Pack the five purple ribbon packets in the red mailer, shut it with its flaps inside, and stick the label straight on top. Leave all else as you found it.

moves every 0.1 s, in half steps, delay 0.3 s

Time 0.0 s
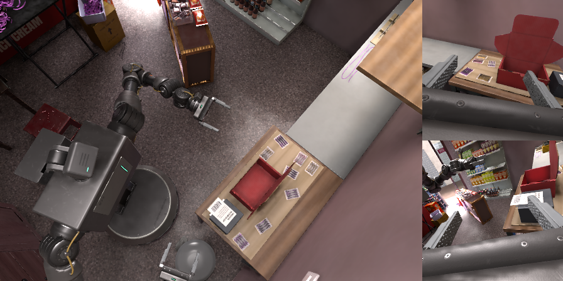C571 R479803238533507594593511466110e393809159 L521794374589507455454513412110e409808441

hold
R500496500 L500496500
R500486500e500486500 L500486500e500486500
R500470500e500470500 L500472500e499472498
R500456500e500458500 L500458500e500458500
R498448501e502454499 L498446501e503448505
R500448500e502454499 L500446500e503448505
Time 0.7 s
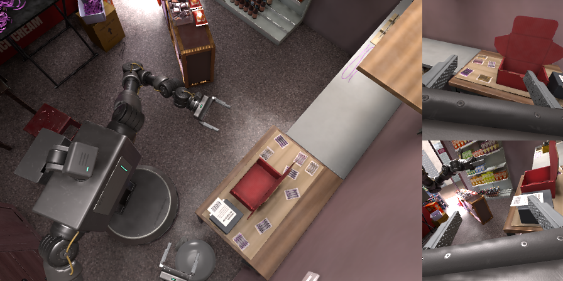C571 R479800238533507594593511466110e394806159 L521791374589507455454513412110e409805441

R500450500e499452498 L500450500e502450503
R500454500e500454500 L500456500e500456500
R499456498e500456500 L500456500e500458500
R499458498e500458500 L499456498e500458500
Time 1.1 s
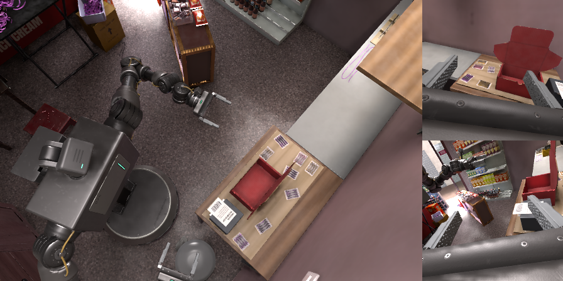C571 R479789238533507594594511466110e394797159 L521781375589507455454513412110e410795442

R500460500e500458500 L499458498e500458500
R500458500e500458500 L500458500e500458500
R500456500e500458500 L500458500e500458500
R500460500e500460500 L500460500e499460498
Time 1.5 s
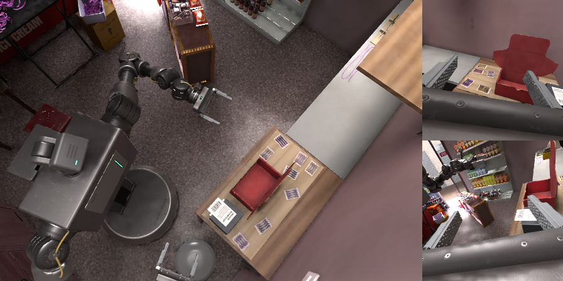C571 R479781238533507594594511466110e394790159 L521773374589507455454513412110e410788442

R500462500e500458500 L500460500e499460498
R500466500e498460501 L500466500e495464496
R500476500e497468502 L500476500e493474493
hold
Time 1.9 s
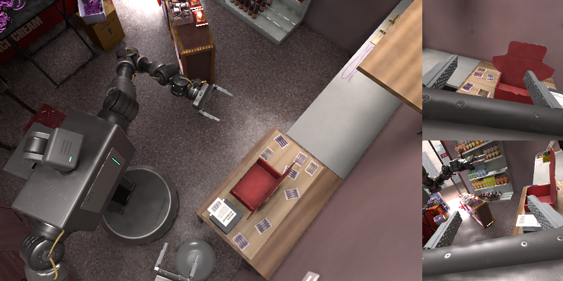C571 R479772238533507594594511466110e394779159 L521763375589507455454513412110e410777442

hold
hold
hold
hold
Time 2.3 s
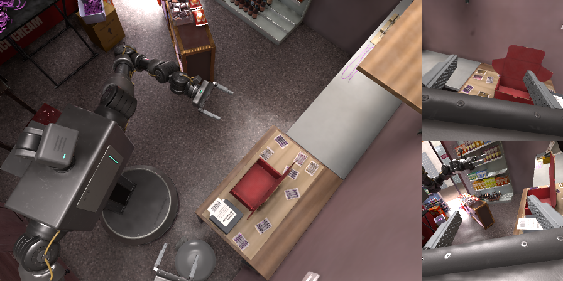C571 R479769238533507594593511466110e393775159 L521761375589507455454513412110e409774441

R499494498492502503465 L497522499503500505465
R499492498483504506500 L497548499505502511500
R502488499473506510500 L500574500508502516500
R503486501468508513500 L500590500510504520500
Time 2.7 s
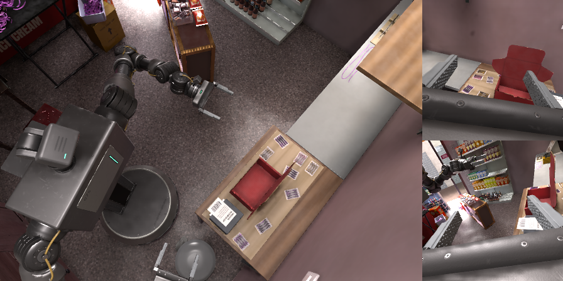C571 R479769238534509594593511466110e394775159 L521762374589508455454513412110e409774441

R503486498466508514500 L498596501509504522500
R501486494466508514500 L498594501509504522500
R500486496465508512500 L497582499509502518500e509496504
R500484496465508512500 L497562499507502515500e509496504
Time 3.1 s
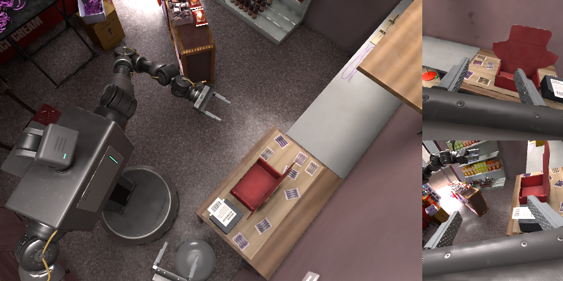C571 R480766237537530588590511459094e398766155 L521779374586522454451512414075e408776440

R500486496471508511500 L498536501
R500488496478506509500 L501514502502500503500
R499494498487502506500 L500502500
hold
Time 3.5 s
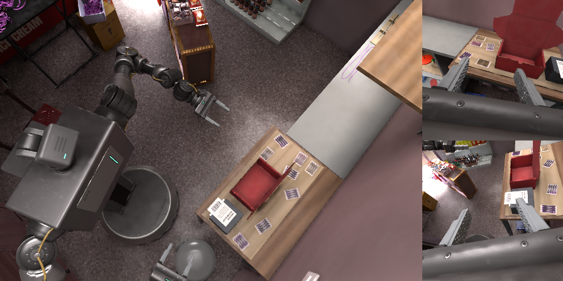C571 R480763236538553576587508451075e407754154 L520792374582533454448511415075e410776440

hold
hold
hold
B500500502
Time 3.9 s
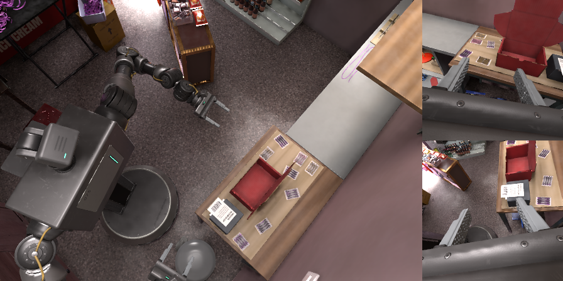C571 R480763236537558573586508450075e410751154 L520793374582533454448511415075e410776440

B501500507
B502500516
B504500525
L499500503 B505500534
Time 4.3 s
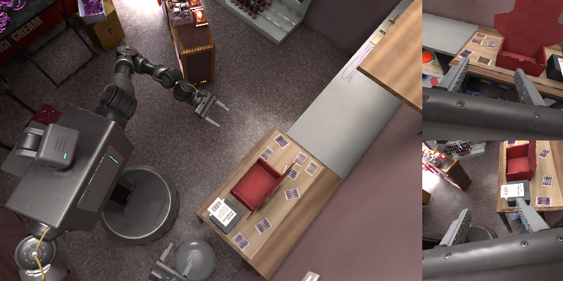C571 R480763237537558573587508450075e411751154 L520793375583533455449511415075e409776440

B506500541
R501500502 B507500549
B508500555
R501500502 B510501563
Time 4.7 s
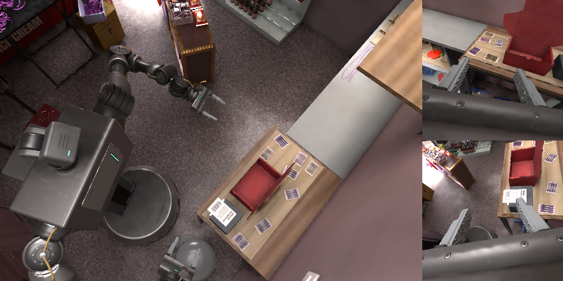C571 R488763245530558576591508459075e426751157 L515792387586533462457511411075e398776441

B510501568
B511501573
L499500503 B511501576
R498498501 L497500502 B512501580
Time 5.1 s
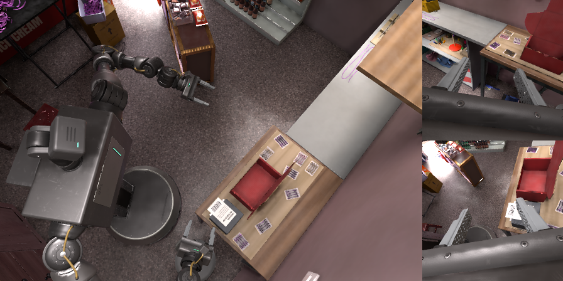C571 R499763261518558580596508473075e447751163 L504792405591533476471511405075e384776442

B513501584
B513501586
R501500502 B513501587
B513501587
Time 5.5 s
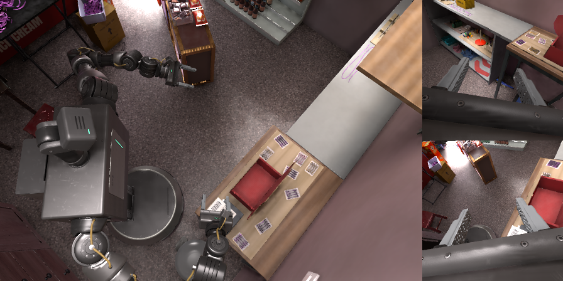C571 R510763287500558582600508495075e481751179 L483792429594533497493511401075e358775437

B513501586
B512501584
B512501582
B512501579
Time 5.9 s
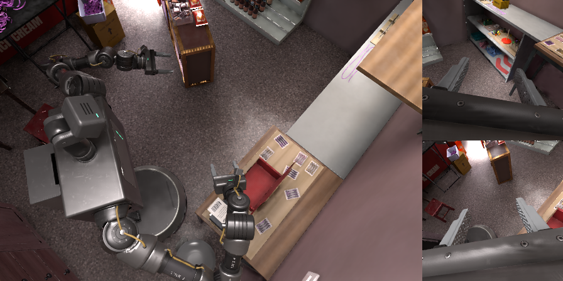C571 R517763323477558578597508523075e522751215 L451793451591533523521511403075e325776422

B511501576
B510501570
R499500498 B510501564
B509501558
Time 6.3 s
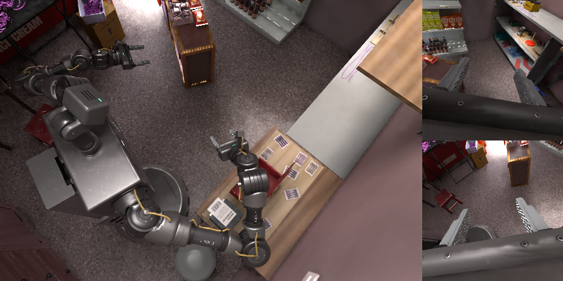C571 R514763348461558572590508542075e540751240 L424793461585533541540511409075e309776409

L502498499 B508501551
B506501545
B505501537
R501498497 L502500499 B504500529
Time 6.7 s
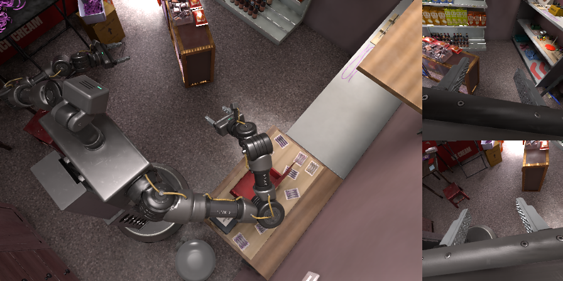C571 R507763373448558563580508559075e555751276 L396793465575533557557511419075e292776389

B503500520
B502500511
R502500496 L503498501 B502500505
B508500501
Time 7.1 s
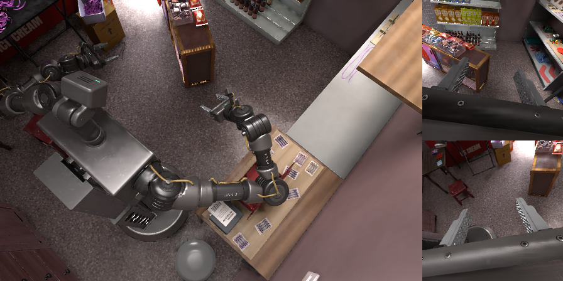C571 R503762383443558558575508566075e559751291 L384793465569533564564511424075e287776380

B519500500
R503502505 B532500499
B543500498
B552500497
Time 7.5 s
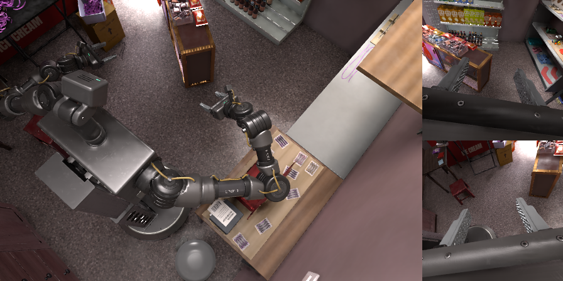C571 R503762385442558558574507567075e562751295 L384792466569533565565511425075e289776382

B559500498
B565500498
B567500499
B568500499
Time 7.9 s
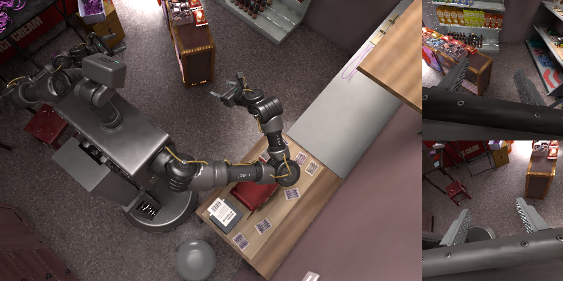C571 R518763402442558558574508567075e574751311 L398792483569533564565511425075e302776398

L500502500 B568500499
B566500499
B561500499
B553500500
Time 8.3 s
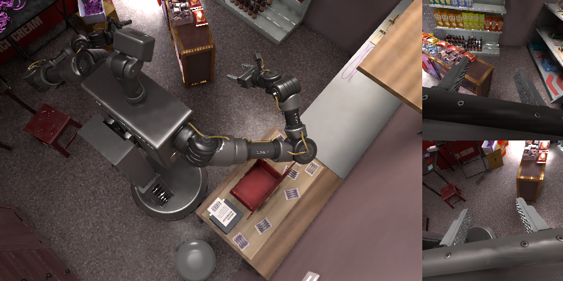C571 R536763424442558558574508567075e592751332 L416792505569533564565511425075e320776420

B544500500
B534500500
B522500500
B511500500
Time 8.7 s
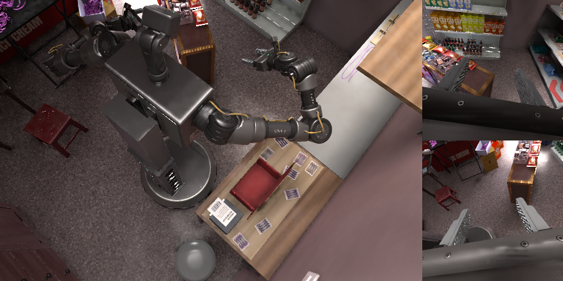C571 R551763442442558558574508567075e607751349 L432793523569534564565511425075e335776438

B503500498
B500500493
B501500486
B502500479
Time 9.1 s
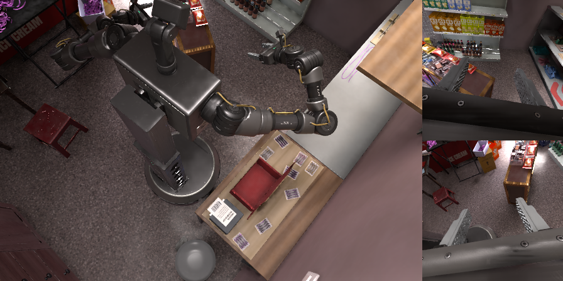C571 R555763446442558558574508566075e611751354 L436793528569534564564511424075e339776443

R504502502500502500500 L505500504 B503500472
B504500465
R501500497 L502498499 B505500458
L501500497 B506500452
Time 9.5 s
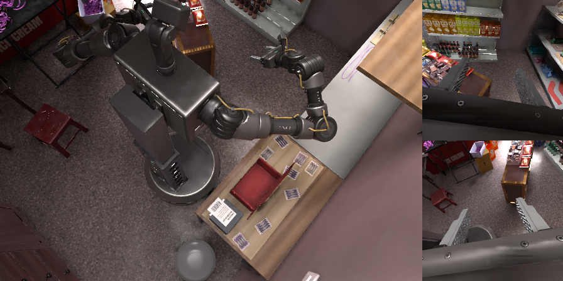C571 R559763441446558561578508562075e610751345 L445793529573533560560511421075e343776450

R501500497 L502500499 B506500446
B507500440
R502500499 L503500501 B508500435
B508499431
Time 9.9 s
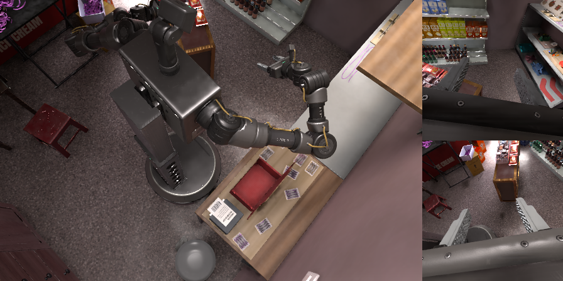C571 R568763428455558568586507550075e606751327 L467792531580533550549511413075e356776467

B508499426
B509499422
L501498497500502500500 B510499419
B510499417
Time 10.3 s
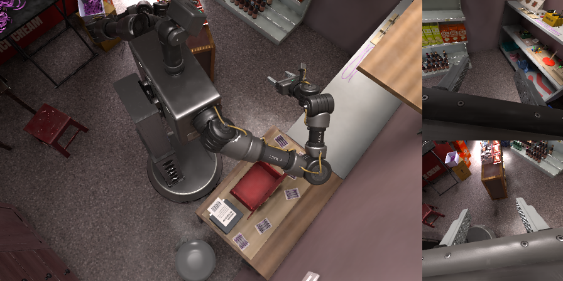C571 R579763407470558576594507532075e596751300 L501793529588533533531511406075e379776487

R502500499 B510499415
B510499413
B510499411
B510499412
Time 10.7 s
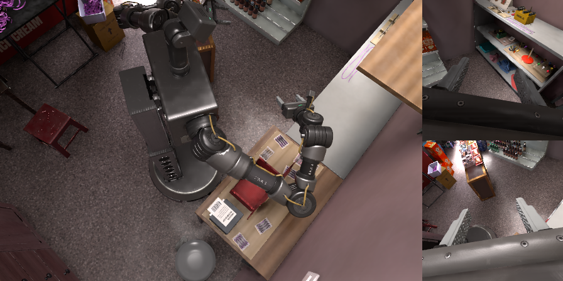C571 R586763380488558581599507509075e577751273 L539793516594534510507511401075e411776506

B510499411
B510499411
B510499413
B510499415
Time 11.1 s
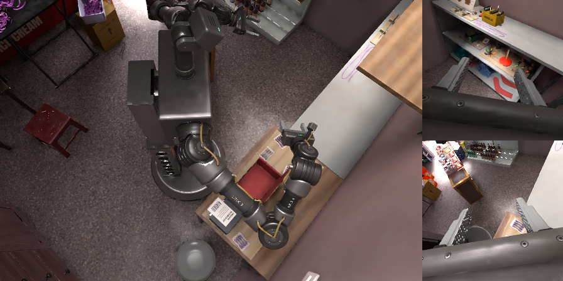C571 R586763350509558581598507483075e550751248 L576792494593533486481511402075e449776516

B510499417
B509499419
B509499423
L498500501 B508499427
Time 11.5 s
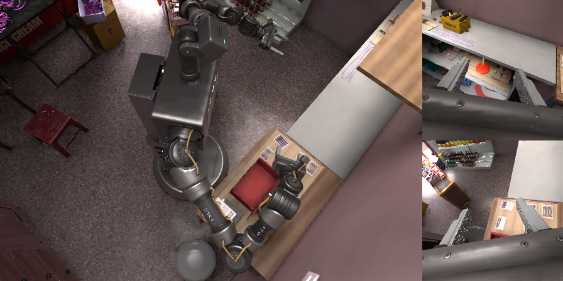C571 R580763322529558576591507460075e519751232 L604792464587533463458511410075e487776517

B508499432
B507499436
B507499441
B506499447
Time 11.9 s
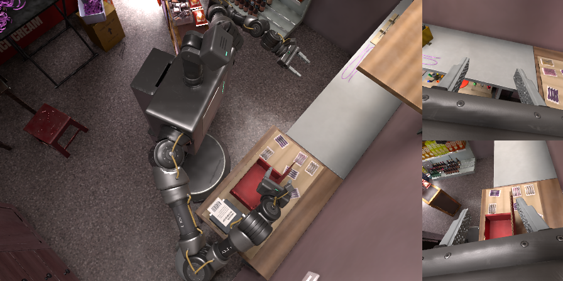C571 R568763299545558568580507441075e490751225 L623792433577534446439511421075e519776510

R501500502 L499500503 B506499452
B505499458
B504500465
B503500471
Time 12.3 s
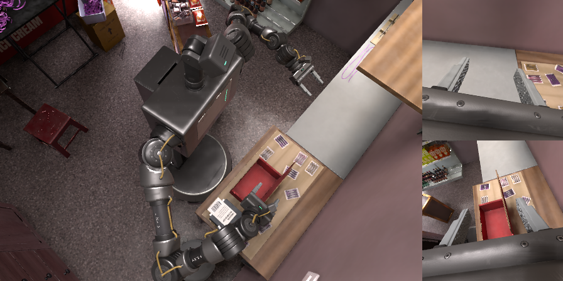C571 R556763285555558560570507429075e468751223 L632792408567533434428511432075e542776500

L499500503500498500500 B502500478
B502500484
R501500502 L499498503 B501500492
hold
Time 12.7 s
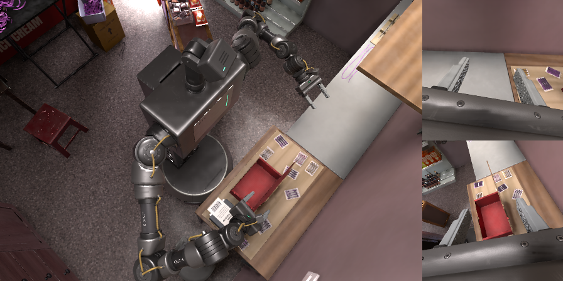C571 R549763277560558555563507423075e455751224 L635793394562534429422511438075e554776493

hold
R499498503 L498500501
hold
hold
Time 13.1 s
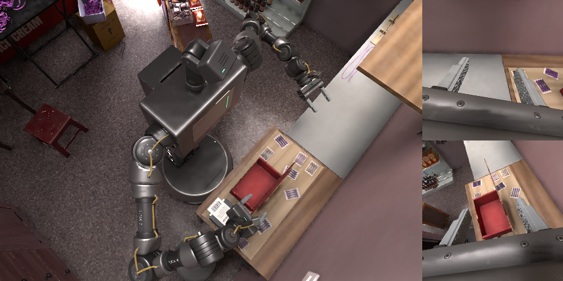C571 R548763276561558554562507422075e454751224 L636792392561534428422511439075e555776492

hold
R509522487497500502492 L487520487506502506494
R517548475494502506500 L471542476513502513500
R526574462493504507500 L455564462519504519500
R529588453491504508500 L445576454524504523500
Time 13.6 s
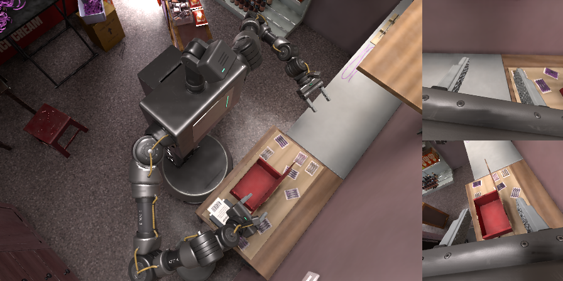C571 R548763276561558554562507422075e454751224 L635793392561534428422511439075e556776492

R532594449490504511500 L440582453525506524500
R532596449490504511500 L434584456526506526500
R532596456489506509500 L433584462526506526500
R529600460489506509500 L433584465525506524500
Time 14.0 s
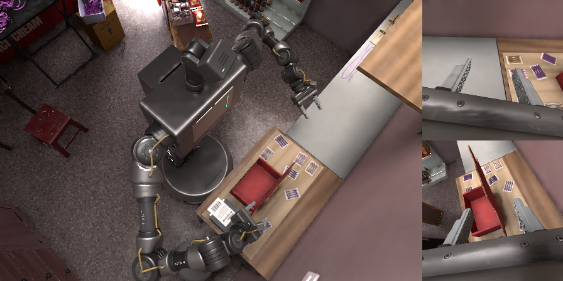C571 R554778268559564550560506421067e457756226 L625806383553552433419509442069e565777489

R529600467490504511500 L433584469525506524500
R530604472489504512500 L432582472524506523500
R530606481488504510500 L441570478522506519500
R527606490489504509500 L453556482517506515500
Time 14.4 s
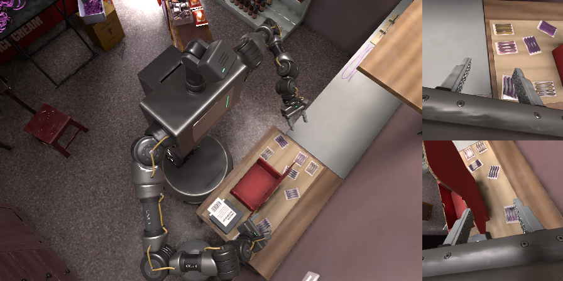C571 R560798259555571543558505418067e463761229 L612824376540571442415504447069e578781480

R522606501488504507500 L472532489
R515604509486504509500
R506590517488504507500
R501566521492504505500
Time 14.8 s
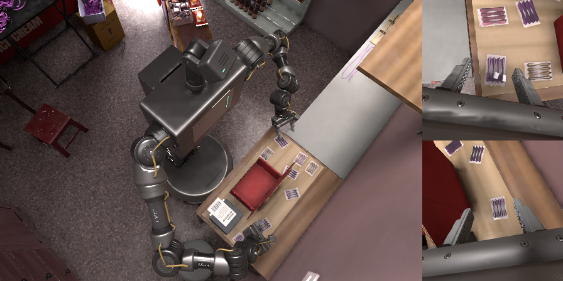C571 R565817256551577538556504417067e469766232 L602836371530582451414501450069e585785471

R500536514
R500514504
hold
hold
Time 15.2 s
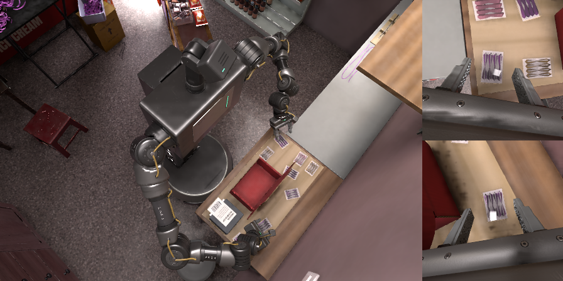C571 R567837259547583530554500416067e474774237 L600838371528583451413501450069e585786470

hold
hold
R506518501 L500520496501500502500
R512538504 L500540493501498502500
R514556508 L501556490
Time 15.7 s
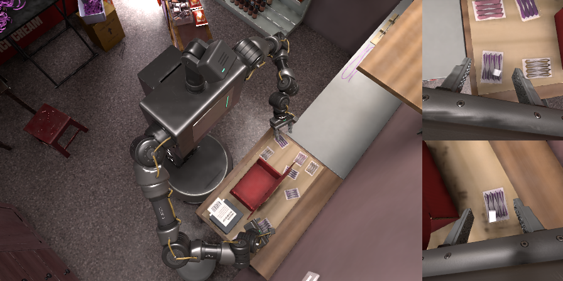C571 R567838259547583530553500415067e474774237 L600837371528583451413500450069e585786470

R514556508498500501500 L502558492
R508544505 L501544494
R503526501 L499526498
R499512498 L498512501
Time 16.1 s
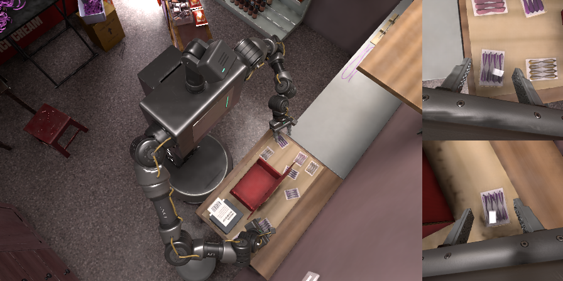C571 R570846260547583530554500416067e477778241 L601846369528583452414500450069e575794469

hold
hold
hold
R500502500500500500469 L500502500501500502467
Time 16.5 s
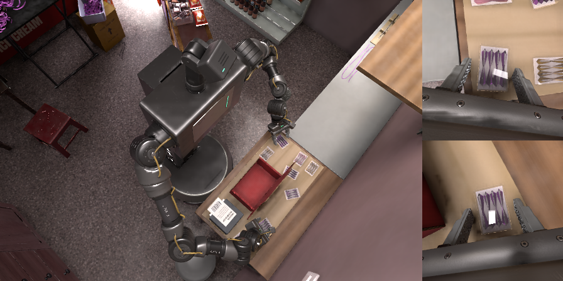C571 R570851261547583530553500416067e478779242 L601851369528583452414500450069e571796469

hold
hold
L499502498500500500500
hold
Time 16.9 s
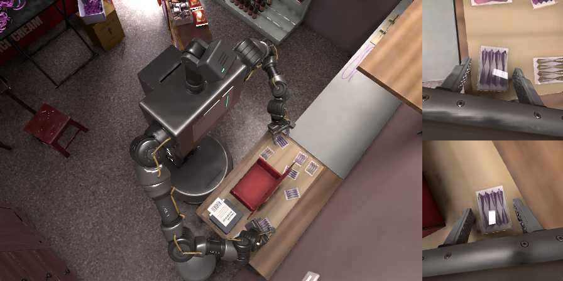C571 R570851261547583530553500415052e478779242 L601851369528583452414500449067e572796468

L499502498
R500492500 L500494500
R496476498 L499476503
R495454496 L496454505
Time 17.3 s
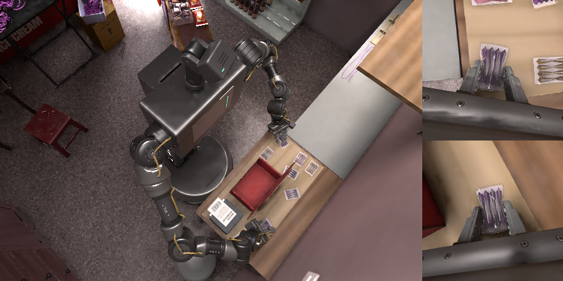C571 R570851261547583530553500416036e478779242 L601851369528583452414500449036e571796469

R491438494 L494438509
R491438494 L494438509
R491446494 L495446508
R495464496 L497464507
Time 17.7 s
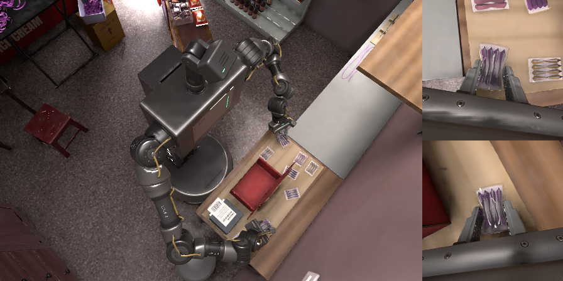C571 R569843260547583529553500415036e476776239 L600843370528583452414500449036e579791470

R497482499 L499482503
hold
hold
hold
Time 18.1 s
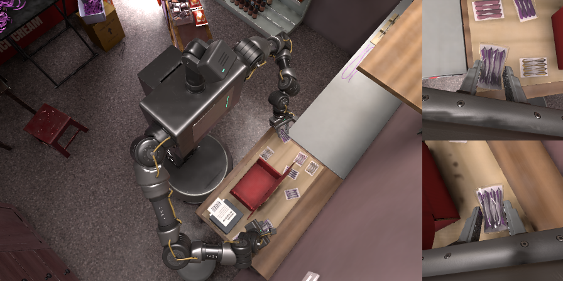C571 R568835259547583530553500415036e474772236 L599835371528583452414500449036e590783469

L489494479497510499500
L477484456496520498500
L459468439493530497500
L446458433493534497500
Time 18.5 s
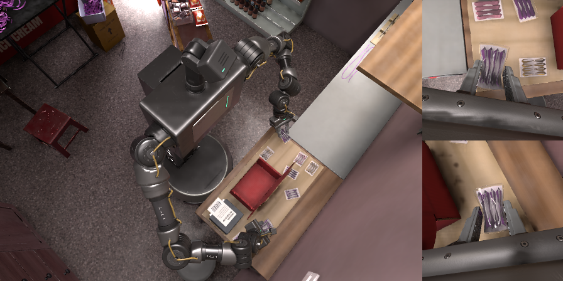C571 R568835259547583530553500415036e474772236 L598834370527583451413499451036e590784468

L446460442493532497500
L457470451496526498500
L462476455497524499500e552486441
L465478449497526499500e566464437
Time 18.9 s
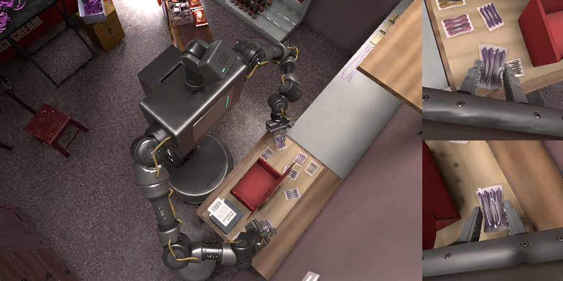C571 R568835259547583530553500415036e474772236 L589827357517580443404500471036e599786455

L460480429496532498500e557476414
L454484408497536499500e539504390
L449488397497540499500e529504378
L452494398502542499500e525498375
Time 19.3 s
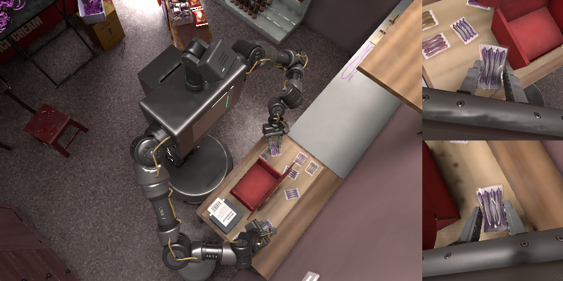C571 R568835259547583530553500415036e474772236 L582823349509579439401501487036e607783445

L455504406505540497500e523488379
L458518415510538496500e511490387
L462538429513538494500e497500402
L467558445516538495500
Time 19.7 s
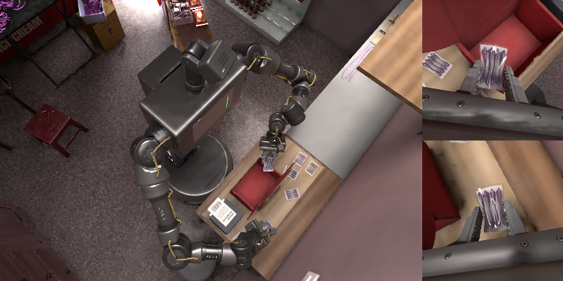C571 R568835259547583530553500415036e474772236 L571822326490579439402502519036e615783415

L475576461520534494500
L482582471520530494500
L486578478520526494500
L489566486516520495500
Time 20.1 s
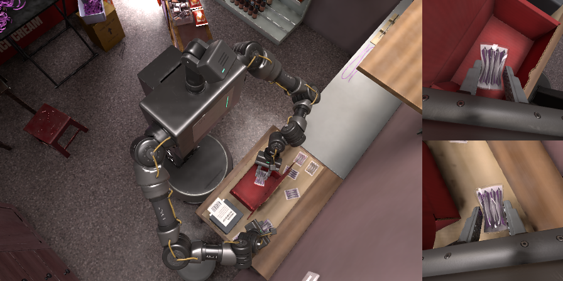C571 R568835259547583530553500415036e474772236 L565833314479586453410502544036e612784397

L496546493508512497500
L498528501
L501512502500500500500
hold
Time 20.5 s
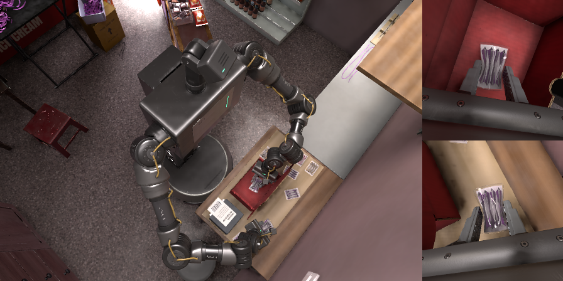C571 R568835259547583530553500415036e474772236 L563847310476591466418499557036e608787388

hold
hold
hold
hold
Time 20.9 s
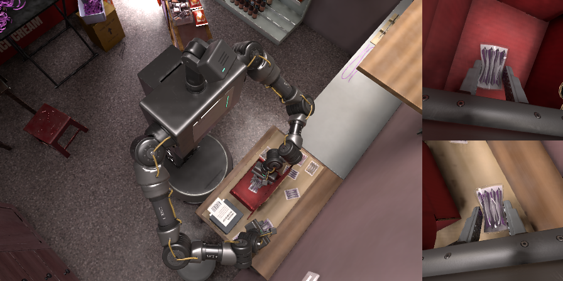C571 R568835259547583530553500415036e474772236 L563848310476591466418499557036e607787388

R482492483499500503500 L501500502500500500539
R459484465499498506500
R429476455497498507500
R409472461497496507500 L497494499499498498500
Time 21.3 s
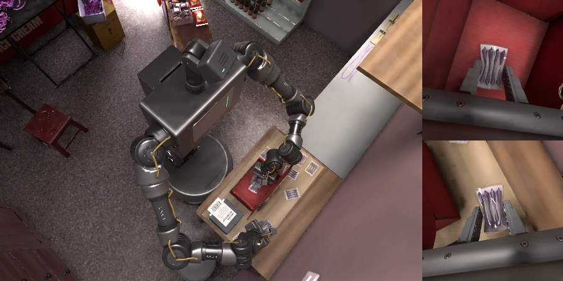C571 R567834258547583530554500416036e474772236 L563848310476591466418499557036e607787388

R395468476499496506500 L496474498494492499500
R391468500499496506500 L497448499491486501500
R393474530499494506500 L506422510487480501500e530472521
R406478553500492504500 L516408525484476501500e545452531
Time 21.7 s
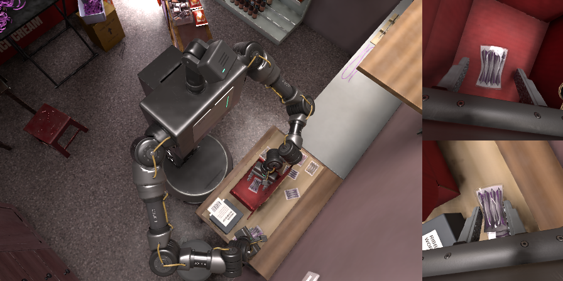C571 R550829250542586529555501417036e460766230 L562846310477590464416500555075e608787389

R430480577503492501500 L525408543484478501500e557436545
R457484596502492499500 L536420557488482503500e557432561
R491486610502492499500 L549446571492486503500e547448589
R522486609502492499500 L561472577495492503500e529464617
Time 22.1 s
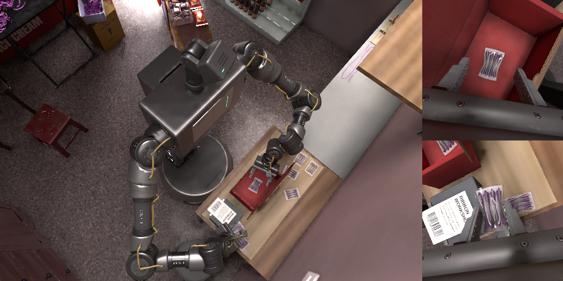C571 R531824260539587530559502419036e444763229 L565829315483586452409505541075e616778395

R549488604502494496500e585518508 L567500580499500503500e510484631
R560494599501494497500e600518512 L574518579502506503500e499488629
R567502595501496497500e611512518 L576528572507512503500
R572508587501496497500e612508524 L581526560509516504500
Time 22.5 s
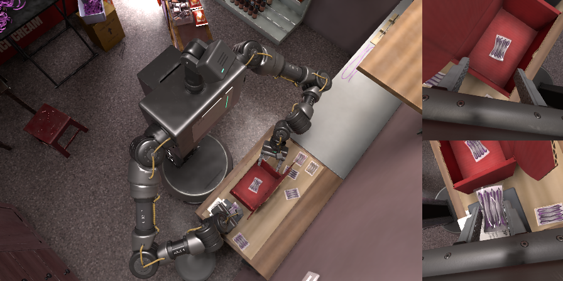C571 R533821281539586533563501422036e453767230 L577822330485583447406505535075e623770416

R574524579 L589526532509520504500
R569542572498498501500 L592524499506520506500
R566562563 L585530463500516504500
R563574548498502501500 L571538441498508504500
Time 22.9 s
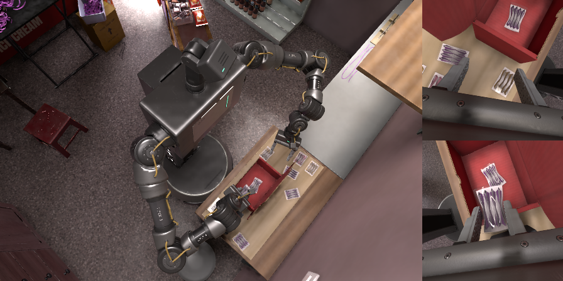C571 R548823299540585534565500424036e475770235 L593827342477586454411501545075e623765433

R553580531497502502500 L552542441494502502500
R541574517 L535538454493498500500
R523556507 L517524475
R508536502
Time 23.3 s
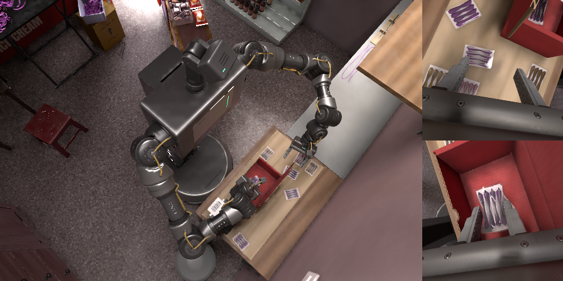C571 R561837310538587533565501424036e488780247 L609834332471584454414498552075e623767424

R499516498 L499500498
R496506498500502500500
L500500500500500500500
L500500500
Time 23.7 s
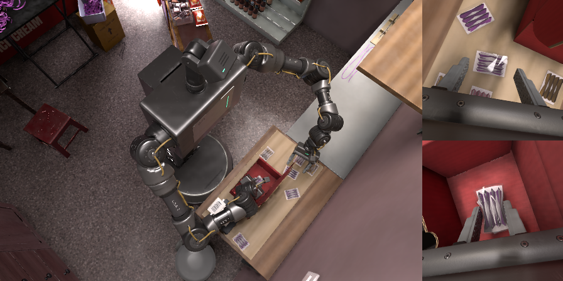C571 R564846311538587532565500424036e489784251 L611837329472583452414500551075e623769422

hold
R500500500500500500539 L499506498500500500516
L496520493
L494536490
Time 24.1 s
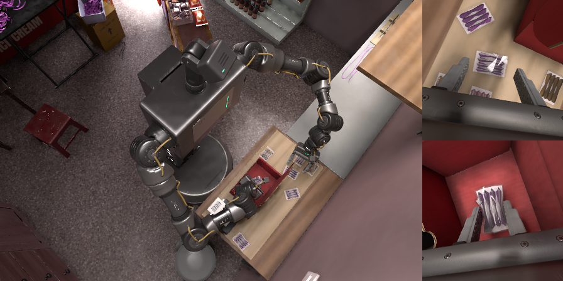C571 R564846311538587532564500423036e488784251 L611837329472583452414500551075e623769422

L493548488
R497486499499502498500 L493548488
R494460499500504496500 L495540492500498500500
R490432495497508492500 L498528497
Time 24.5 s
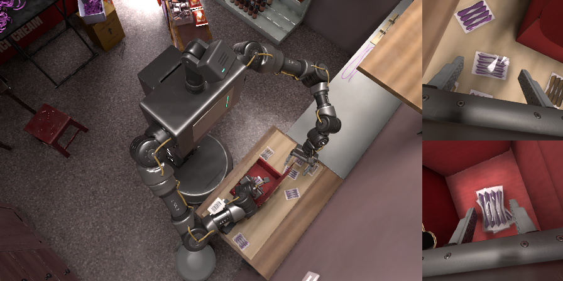C571 R564846311538587532564500423069e488784251 L610844327471583452414500551091e621772419

R481412488497512488500 L500518500
R468410475497512488500 L498510501
R452422457498510489500
R438444442
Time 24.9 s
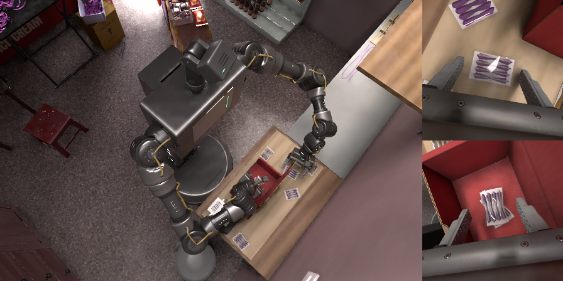C571 R561834310544585528559496420075e487780246 L610850326472583452414499550091e620776418

R427470433501500497500
R424490428501496502500
R424502425502492503500
R429506422503490505500
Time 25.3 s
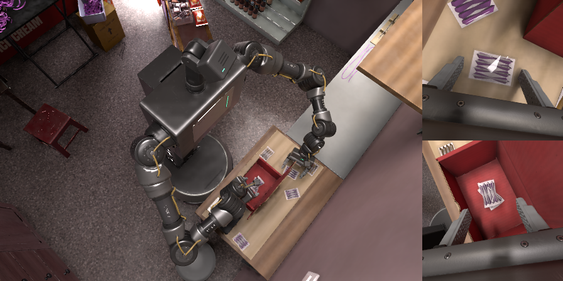C571 R550822299550583525556492417075e474773236 L610851326472583452414500550091e619776418

R433510417503488505500
R446508411504484507500
R465504404506482510500
R495498402506482510500
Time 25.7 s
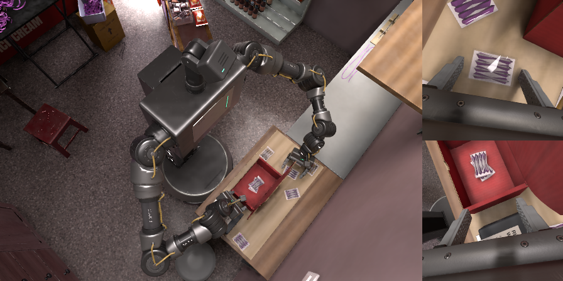C571 R535822283546584530561495421075e451767230 L609851326472583452414500550091e619776418

R526498406505484508500
R549504410503488505500
R561514417501492502500
R554532421
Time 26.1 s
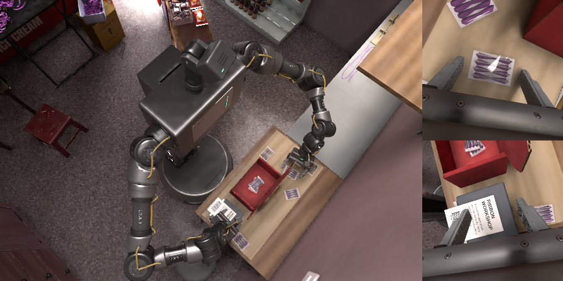C571 R532823264537585539571502429075e447760227 L609851326472583452414500550091e619776418

R537552424500502496500
R512562436498504494500
R484560456498504494500
R478542476
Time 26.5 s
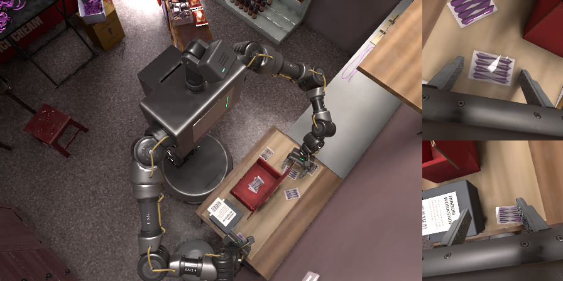C571 R542828247536584541573503432075e458760227 L609851326472583452414500550091e619776418

R485520491
R497504499
hold
hold
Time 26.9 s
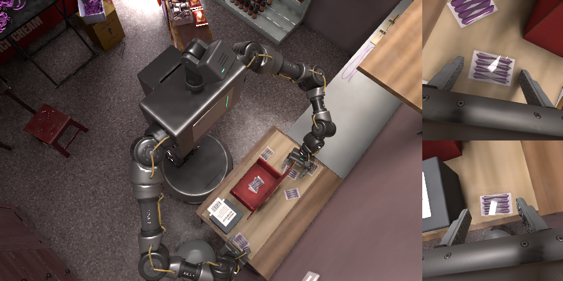C571 R539837241539583540572500430075e456763228 L609851326472583452414500550091e619776418

R504514502500500500518 L502502499500500500470
R510528505
R515544509
R515550509
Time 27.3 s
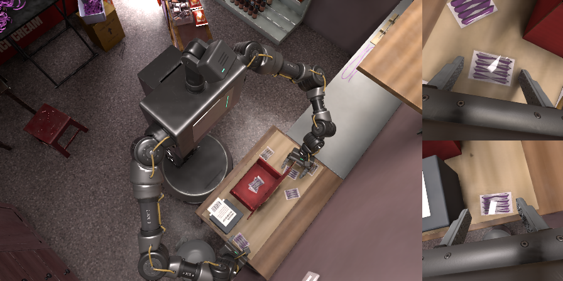C571 R540837241539583540572500430075e456763228 L609851326472583452414500550091e619776418

R510546508
R507534503
R501524502
R500516500 L498500501
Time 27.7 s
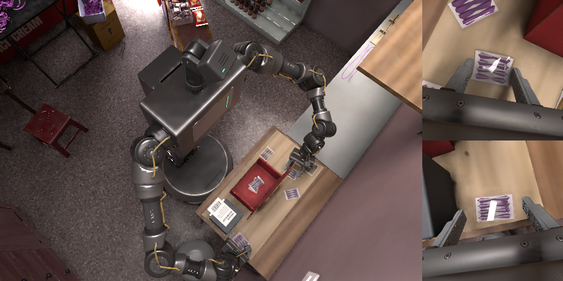C571 R543847243538583540572500431093e460768231 L610851326472583452414500550062e620776418

R500508500 L500486504
L502468506
L507446507
L505436508
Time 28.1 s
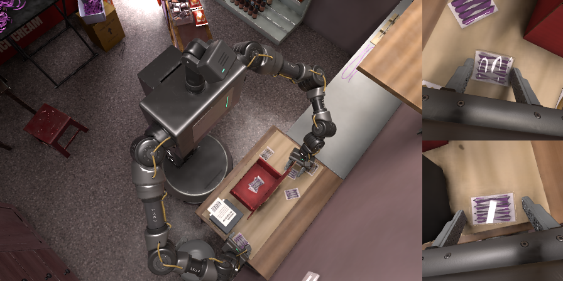C571 R543851243539583540572500430093e461770232 L609850327472583452414500550061e620775418

L507438507
L504452507
L502472503
hold
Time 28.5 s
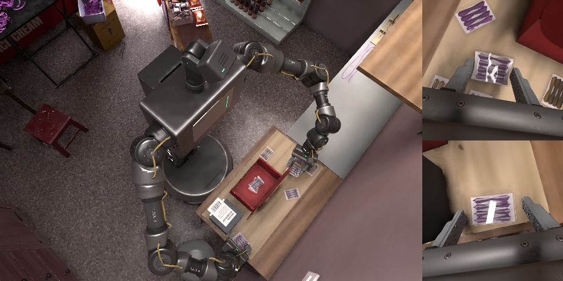C571 R543851243539583540572500430093e461770232 L611838328472583452413500550061e622770421

hold
hold
hold
R500502500500498500468 L486492519503502501500
L468484539506502498500
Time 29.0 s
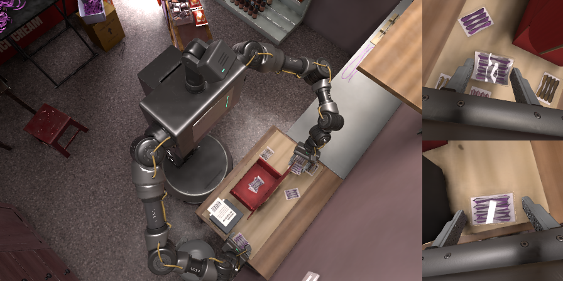C571 R543851243539583540572500430093e461770232 L611835329472583452414500550061e623768422

L448478559508502497500
L432472562506502498500
L422462545503504498500
L415454516501504497500
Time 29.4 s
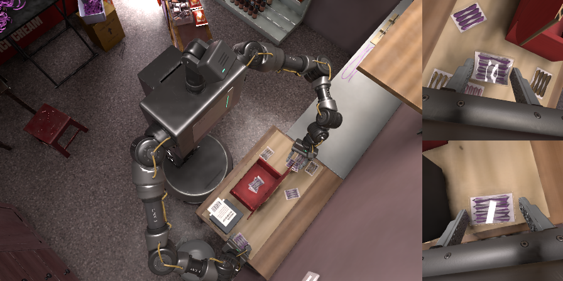C571 R543851243539583540572500431069e462769232 L605832336472585455414499551061e623766427

L416458480500502496500
R500498500 L416466454498502497500
R499484498 L421480434498502497500
R497466495 L425494427500502496500
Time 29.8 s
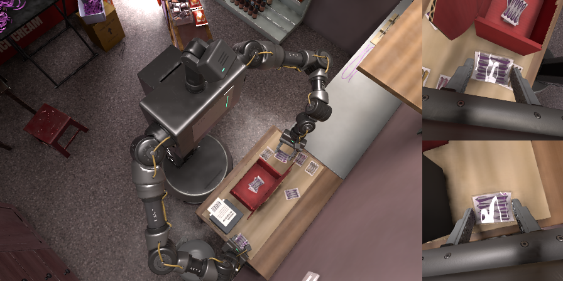C571 R543851243538583540572500431061e462770232 L588824340474586456415501552061e624765428

R493446493 L429510422502504496500e494506374
R490436492 L437526424505504497500e485504379
R493440493 L451548429510504496500e474518396
R496452493 L460568440511504498500
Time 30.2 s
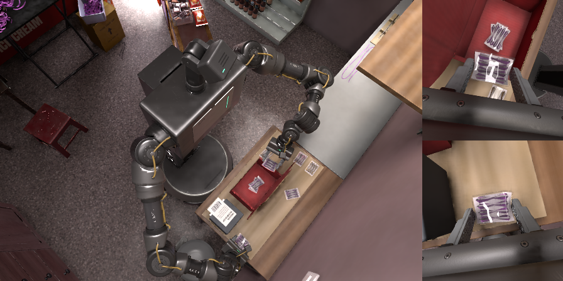C571 R542845242538583540572500431061e459767230 L573822326475587457416503554061e623769406

R497474499 L477578460511502498500
L492574479509502499500
L500556493
R500500500 L502532499
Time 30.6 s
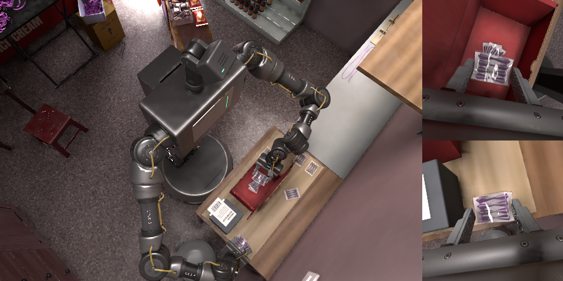C571 R541835241539583540572500431061e457762228 L564835313476590464417501556061e616774388

R500500500 L501516502
hold
hold
hold
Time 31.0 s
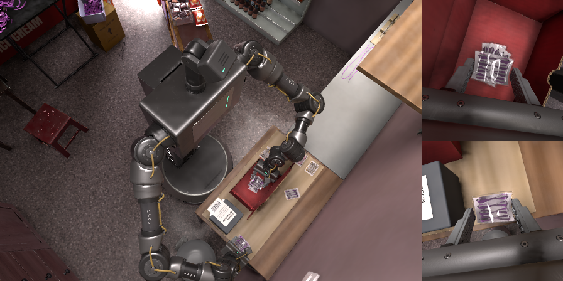C571 R541835241538583540572500431061e457762228 L564843312476591466418500557061e614778387

R498478515499502503500 L500500500500500500514
R490456532499506506500
R471448556499508506500
R451456576500508507500 L498494501
R444470592499510506500 L498472504497500499500
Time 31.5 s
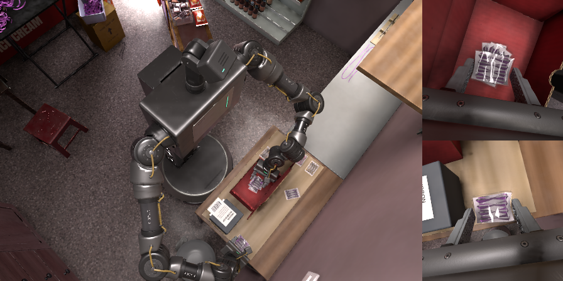C571 R541832243538584540572501430061e455760227 L564843312476591466418500557074e614778387

R454480600497510502500 L497444507495500496500
R480490607497510499500 L505418518492500495500
R510492610498510497500 L516406530490500495500e547428518
R540494607498510494500 L537422550488502496500e551428555
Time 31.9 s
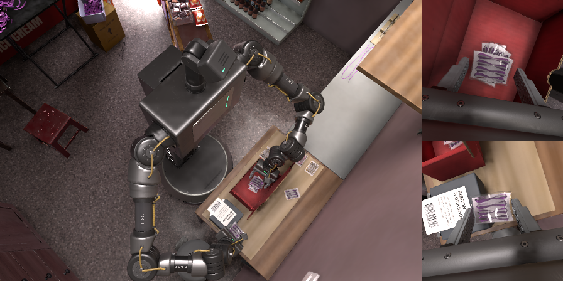C571 R531824259537586536566502425061e445760227 L564840312476590464418501557075e615776387

R559492600498510494500 L555446569488504496500
R569494594500510496500 L566474582492506498500
R576498590499508498500e617526528 L572490587494508499500
R578510586500508500500e622524539 L570504588498512501500
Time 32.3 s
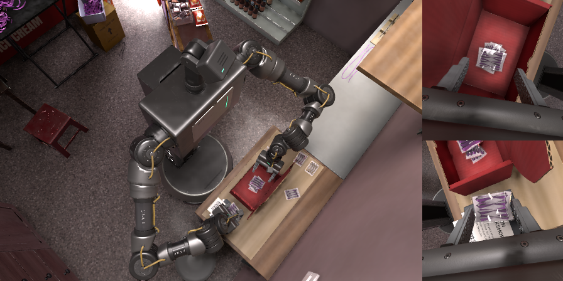C571 R535823280542585531561499421061e455767230 L569823320479588458418508557075e624764398

R577520581498510501500 L572510584502514503500
R574538576499512503500 L582510569504516507500
R569552568500512504500 L591510551506518510500
R558564554500510504500 L597504515508518509500
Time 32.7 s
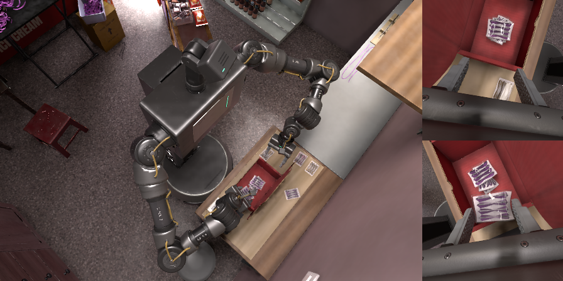C571 R550823298545585528556498417061e479773238 L583821337477587456422510562075e627759425

R545566538500508504500 L597500481508518509500
R525552517 L588498449508518509500
R508534502 L578500429507516507500e519474391
R498518497 L566502413504516507500e514464373
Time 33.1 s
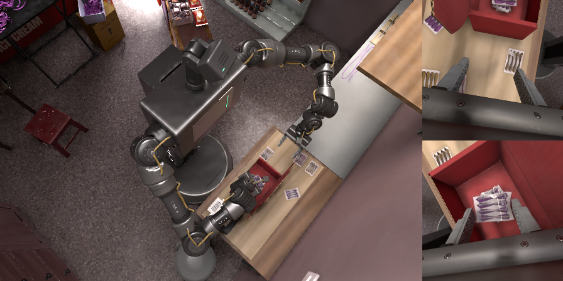C571 R564834312544586524549499413061e492781250 L602823345467587464430503571075e628754429

L551510409503514505500e505466362
L525526404500512504500e490484364
L497542405497512502500
L472554407496510500500
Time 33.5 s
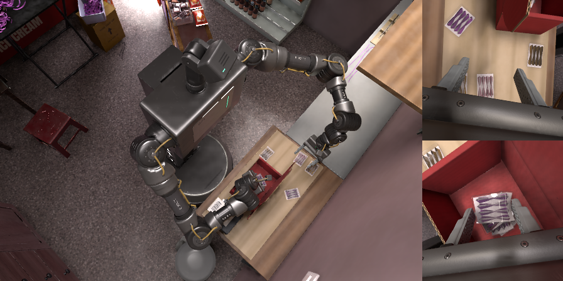C571 R566841313544587524548500412061e492784252 L618823331457585471439496579075e630748404

L459556412494508499500
L457546425494504499500
L467534440494502499500
L483518466494502499500
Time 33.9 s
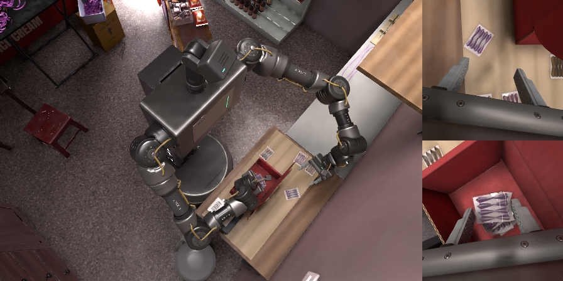C571 R566841313544587524548500412061e491784252 L617830314453584473445496584075e626750385

L494506487
hold
hold
hold
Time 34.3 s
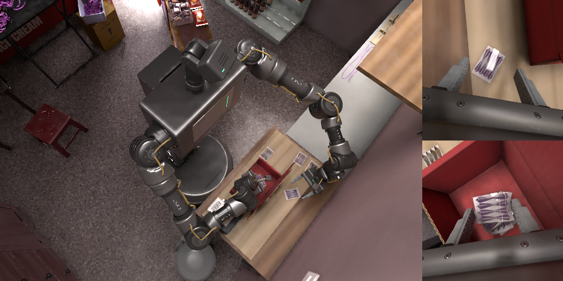C571 R566841313544587524548500412061e491784252 L611837301452583471448500585075e620754373

R499500498500500500514 L495520496502498499500
L491542494
R500500500 L489558493500496500500
R500494500 L490556492e483522485
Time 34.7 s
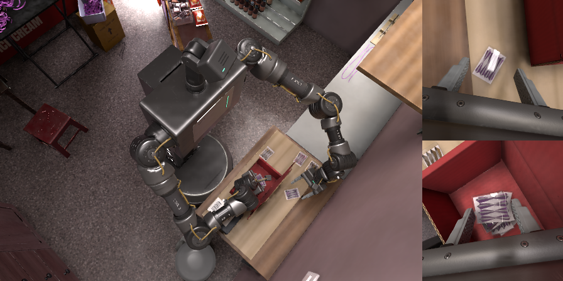C571 R566841313544587524548500412061e491784252 L611837301452583471448500585075e620755373

R492474495502504499500 L492546495e489512486
R480448487505508497500 L498526497e494504490
R462430470508514495500 L500512500e498502497
R448426455510518494500
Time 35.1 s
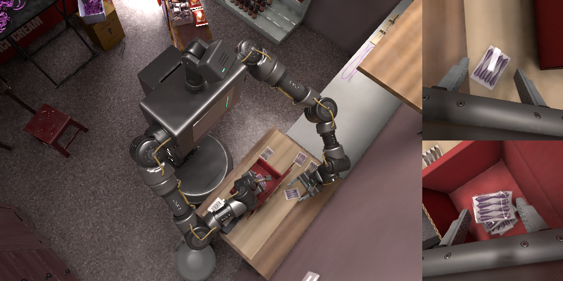C571 R566840313544587524548500412075e491784252 L609847300453583470446499584075e617759370

R437440438513522494500
R428460427517522497500
R422474422517518501500
R423480419518516503500
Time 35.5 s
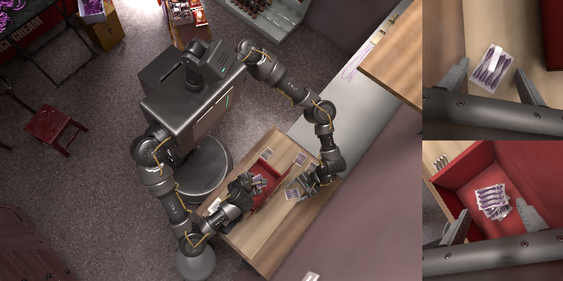C571 R557826306550583524538503408075e480777241 L609851299453583470446500584075e616760369

R431482413519514507500
R440482405519514512500
R462478399519512514500
R481478396520510516500
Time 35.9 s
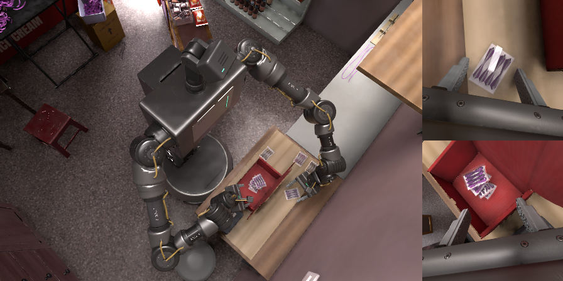C571 R543821292553581526527513405075e461773234 L609851299453583470446500584075e616760369

R504474394520510516500
R521472395520510516500
R544468408521512515500
R565464431526512514500
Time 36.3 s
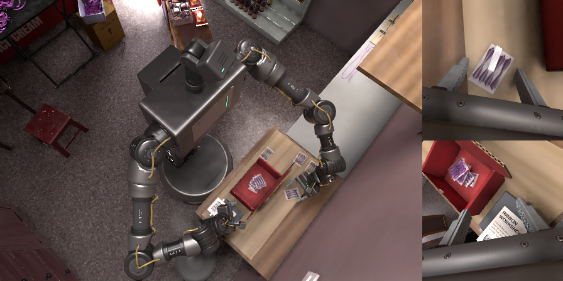C571 R534816269547581534515530406075e443761228 L609851299453583470446500584075e616760369

R584462473526512512500e593470493
R593464512525514510500e592472499
R580474537519512507500e574486505
R560482543516514506500
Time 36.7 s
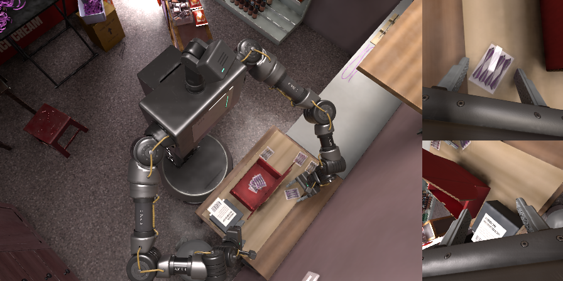C571 R544809252542579544504547412075e457755226 L609851299453583470446500584075e616760369

R530492528527538523500
R509496511541568545500
R500500500548584557500e498504501
R500500500549586559500
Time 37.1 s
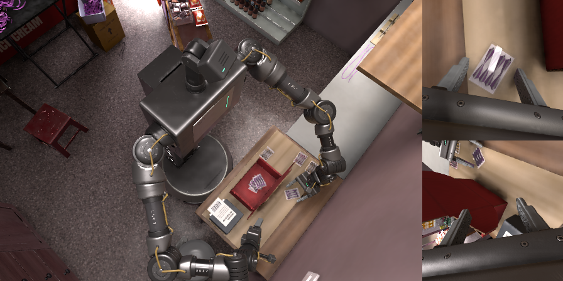C571 R559804258542575551492559420075e469754227 L609851299453583470446500584075e616760369

R500500500549586559500e497500499
R501502502550586561500e497498499
R502500499550586561500
R500500500550586561500e497498499
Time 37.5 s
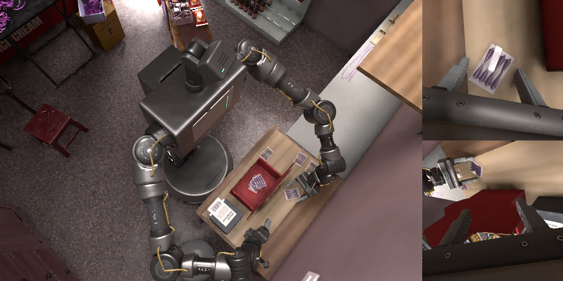C571 R559804259543574552431564466075e469755227 L609851299453583470446500584075e616760369

R500500500550588561500
R500500500545582557500
R500502500530552536500
R502500499511520514500
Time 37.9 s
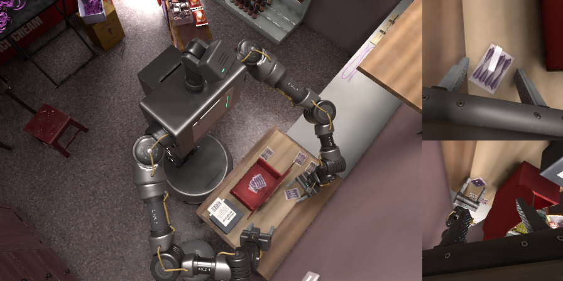C571 R559804259543574552410528534075e469755227 L609851299453583470446500584075e616760369

hold
R500500500500500500500
hold
R500500500 L498502501500500500461
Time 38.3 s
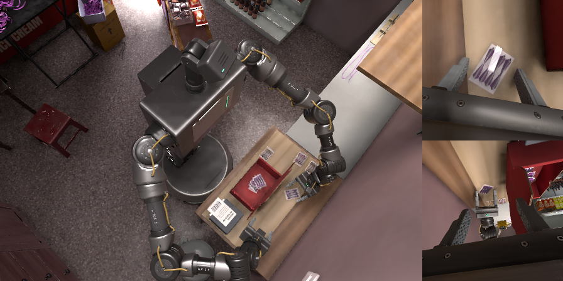C571 R560804259543574551423501563075e469756228 L609851299453583470446500584075e616760369

hold
hold
hold
hold
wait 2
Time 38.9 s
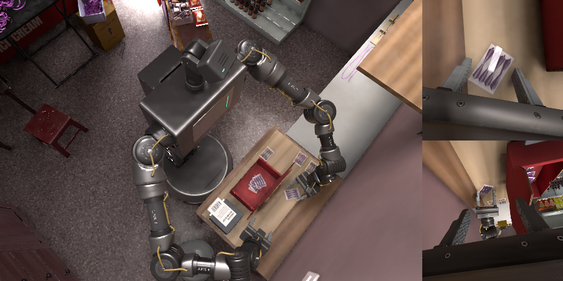C571 R559804259543574551423501563075e469756228 L608851300453583470446500584053e616760369

L500502500500500500497
hold
L500502500500500500509
hold
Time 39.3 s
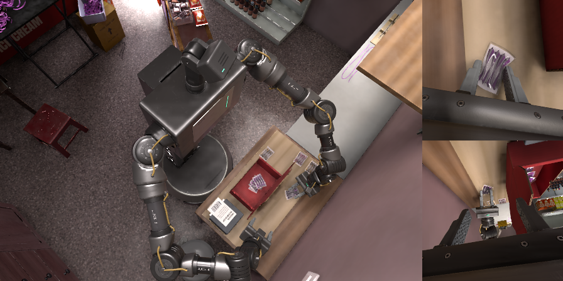C571 R559804259543574551423501563075e469756228 L608851299453583470446500584037e616760369

hold
L503494501
L504478502
L508456505
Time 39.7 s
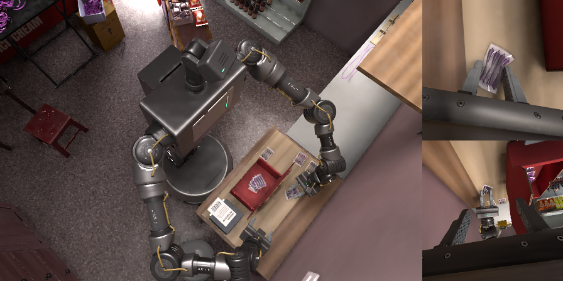C571 R559804259543574551423501563075e469756228 L608851299453583470446500584036e616760369

L509438506
L509434506
L507444507
L505464504
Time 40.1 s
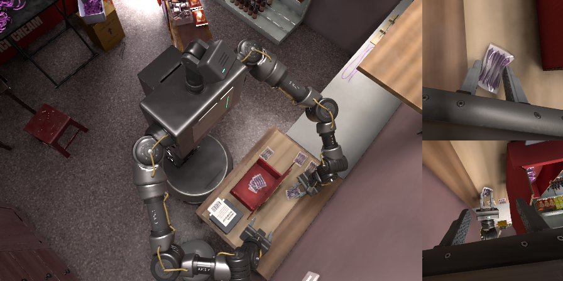C571 R560804259543574551423501563075e469756228 L610845300453583470446500584036e619755372

L503484501
L500496500
hold
hold
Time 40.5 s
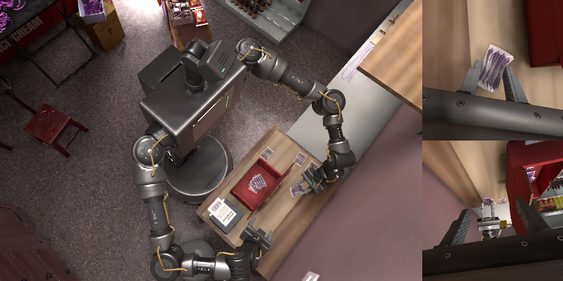C571 R560804259543574551423501563075e469756228 L611835301453583470446500584036e622750375

L499500529503496498500
L500502559505492497500
L498504591505488497500
L495502608504488495500
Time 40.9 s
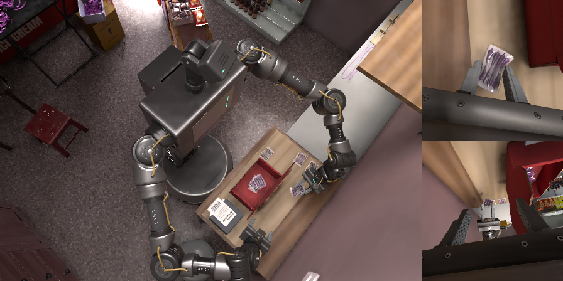C571 R559804259543574551423501563075e469756228 L611835303454584470445499584036e623750377

L484494614504486495500
L472486610504486495500
L455474597502486496500
L435466581499486498500
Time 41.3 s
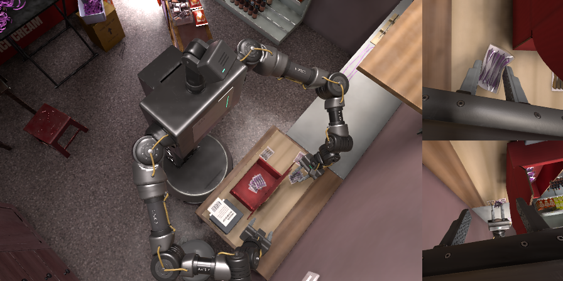C571 R560804259543574551423501563075e469756228 L610835323459586469438499578036e629751401

L418456550497486499500
L405450522496488500500
L400452485497488502500
L401462459497488502500
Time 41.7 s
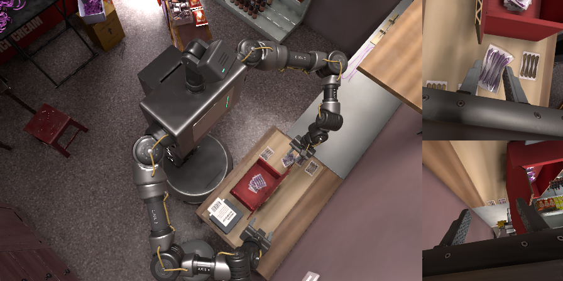C571 R560804259543574551423501563075e469756228 L598828340465587465430501571036e630749422

L409480435498488501500
L418500422501488502500
L430524416501488502500
L445546417503488501500
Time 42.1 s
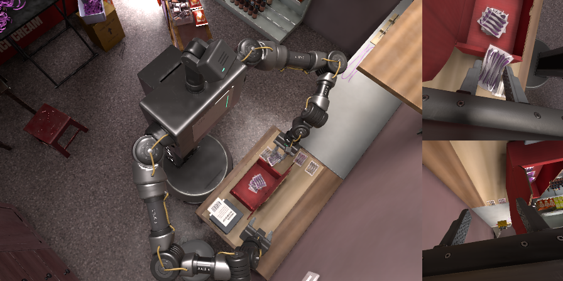C571 R559804259543574551423501563075e469756228 L578821333468586460424502565036e630751413

L466564431503490501500
L484572453503492501500
L496560479
L501538494500498500500e492518498
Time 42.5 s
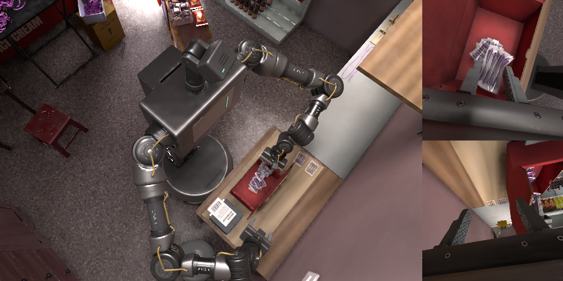C571 R559804259543574551423501563075e469756228 L566829316471587459419500558036e625760392

L503516501
L501506502
hold
hold
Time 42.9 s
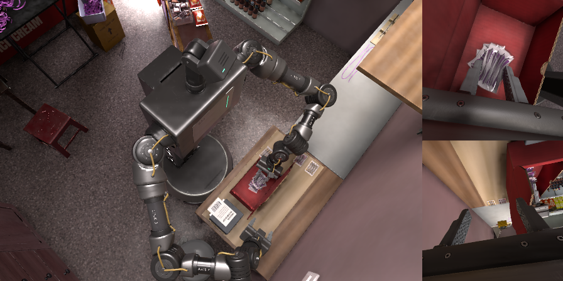C571 R560804259543574551423501563075e469756228 L566838314472587459417499556036e622765390

hold
L501500502500500500524
hold
hold
hold
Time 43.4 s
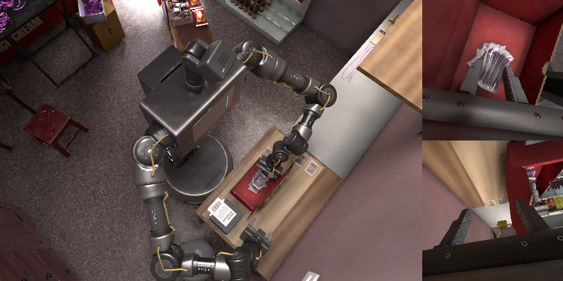C571 R560804259543574551423501563075e469756228 L566838314472587459417499556036e622766391

hold
hold
L500486504496498500500
L505460511491496501500
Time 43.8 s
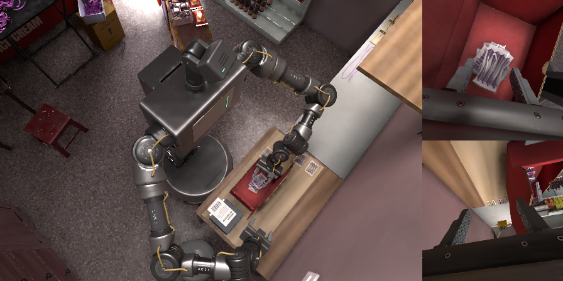C571 R559804259543574551423501563075e469756228 L566838314472587459417499556060e622766391

L513434527487494501500
L525416543482494502500
L531406553483498503500
L533402552488502503500
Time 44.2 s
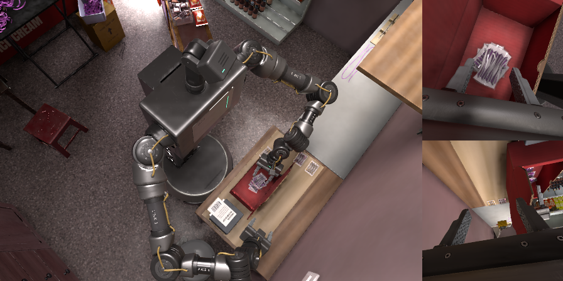C571 R560804259543574551423501563075e469756228 L567831316472584454416502554060e624763396

L534398542492504503500
L536396534495504503500
L542400521495508503500e513420551
L555406508496512505500
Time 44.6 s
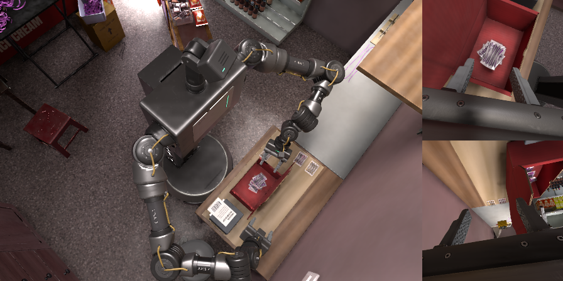C571 R560804259543574551423501563075e469756228 L574811326471579446416506554060e630751414

L565438487496516509500
L569492463494520513500
L562518456492518517500
L550510466489512516500
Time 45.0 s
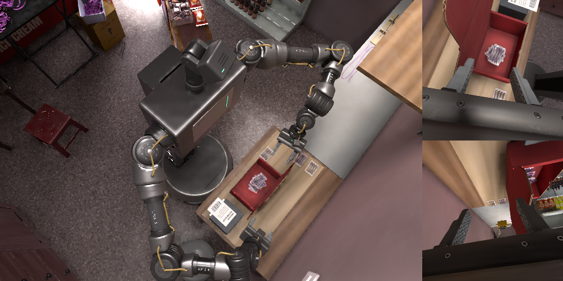C571 R559804259543574551423502563075e469756228 L584793328464576446420505560060e632738423

L531494482490506514500
L514492496
hold
hold
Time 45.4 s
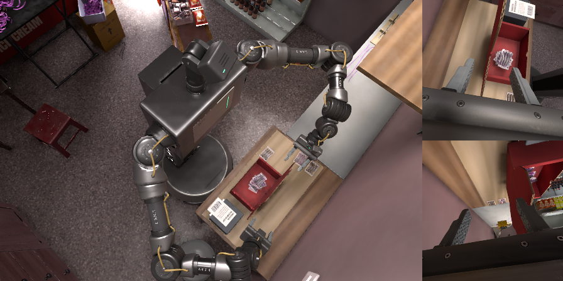C571 R560804259543574551423501563075e469756228 L595795321452569446426500567060e632741421

hold
hold
hold
R496504505500500500475 L485516488500500500490
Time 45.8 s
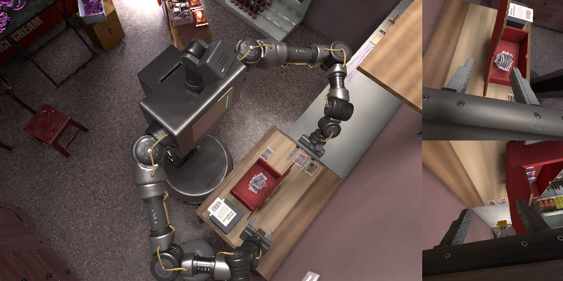C571 R559804259543574551423501563075e469756228 L595794321450567445426500567060e632741422

R491512508 L474532474
R486522509 L465546463
R485526510 L467546459
R485522510 L472538468
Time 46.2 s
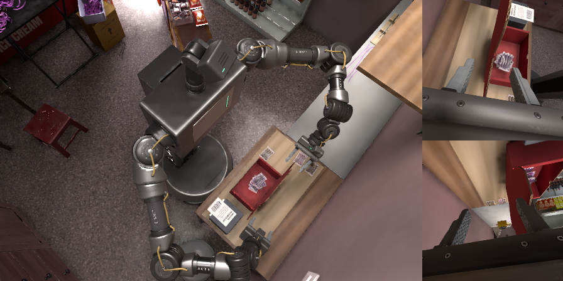C571 R559805260543574551423502563063e468757228 L593797319450567445426500567050e631744419

R489516509 L480524480
R495508508 L490512492
R499502506501500502500 L496504498
hold
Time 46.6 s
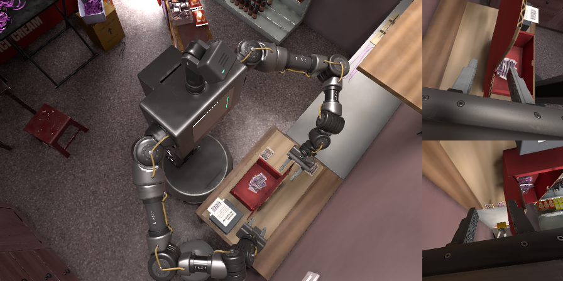C571 R556810261543574551423501563050e465760228 L587805312450567445426500567050e630749412

hold
hold
L500498500500500500460
L500498500500500500460
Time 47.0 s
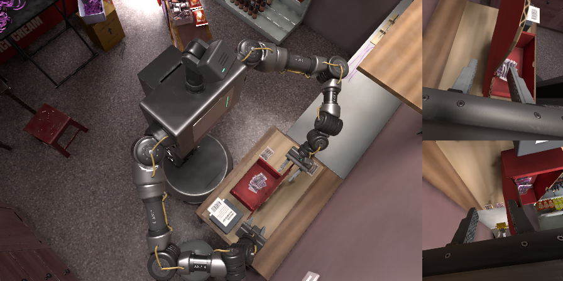C571 R556810262543574552423500563050e465760229 L587806312450567445426500567050e630750411

R500500500 L500500500500500500460
L500500500500500500463
hold
hold
hold
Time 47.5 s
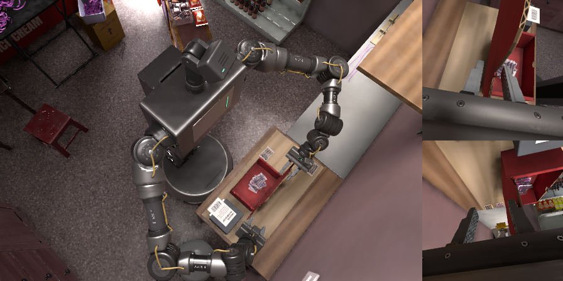C571 R556810262543574552423501563050e465760229 L587806312450567445426500567016e630750411

hold
R494500506
R487500513
R478500526
R474500538
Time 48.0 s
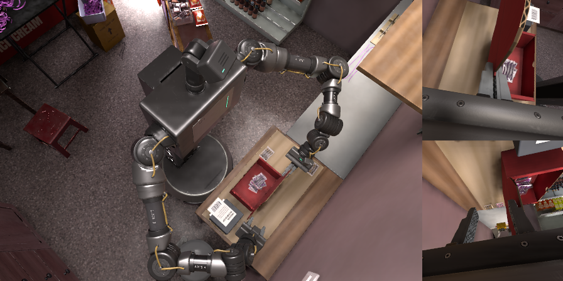C571 R556810262543574552423500563050e465761229 L587806312450567445426500567002e630750411

R478500547
R489500554e492508503
R502500556
R514500553
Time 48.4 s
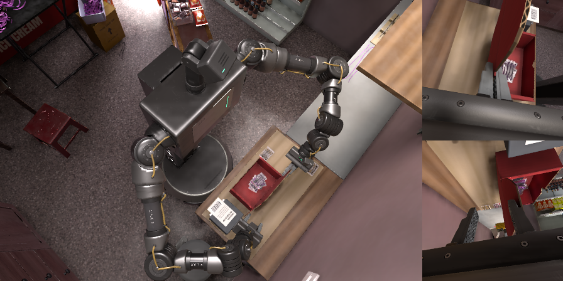C571 R552810268543574551423501564050e461763229 L587806312450567446427500568002e630750411

R525500548
R536500539
R540498529 L497500499
R537498517
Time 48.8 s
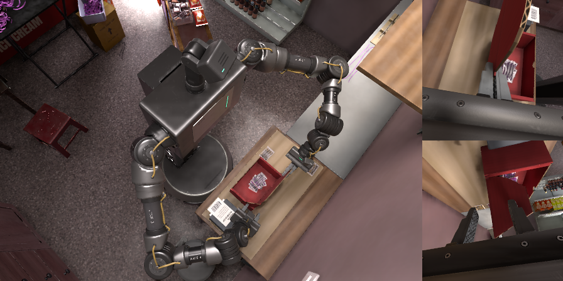C571 R552810278543574552422501563050e465765230 L587806312450567445426500567002e630750411

R527500509
hold
R503500501
hold
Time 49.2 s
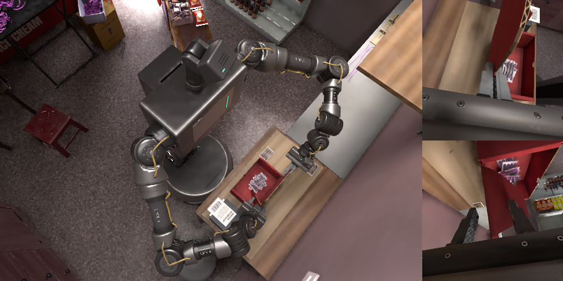C571 R560810283542574552422500563050e472765232 L587806312450567445426500567002e630750411

hold
R500500500499502498460
R501500502499502498460
R500500500500500500460
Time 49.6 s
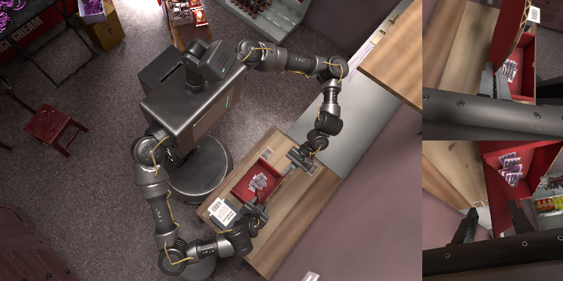C571 R560810283543574552423500563050e473765232 L587806312450567445426500567002e630750411

R500500500500500500460
R502500499500500500469
hold
R500500500
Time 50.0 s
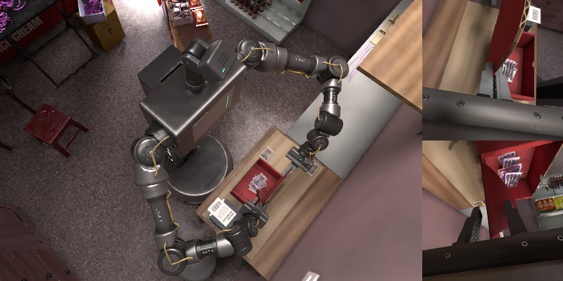C571 R560810284543574551423501563023e472766232 L587806312451567444425500566002e630750411

hold
hold
hold
L500500500500500500540
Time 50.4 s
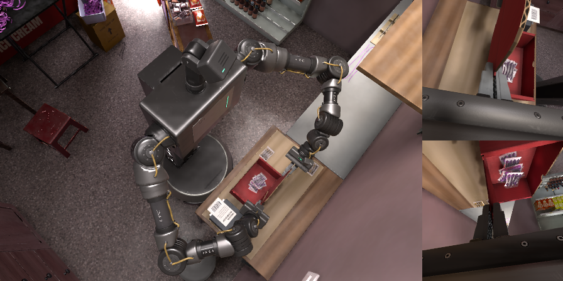C571 R561810283543574551423501563004e473766232 L587806312450567445426500567002e630750411

L500500500500500500540
L500500500500500500540
L500500500500500500539
hold
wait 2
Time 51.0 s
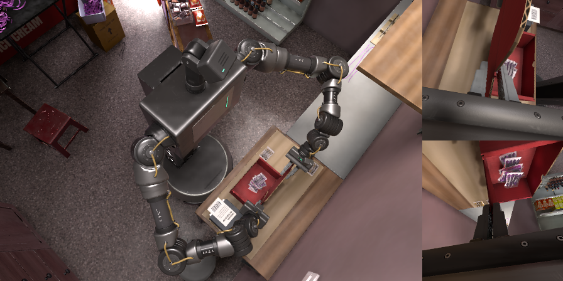C571 R561810283543574551423501563004e473766232 L587806312450567445426500567032e630750411

hold
L503500508
L509504522
L519506538
L525508551
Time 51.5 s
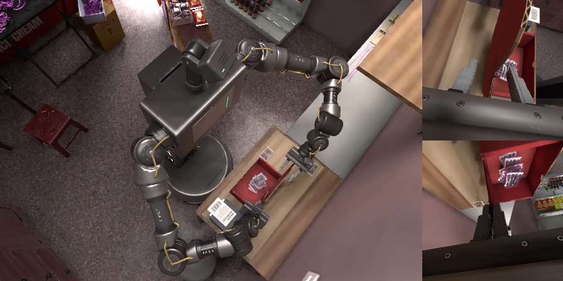C571 R561810283543574551423501563004e473766232 L587806312450567445426500567050e630750411

L526510557
L527512558
L516508556
L495504553
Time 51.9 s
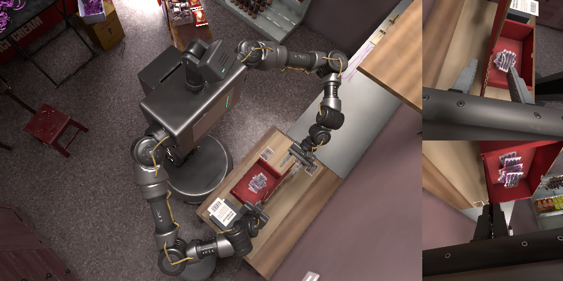C571 R561810283543574551423501563004e473766232 L591807320450567445426500567050e630749418

L473502540e495492536
L459500526
R498500501498504497500 L447502510
R495500503492504491500 L437508502
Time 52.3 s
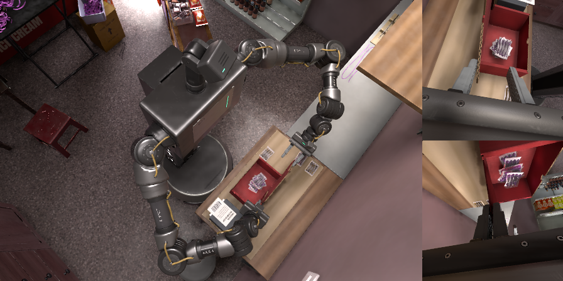C571 R560810284542574552422501563004e473765232 L592808332450567445426500567050e629748431

R491502508487504482500 L433516495
R487504513481504477500 L433522491
R484506515476504473500 L441528490
R483508518475502471500 L457530496
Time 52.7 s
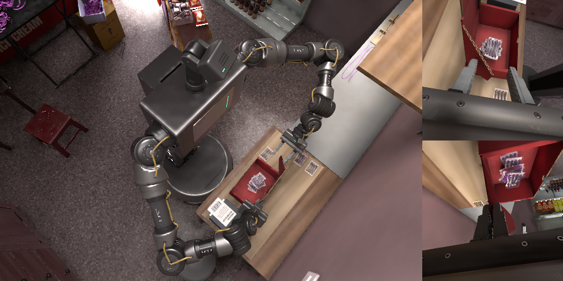C571 R559810285547574548422509562004e470767232 L580810333451567445426500567050e628750431

R481510519475500471500 L472532504
R482512521475500471500 L479534508
R482512521475500471500 L486536511
R484514520475500471500 L488538510
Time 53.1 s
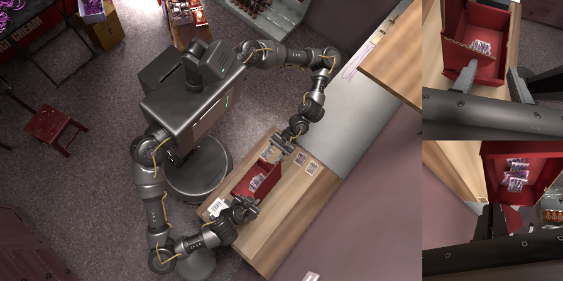C571 R556811288561571534427534559004e460772233 L571816333450567445426500567050e627756428

R485514517478500473500 L491536508
R486514516480498475500 L493532507
R489510509487500482500 L508514523
R494506506492500491500 L531484553502500499500
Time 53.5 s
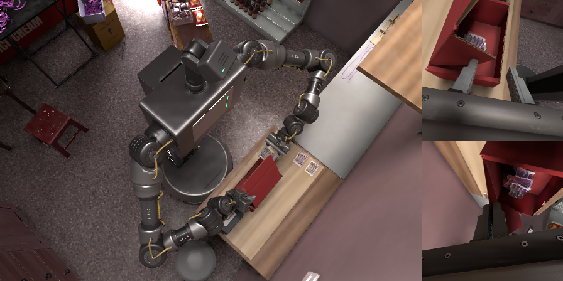C571 R552814291575563522436558551004e449782239 L568823335450567445426500567050e625761429

L540446563509500499500
L525414543519502500500e521424518
L506396517526502500500e531416474
L496388500528502499500
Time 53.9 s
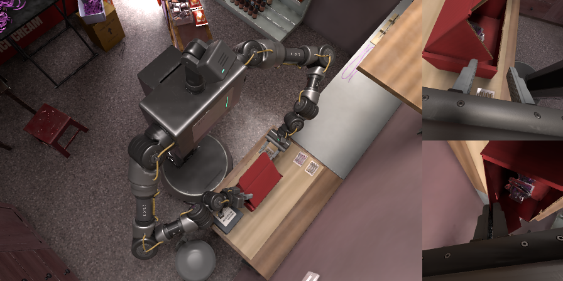C571 R551815293579558518441566547004e443788244 L573821343451569446426499567050e625756438

L483394485528502499500
L464410466523502499500
L448434443516502499500
L434460426
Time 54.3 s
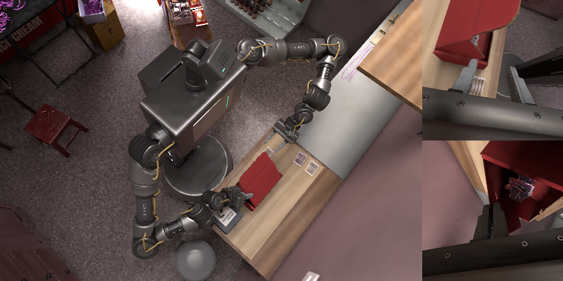C571 R551815293579558518441566547004e442788244 L573799345450577460426487566050e631740429

L425480415503502501500
L424488413
L422492417e475494367
L419500421
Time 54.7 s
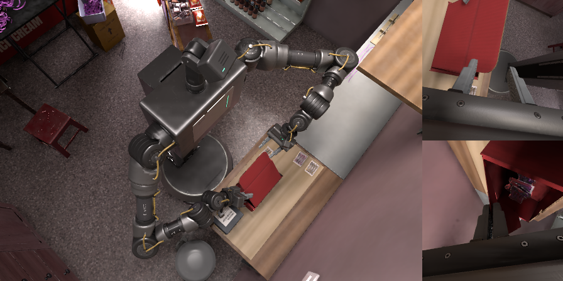C571 R551815293579558518441566547004e443788244 L560790331450580466427482566050e632735403

L423508430
L431510444
L453508463
L479504485
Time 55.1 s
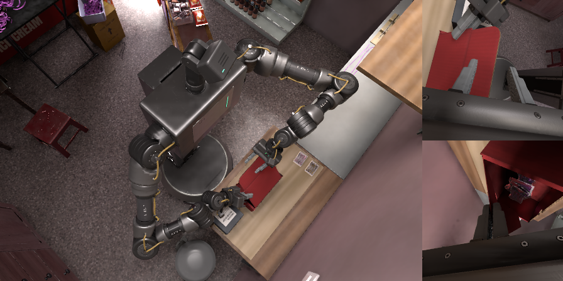C571 R551815293579558518441566547004e443788244 L544790315450580467427482566050e626735377

R500502500500500500500
hold
hold
L495506503
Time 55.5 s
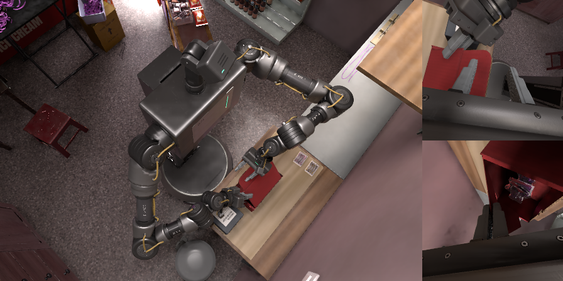C571 R551815292579558518441566547004e443788244 L538791310450580467427482566050e622737369

L486516509
L480528517
L478538521
R502500499 L481548519
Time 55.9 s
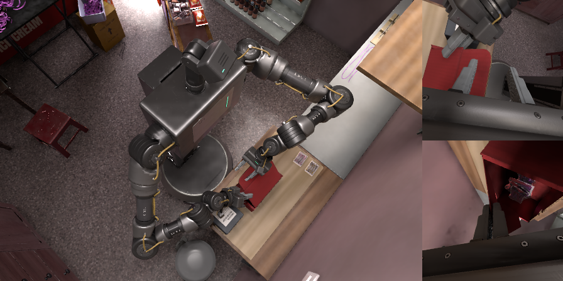C571 R551815292580558518441566547004e442788244 L537792311450580466427482566050e622738369

L487552513
L496554505496500493500
L505556497490500488500
L512554490487500482500
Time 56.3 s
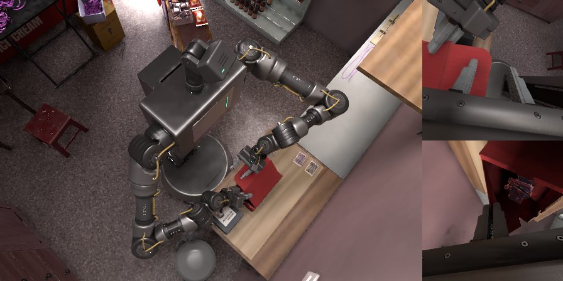C571 R550816293579558518441566546004e442789244 L533801314450580466427483566050e620746369

L518552487483498480500
R496500505497500495500 L520546483482498478500
R494504509494498490500 L518544484483500480500
R490508511489498486500 L511538491488500484500e490528506
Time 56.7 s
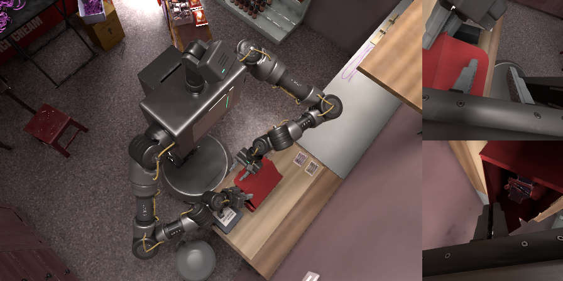C571 R551816292579558518441566547004e443788244 L535811313459581458426497567049e618754370

R489512512487498482500 L503532498491498489500
R487516513484500479500 L498532501496498493500
R487520513481500477500 L495534503
R488520510480500475500 L495532503499500498500
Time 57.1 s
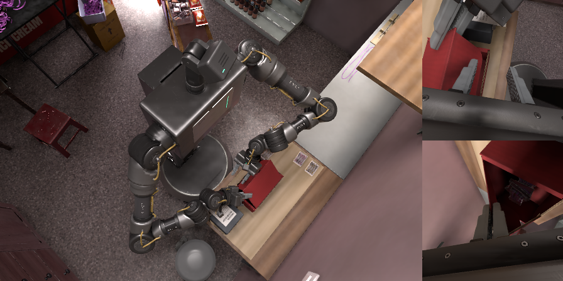C571 R550817293584552514447574541004e435795252 L537819311468580450427512567049e617761371

R489520509481498477500 L495530503
R491518508483498480500 L497526502
R493516507486500485500 L496520505
R494510506492500491500 L487502513
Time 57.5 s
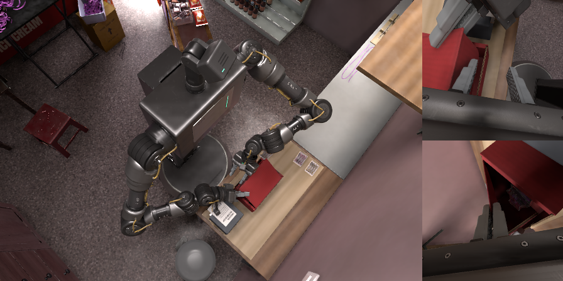C571 R548820295592539507461587530004e423804268 L535825313469581450427513567049e615768374

L480476520
L488436522
L508412521
R497502499 L549426521505500504500
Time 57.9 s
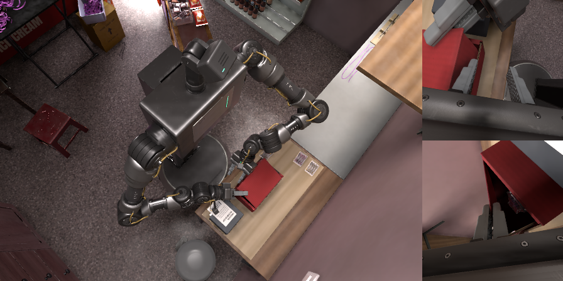C571 R547822296594533505467591524004e420806274 L533826315469581449427513567050e614769374

L582456524508500509500
L607484527510500512500e564464632
L610500528510500512500e550474632
L590516530509500511500e529494614
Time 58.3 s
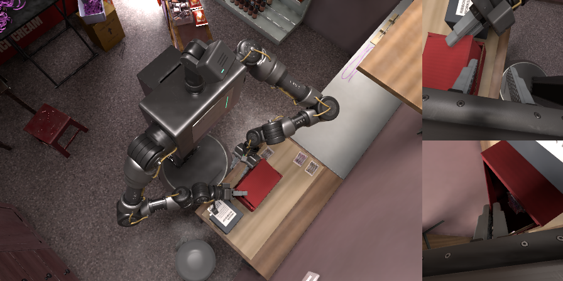C571 R546823295594533505467591524004e420806274 L538813319468581451426511567050e618756371

L562528534507500507500e513512591
L535532532e505514563
L516528525
L503518517
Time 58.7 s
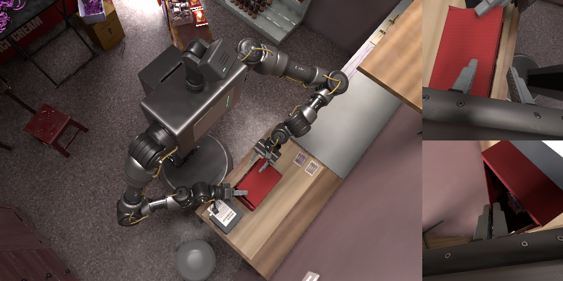C571 R547823296594533505467591524004e420806273 L559814326461581457426500567050e629752400

hold
hold
hold
R500500500500500500522
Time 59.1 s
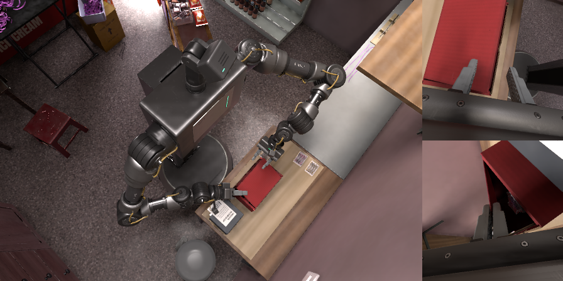C571 R547823296594533505467591523004e420806274 L561818329461581457426500567050e629754406

hold
hold
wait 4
R500498500
R492496495
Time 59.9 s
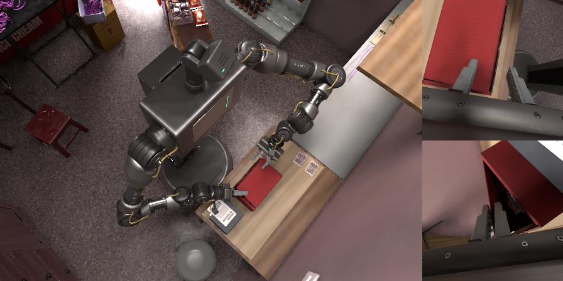C571 R547823296594533505467591523022e420806273 L561818330461581457426500567050e629754406

R476494484
R456492476e459464472
R439490470e442450468
R430490476498506497500e430456490
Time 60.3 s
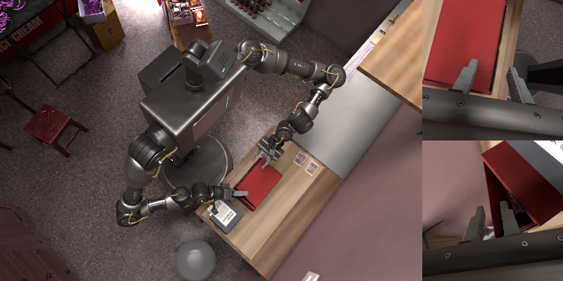C571 R545822295594533505467591523026e418804272 L561818330461581457426500567050e629754406

R424496484494516494500e422472533
R422500497490524492500 L498506501
R423502506486532490500 L495514503
R424506508485536491500 L494524506
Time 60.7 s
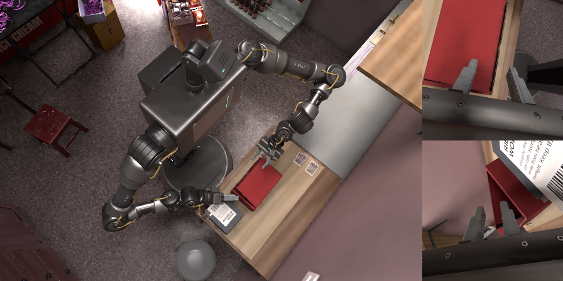C571 R531821290595531500469592523026e404796271 L561818330461581457426500567050e629754406

R426508507483538492500 L493532507
R427510508482538495500 L494538506
R428516510481540496500 L496538505
R435516510483536496500 L498532504
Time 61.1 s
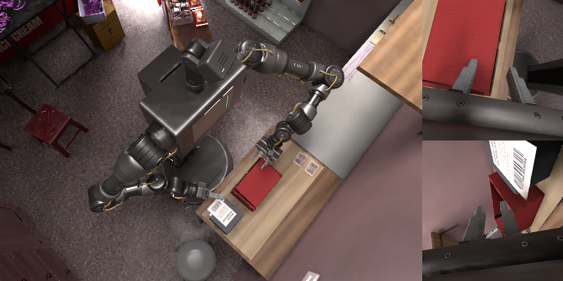C571 R517821290595525479479596521026e393796286 L560821330461581457426500567050e628756406

R447514510486530497500 L499526503
R464508506492520498500 L500518500
R485504502496510500500
R497502499
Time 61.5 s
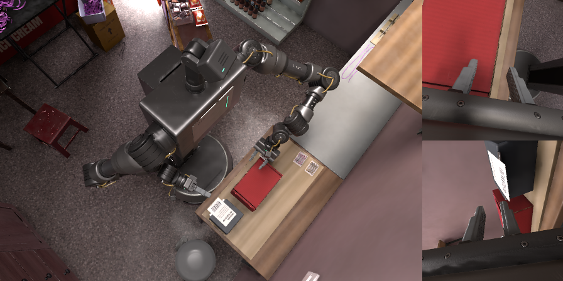C571 R502824293586518452487598513026e384794315 L559829331461581457426500567050e626763408

L500502500
hold
R502502499500500500508
R507512493
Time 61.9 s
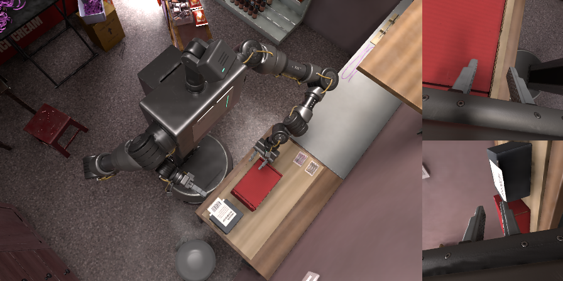C571 R500825293584517448487599511026e384794318 L559830331461581457426500567050e626763409

R515524486
R524534478
R531536474
R532526472
R531512474
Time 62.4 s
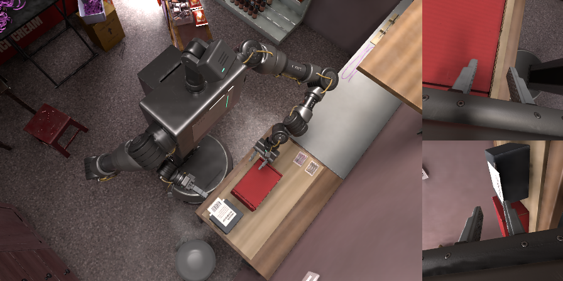C571 R502828291584517448487599511034e387797317 L559830331461581457426500567050e626763409

R526504477
R520502483
R511500491
hold
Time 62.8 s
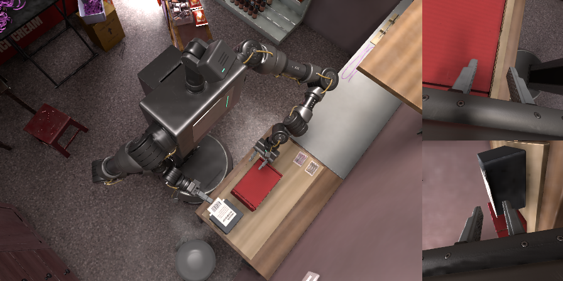C571 R509832285584517448487599511034e392801314 L559830331461581457426500567050e626763409

R500500500
hold
hold
R500500500502500499466
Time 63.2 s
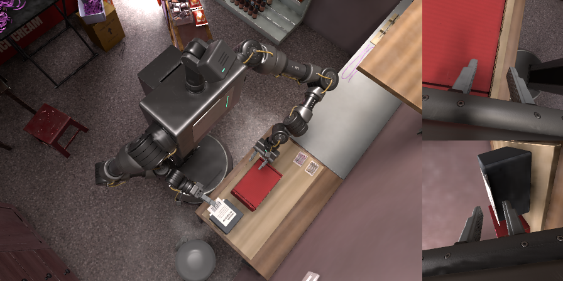C571 R511833284584517448487599511034e393802313 L559830331461581457426500567050e626763409

hold
R500500500500500500500
hold
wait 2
R500496500
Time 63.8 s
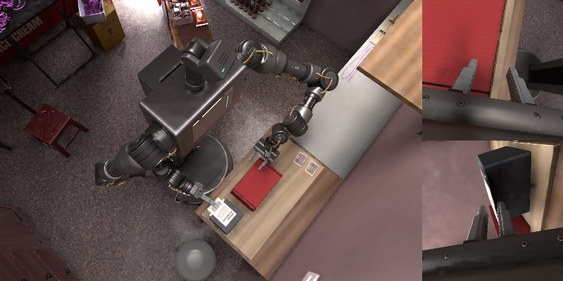C571 R511833284584517448487599511003e393802313 L559830331461581457426500567050e626763409

R500484500
R502464499
R502448499
R505434504
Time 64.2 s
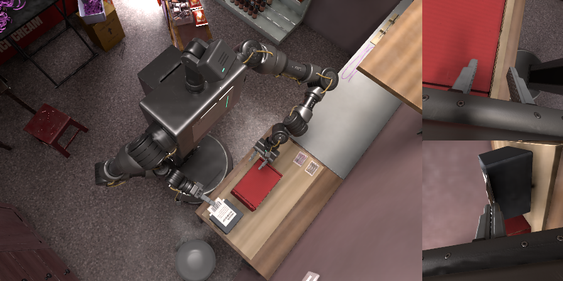C571 R511832284584517448487599511000e393802313 L559830331461581457426500567050e626763409

R516424514
R537434529e531524537
R563464548
R581490557
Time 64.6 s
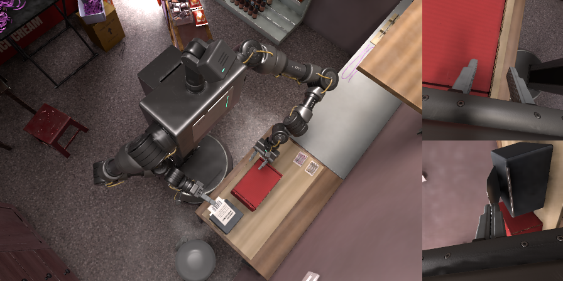C571 R511821284584517448487598512000e392801315 L559830331461581457426500567050e626763409

R589502562
R589504562
R587506563
R586506564
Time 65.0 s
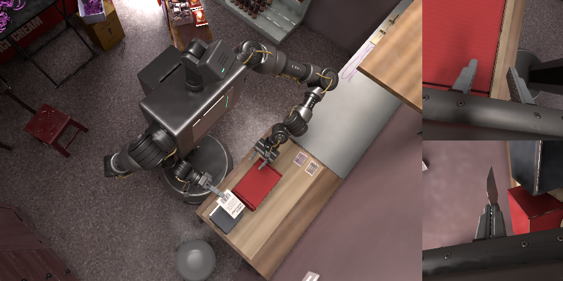C571 R525814294584517448487599511000e407810329 L559830331461581457426500567050e626763409

R587504563
R579504557 L500496500
R565504547e565504532 L500490500
R544502532 L499486498
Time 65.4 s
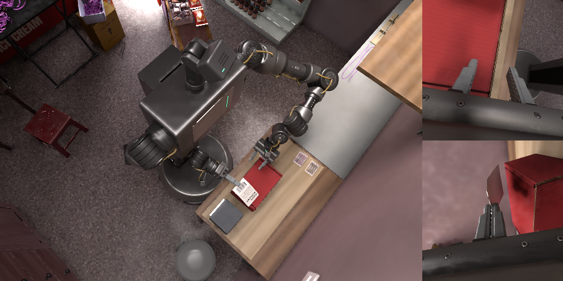C571 R543815307584517448487599511000e426814344 L559830331461581457426500567050e626763409

R520502513
hold
R497500499
hold
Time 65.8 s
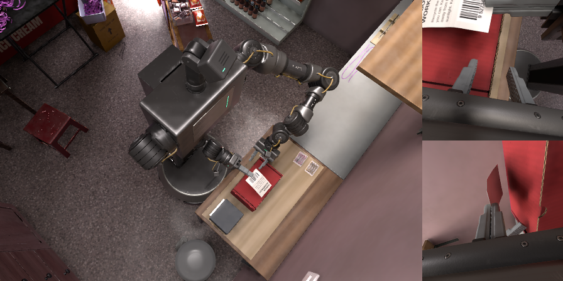C571 R555815315584517448487599511000e436814349 L560828331461581457426500567050e626762408

hold
hold
R500516500 L506478494500500500460
R498530501 L515458483500500500460
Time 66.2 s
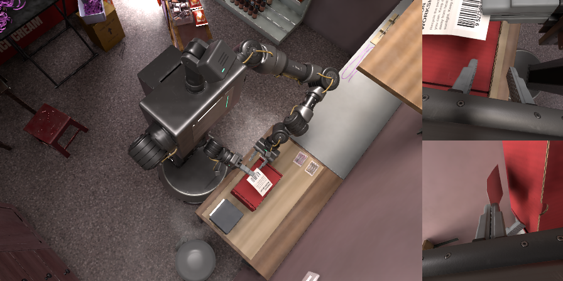C571 R555816315584517448487599511000e436814349 L559828331461581457426500567050e626762408

R494540502 L538460459502500499460
R493542504500498500500 L555478437502500499460
R495538503 L554490416502500499500
R497530502 L538496407
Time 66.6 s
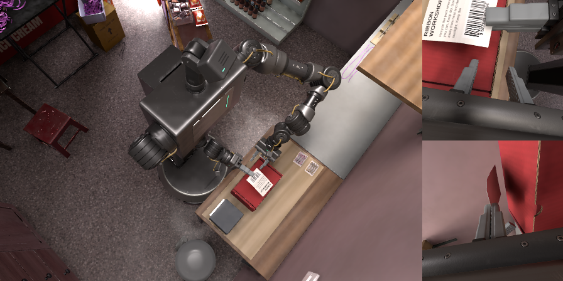C571 R555819315584517448487599511000e435815348 L562823329461581457426500567033e628757406

R497516502 L509504406
L487516416e479504418
L478530443
L486538471
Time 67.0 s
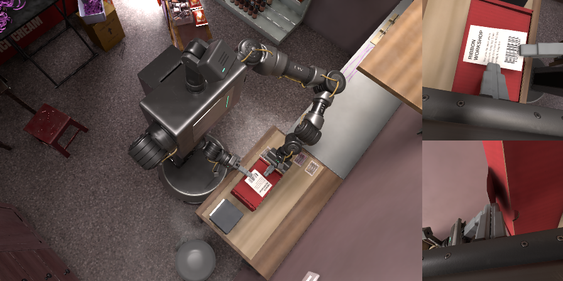C571 R554827316584517448487599511000e433815346 L571821312461582458426499567000e627755393

R500500500 L492536491
L495526496
L496516498
hold
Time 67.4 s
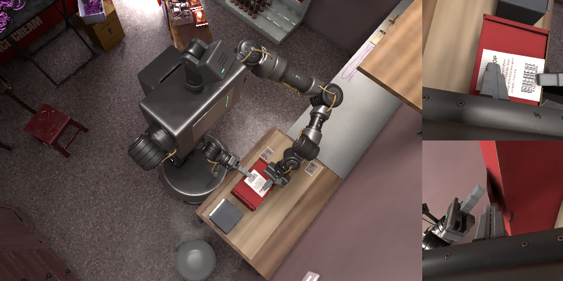C571 R553827316584517449487599511000e433815346 L568827301461582458426499567000e623758384

hold
R500500500500500500514 L500508500502500499500
hold
hold
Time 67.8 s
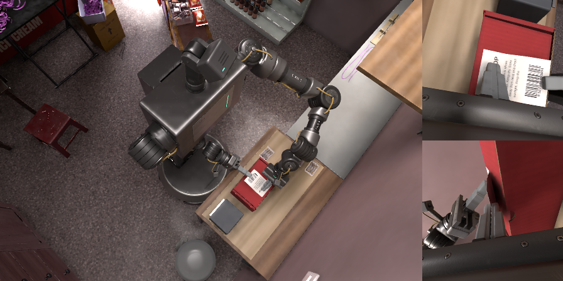C571 R554827316584517449487599511000e433815346 L567829301461582457426500567000e623759384

hold
hold
R500496500
R500494500
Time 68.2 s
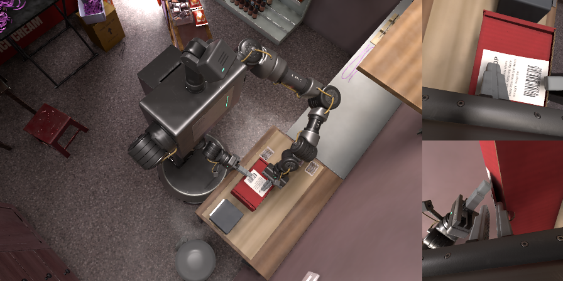C571 R554827316584517448487599511014e433815346 L567829301461582458426500567000e623759384

hold
hold
R492498505
R480496513
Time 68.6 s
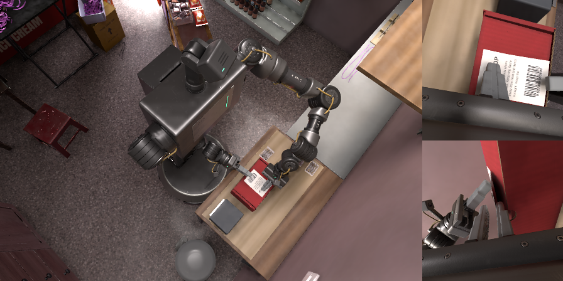C571 R554826316584517448487599511014e433815346 L567829301461582458426500567000e623759384

R461492513
R445486506 L500504500
R428480491 L498492501
R420478475 L492482505
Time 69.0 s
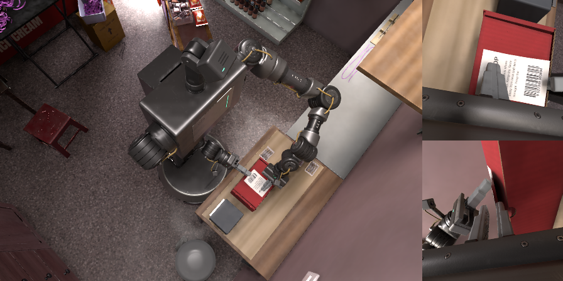C571 R551825318584517449487599511014e429814348 L567829301461582458426500567000e623759384

R428480472 L473480522
R443484477 L456494539
R468490487 L461514536
R491496496 L481528519
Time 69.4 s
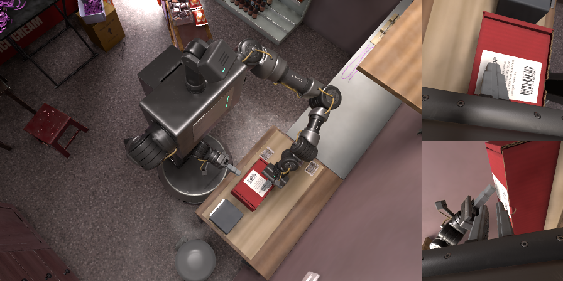C571 R536821316584517449487598511014e414810344 L566827302461582458426500567000e623758384

L496524505
L500510500
L500492500
L494480506
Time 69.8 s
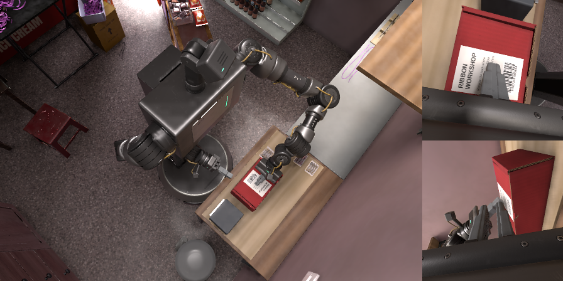C571 R530820314584517449487599511014e410808342 L560830308462582458426500567000e622762386

L474480523
L456494539
L463514535
L480528517
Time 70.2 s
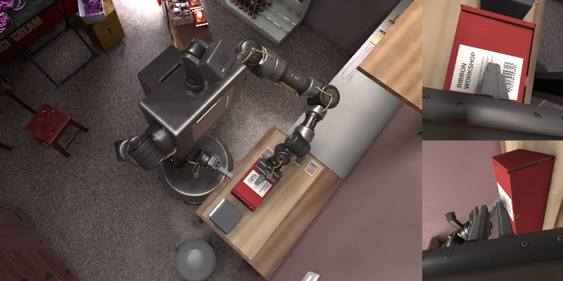C571 R531820313584517448487599511014e410808342 L559827308462582458426500567000e623761386

L496524505
L500508500
L501488502
L501470502
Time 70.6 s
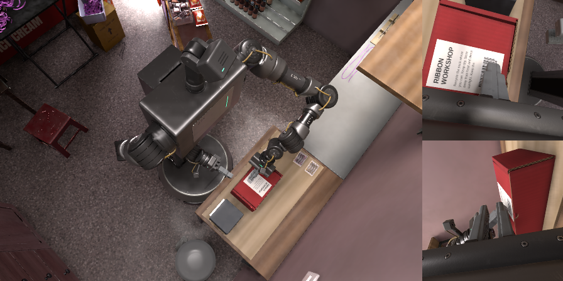C571 R530820314584517448487599511014e410808342 L553830314462582458426500567000e622765388

L502472499
hold
L499498498
hold
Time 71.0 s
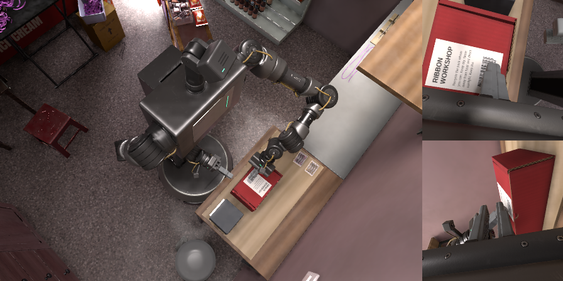C571 R531820314584517448487599511014e410808342 L553826314462582458426500567000e623762387

hold
R489496490500500500540 L512478511500500500540
R479494482500500500540 L526456526500500500540
R468490473500500500540 L542442547500498500540
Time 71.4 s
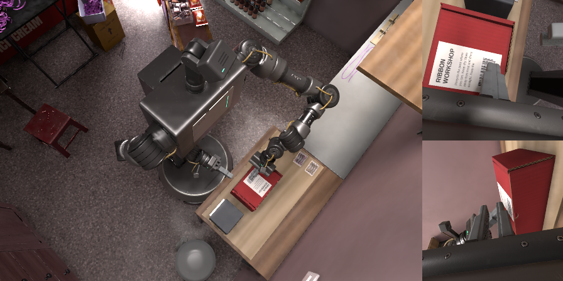C571 R531820314584517448487599511014e410808342 L553826314461582458426499567000e623762387

R465486468500500500540 L552444567500500500540
R461486465 L556450581500500500540e530446599
R461488465 L556456585500500500532e523446608
R466488469 L549464573
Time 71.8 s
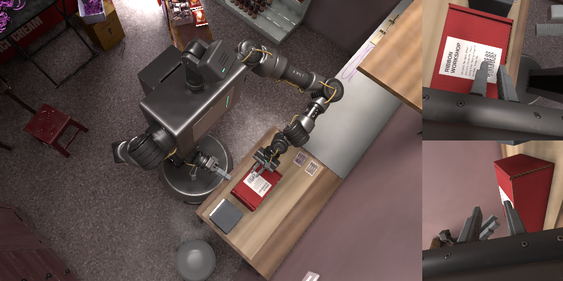C571 R526818309584517449487599511051e405807338 L559817321462582458425500566031e628753398

R474490474 L538474556
R486494485 L520486532
hold
hold
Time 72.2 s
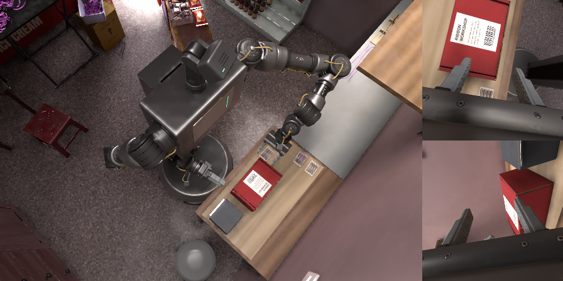C571 R519815303584517449487599511069e398804331 L570808337462582457425500566070e631744418

R500502500
hold
hold
hold
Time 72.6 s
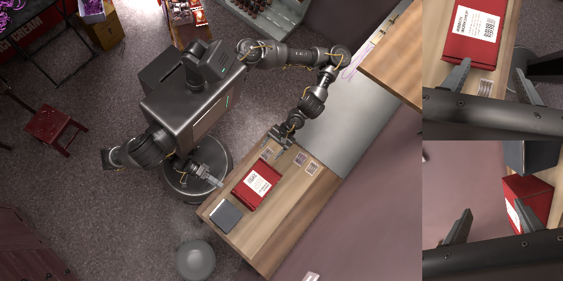C571 R518815301584517449487599511069e397804331 L572807339462582458425500567070e631743420

hold
hold
hold
hold
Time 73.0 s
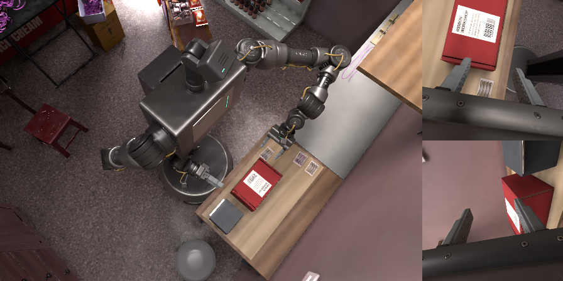C571 R518815302584517449487599511069e397804331 L572807339462582458425500567070e631743420

hold
hold
hold
hold
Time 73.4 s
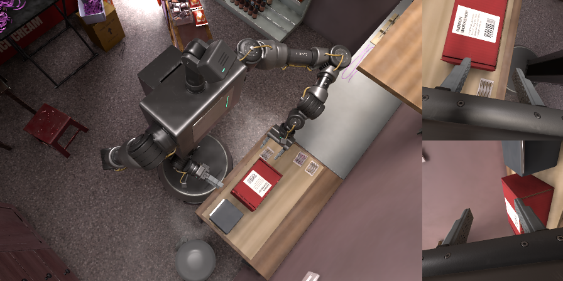C571 R518815302584517449487599511069e397804331 L572807339462582458425500567070e631744420

hold
hold
hold
hold
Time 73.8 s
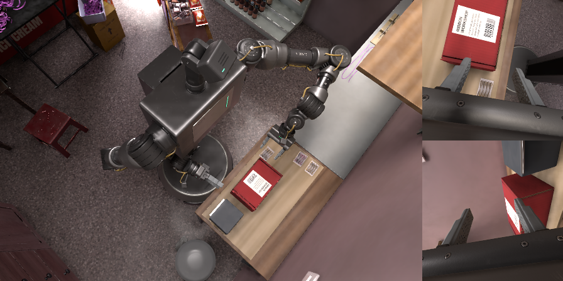C571 R518815302584517449487599511069e397804331 L572807339462582458425500567070e631744420

done
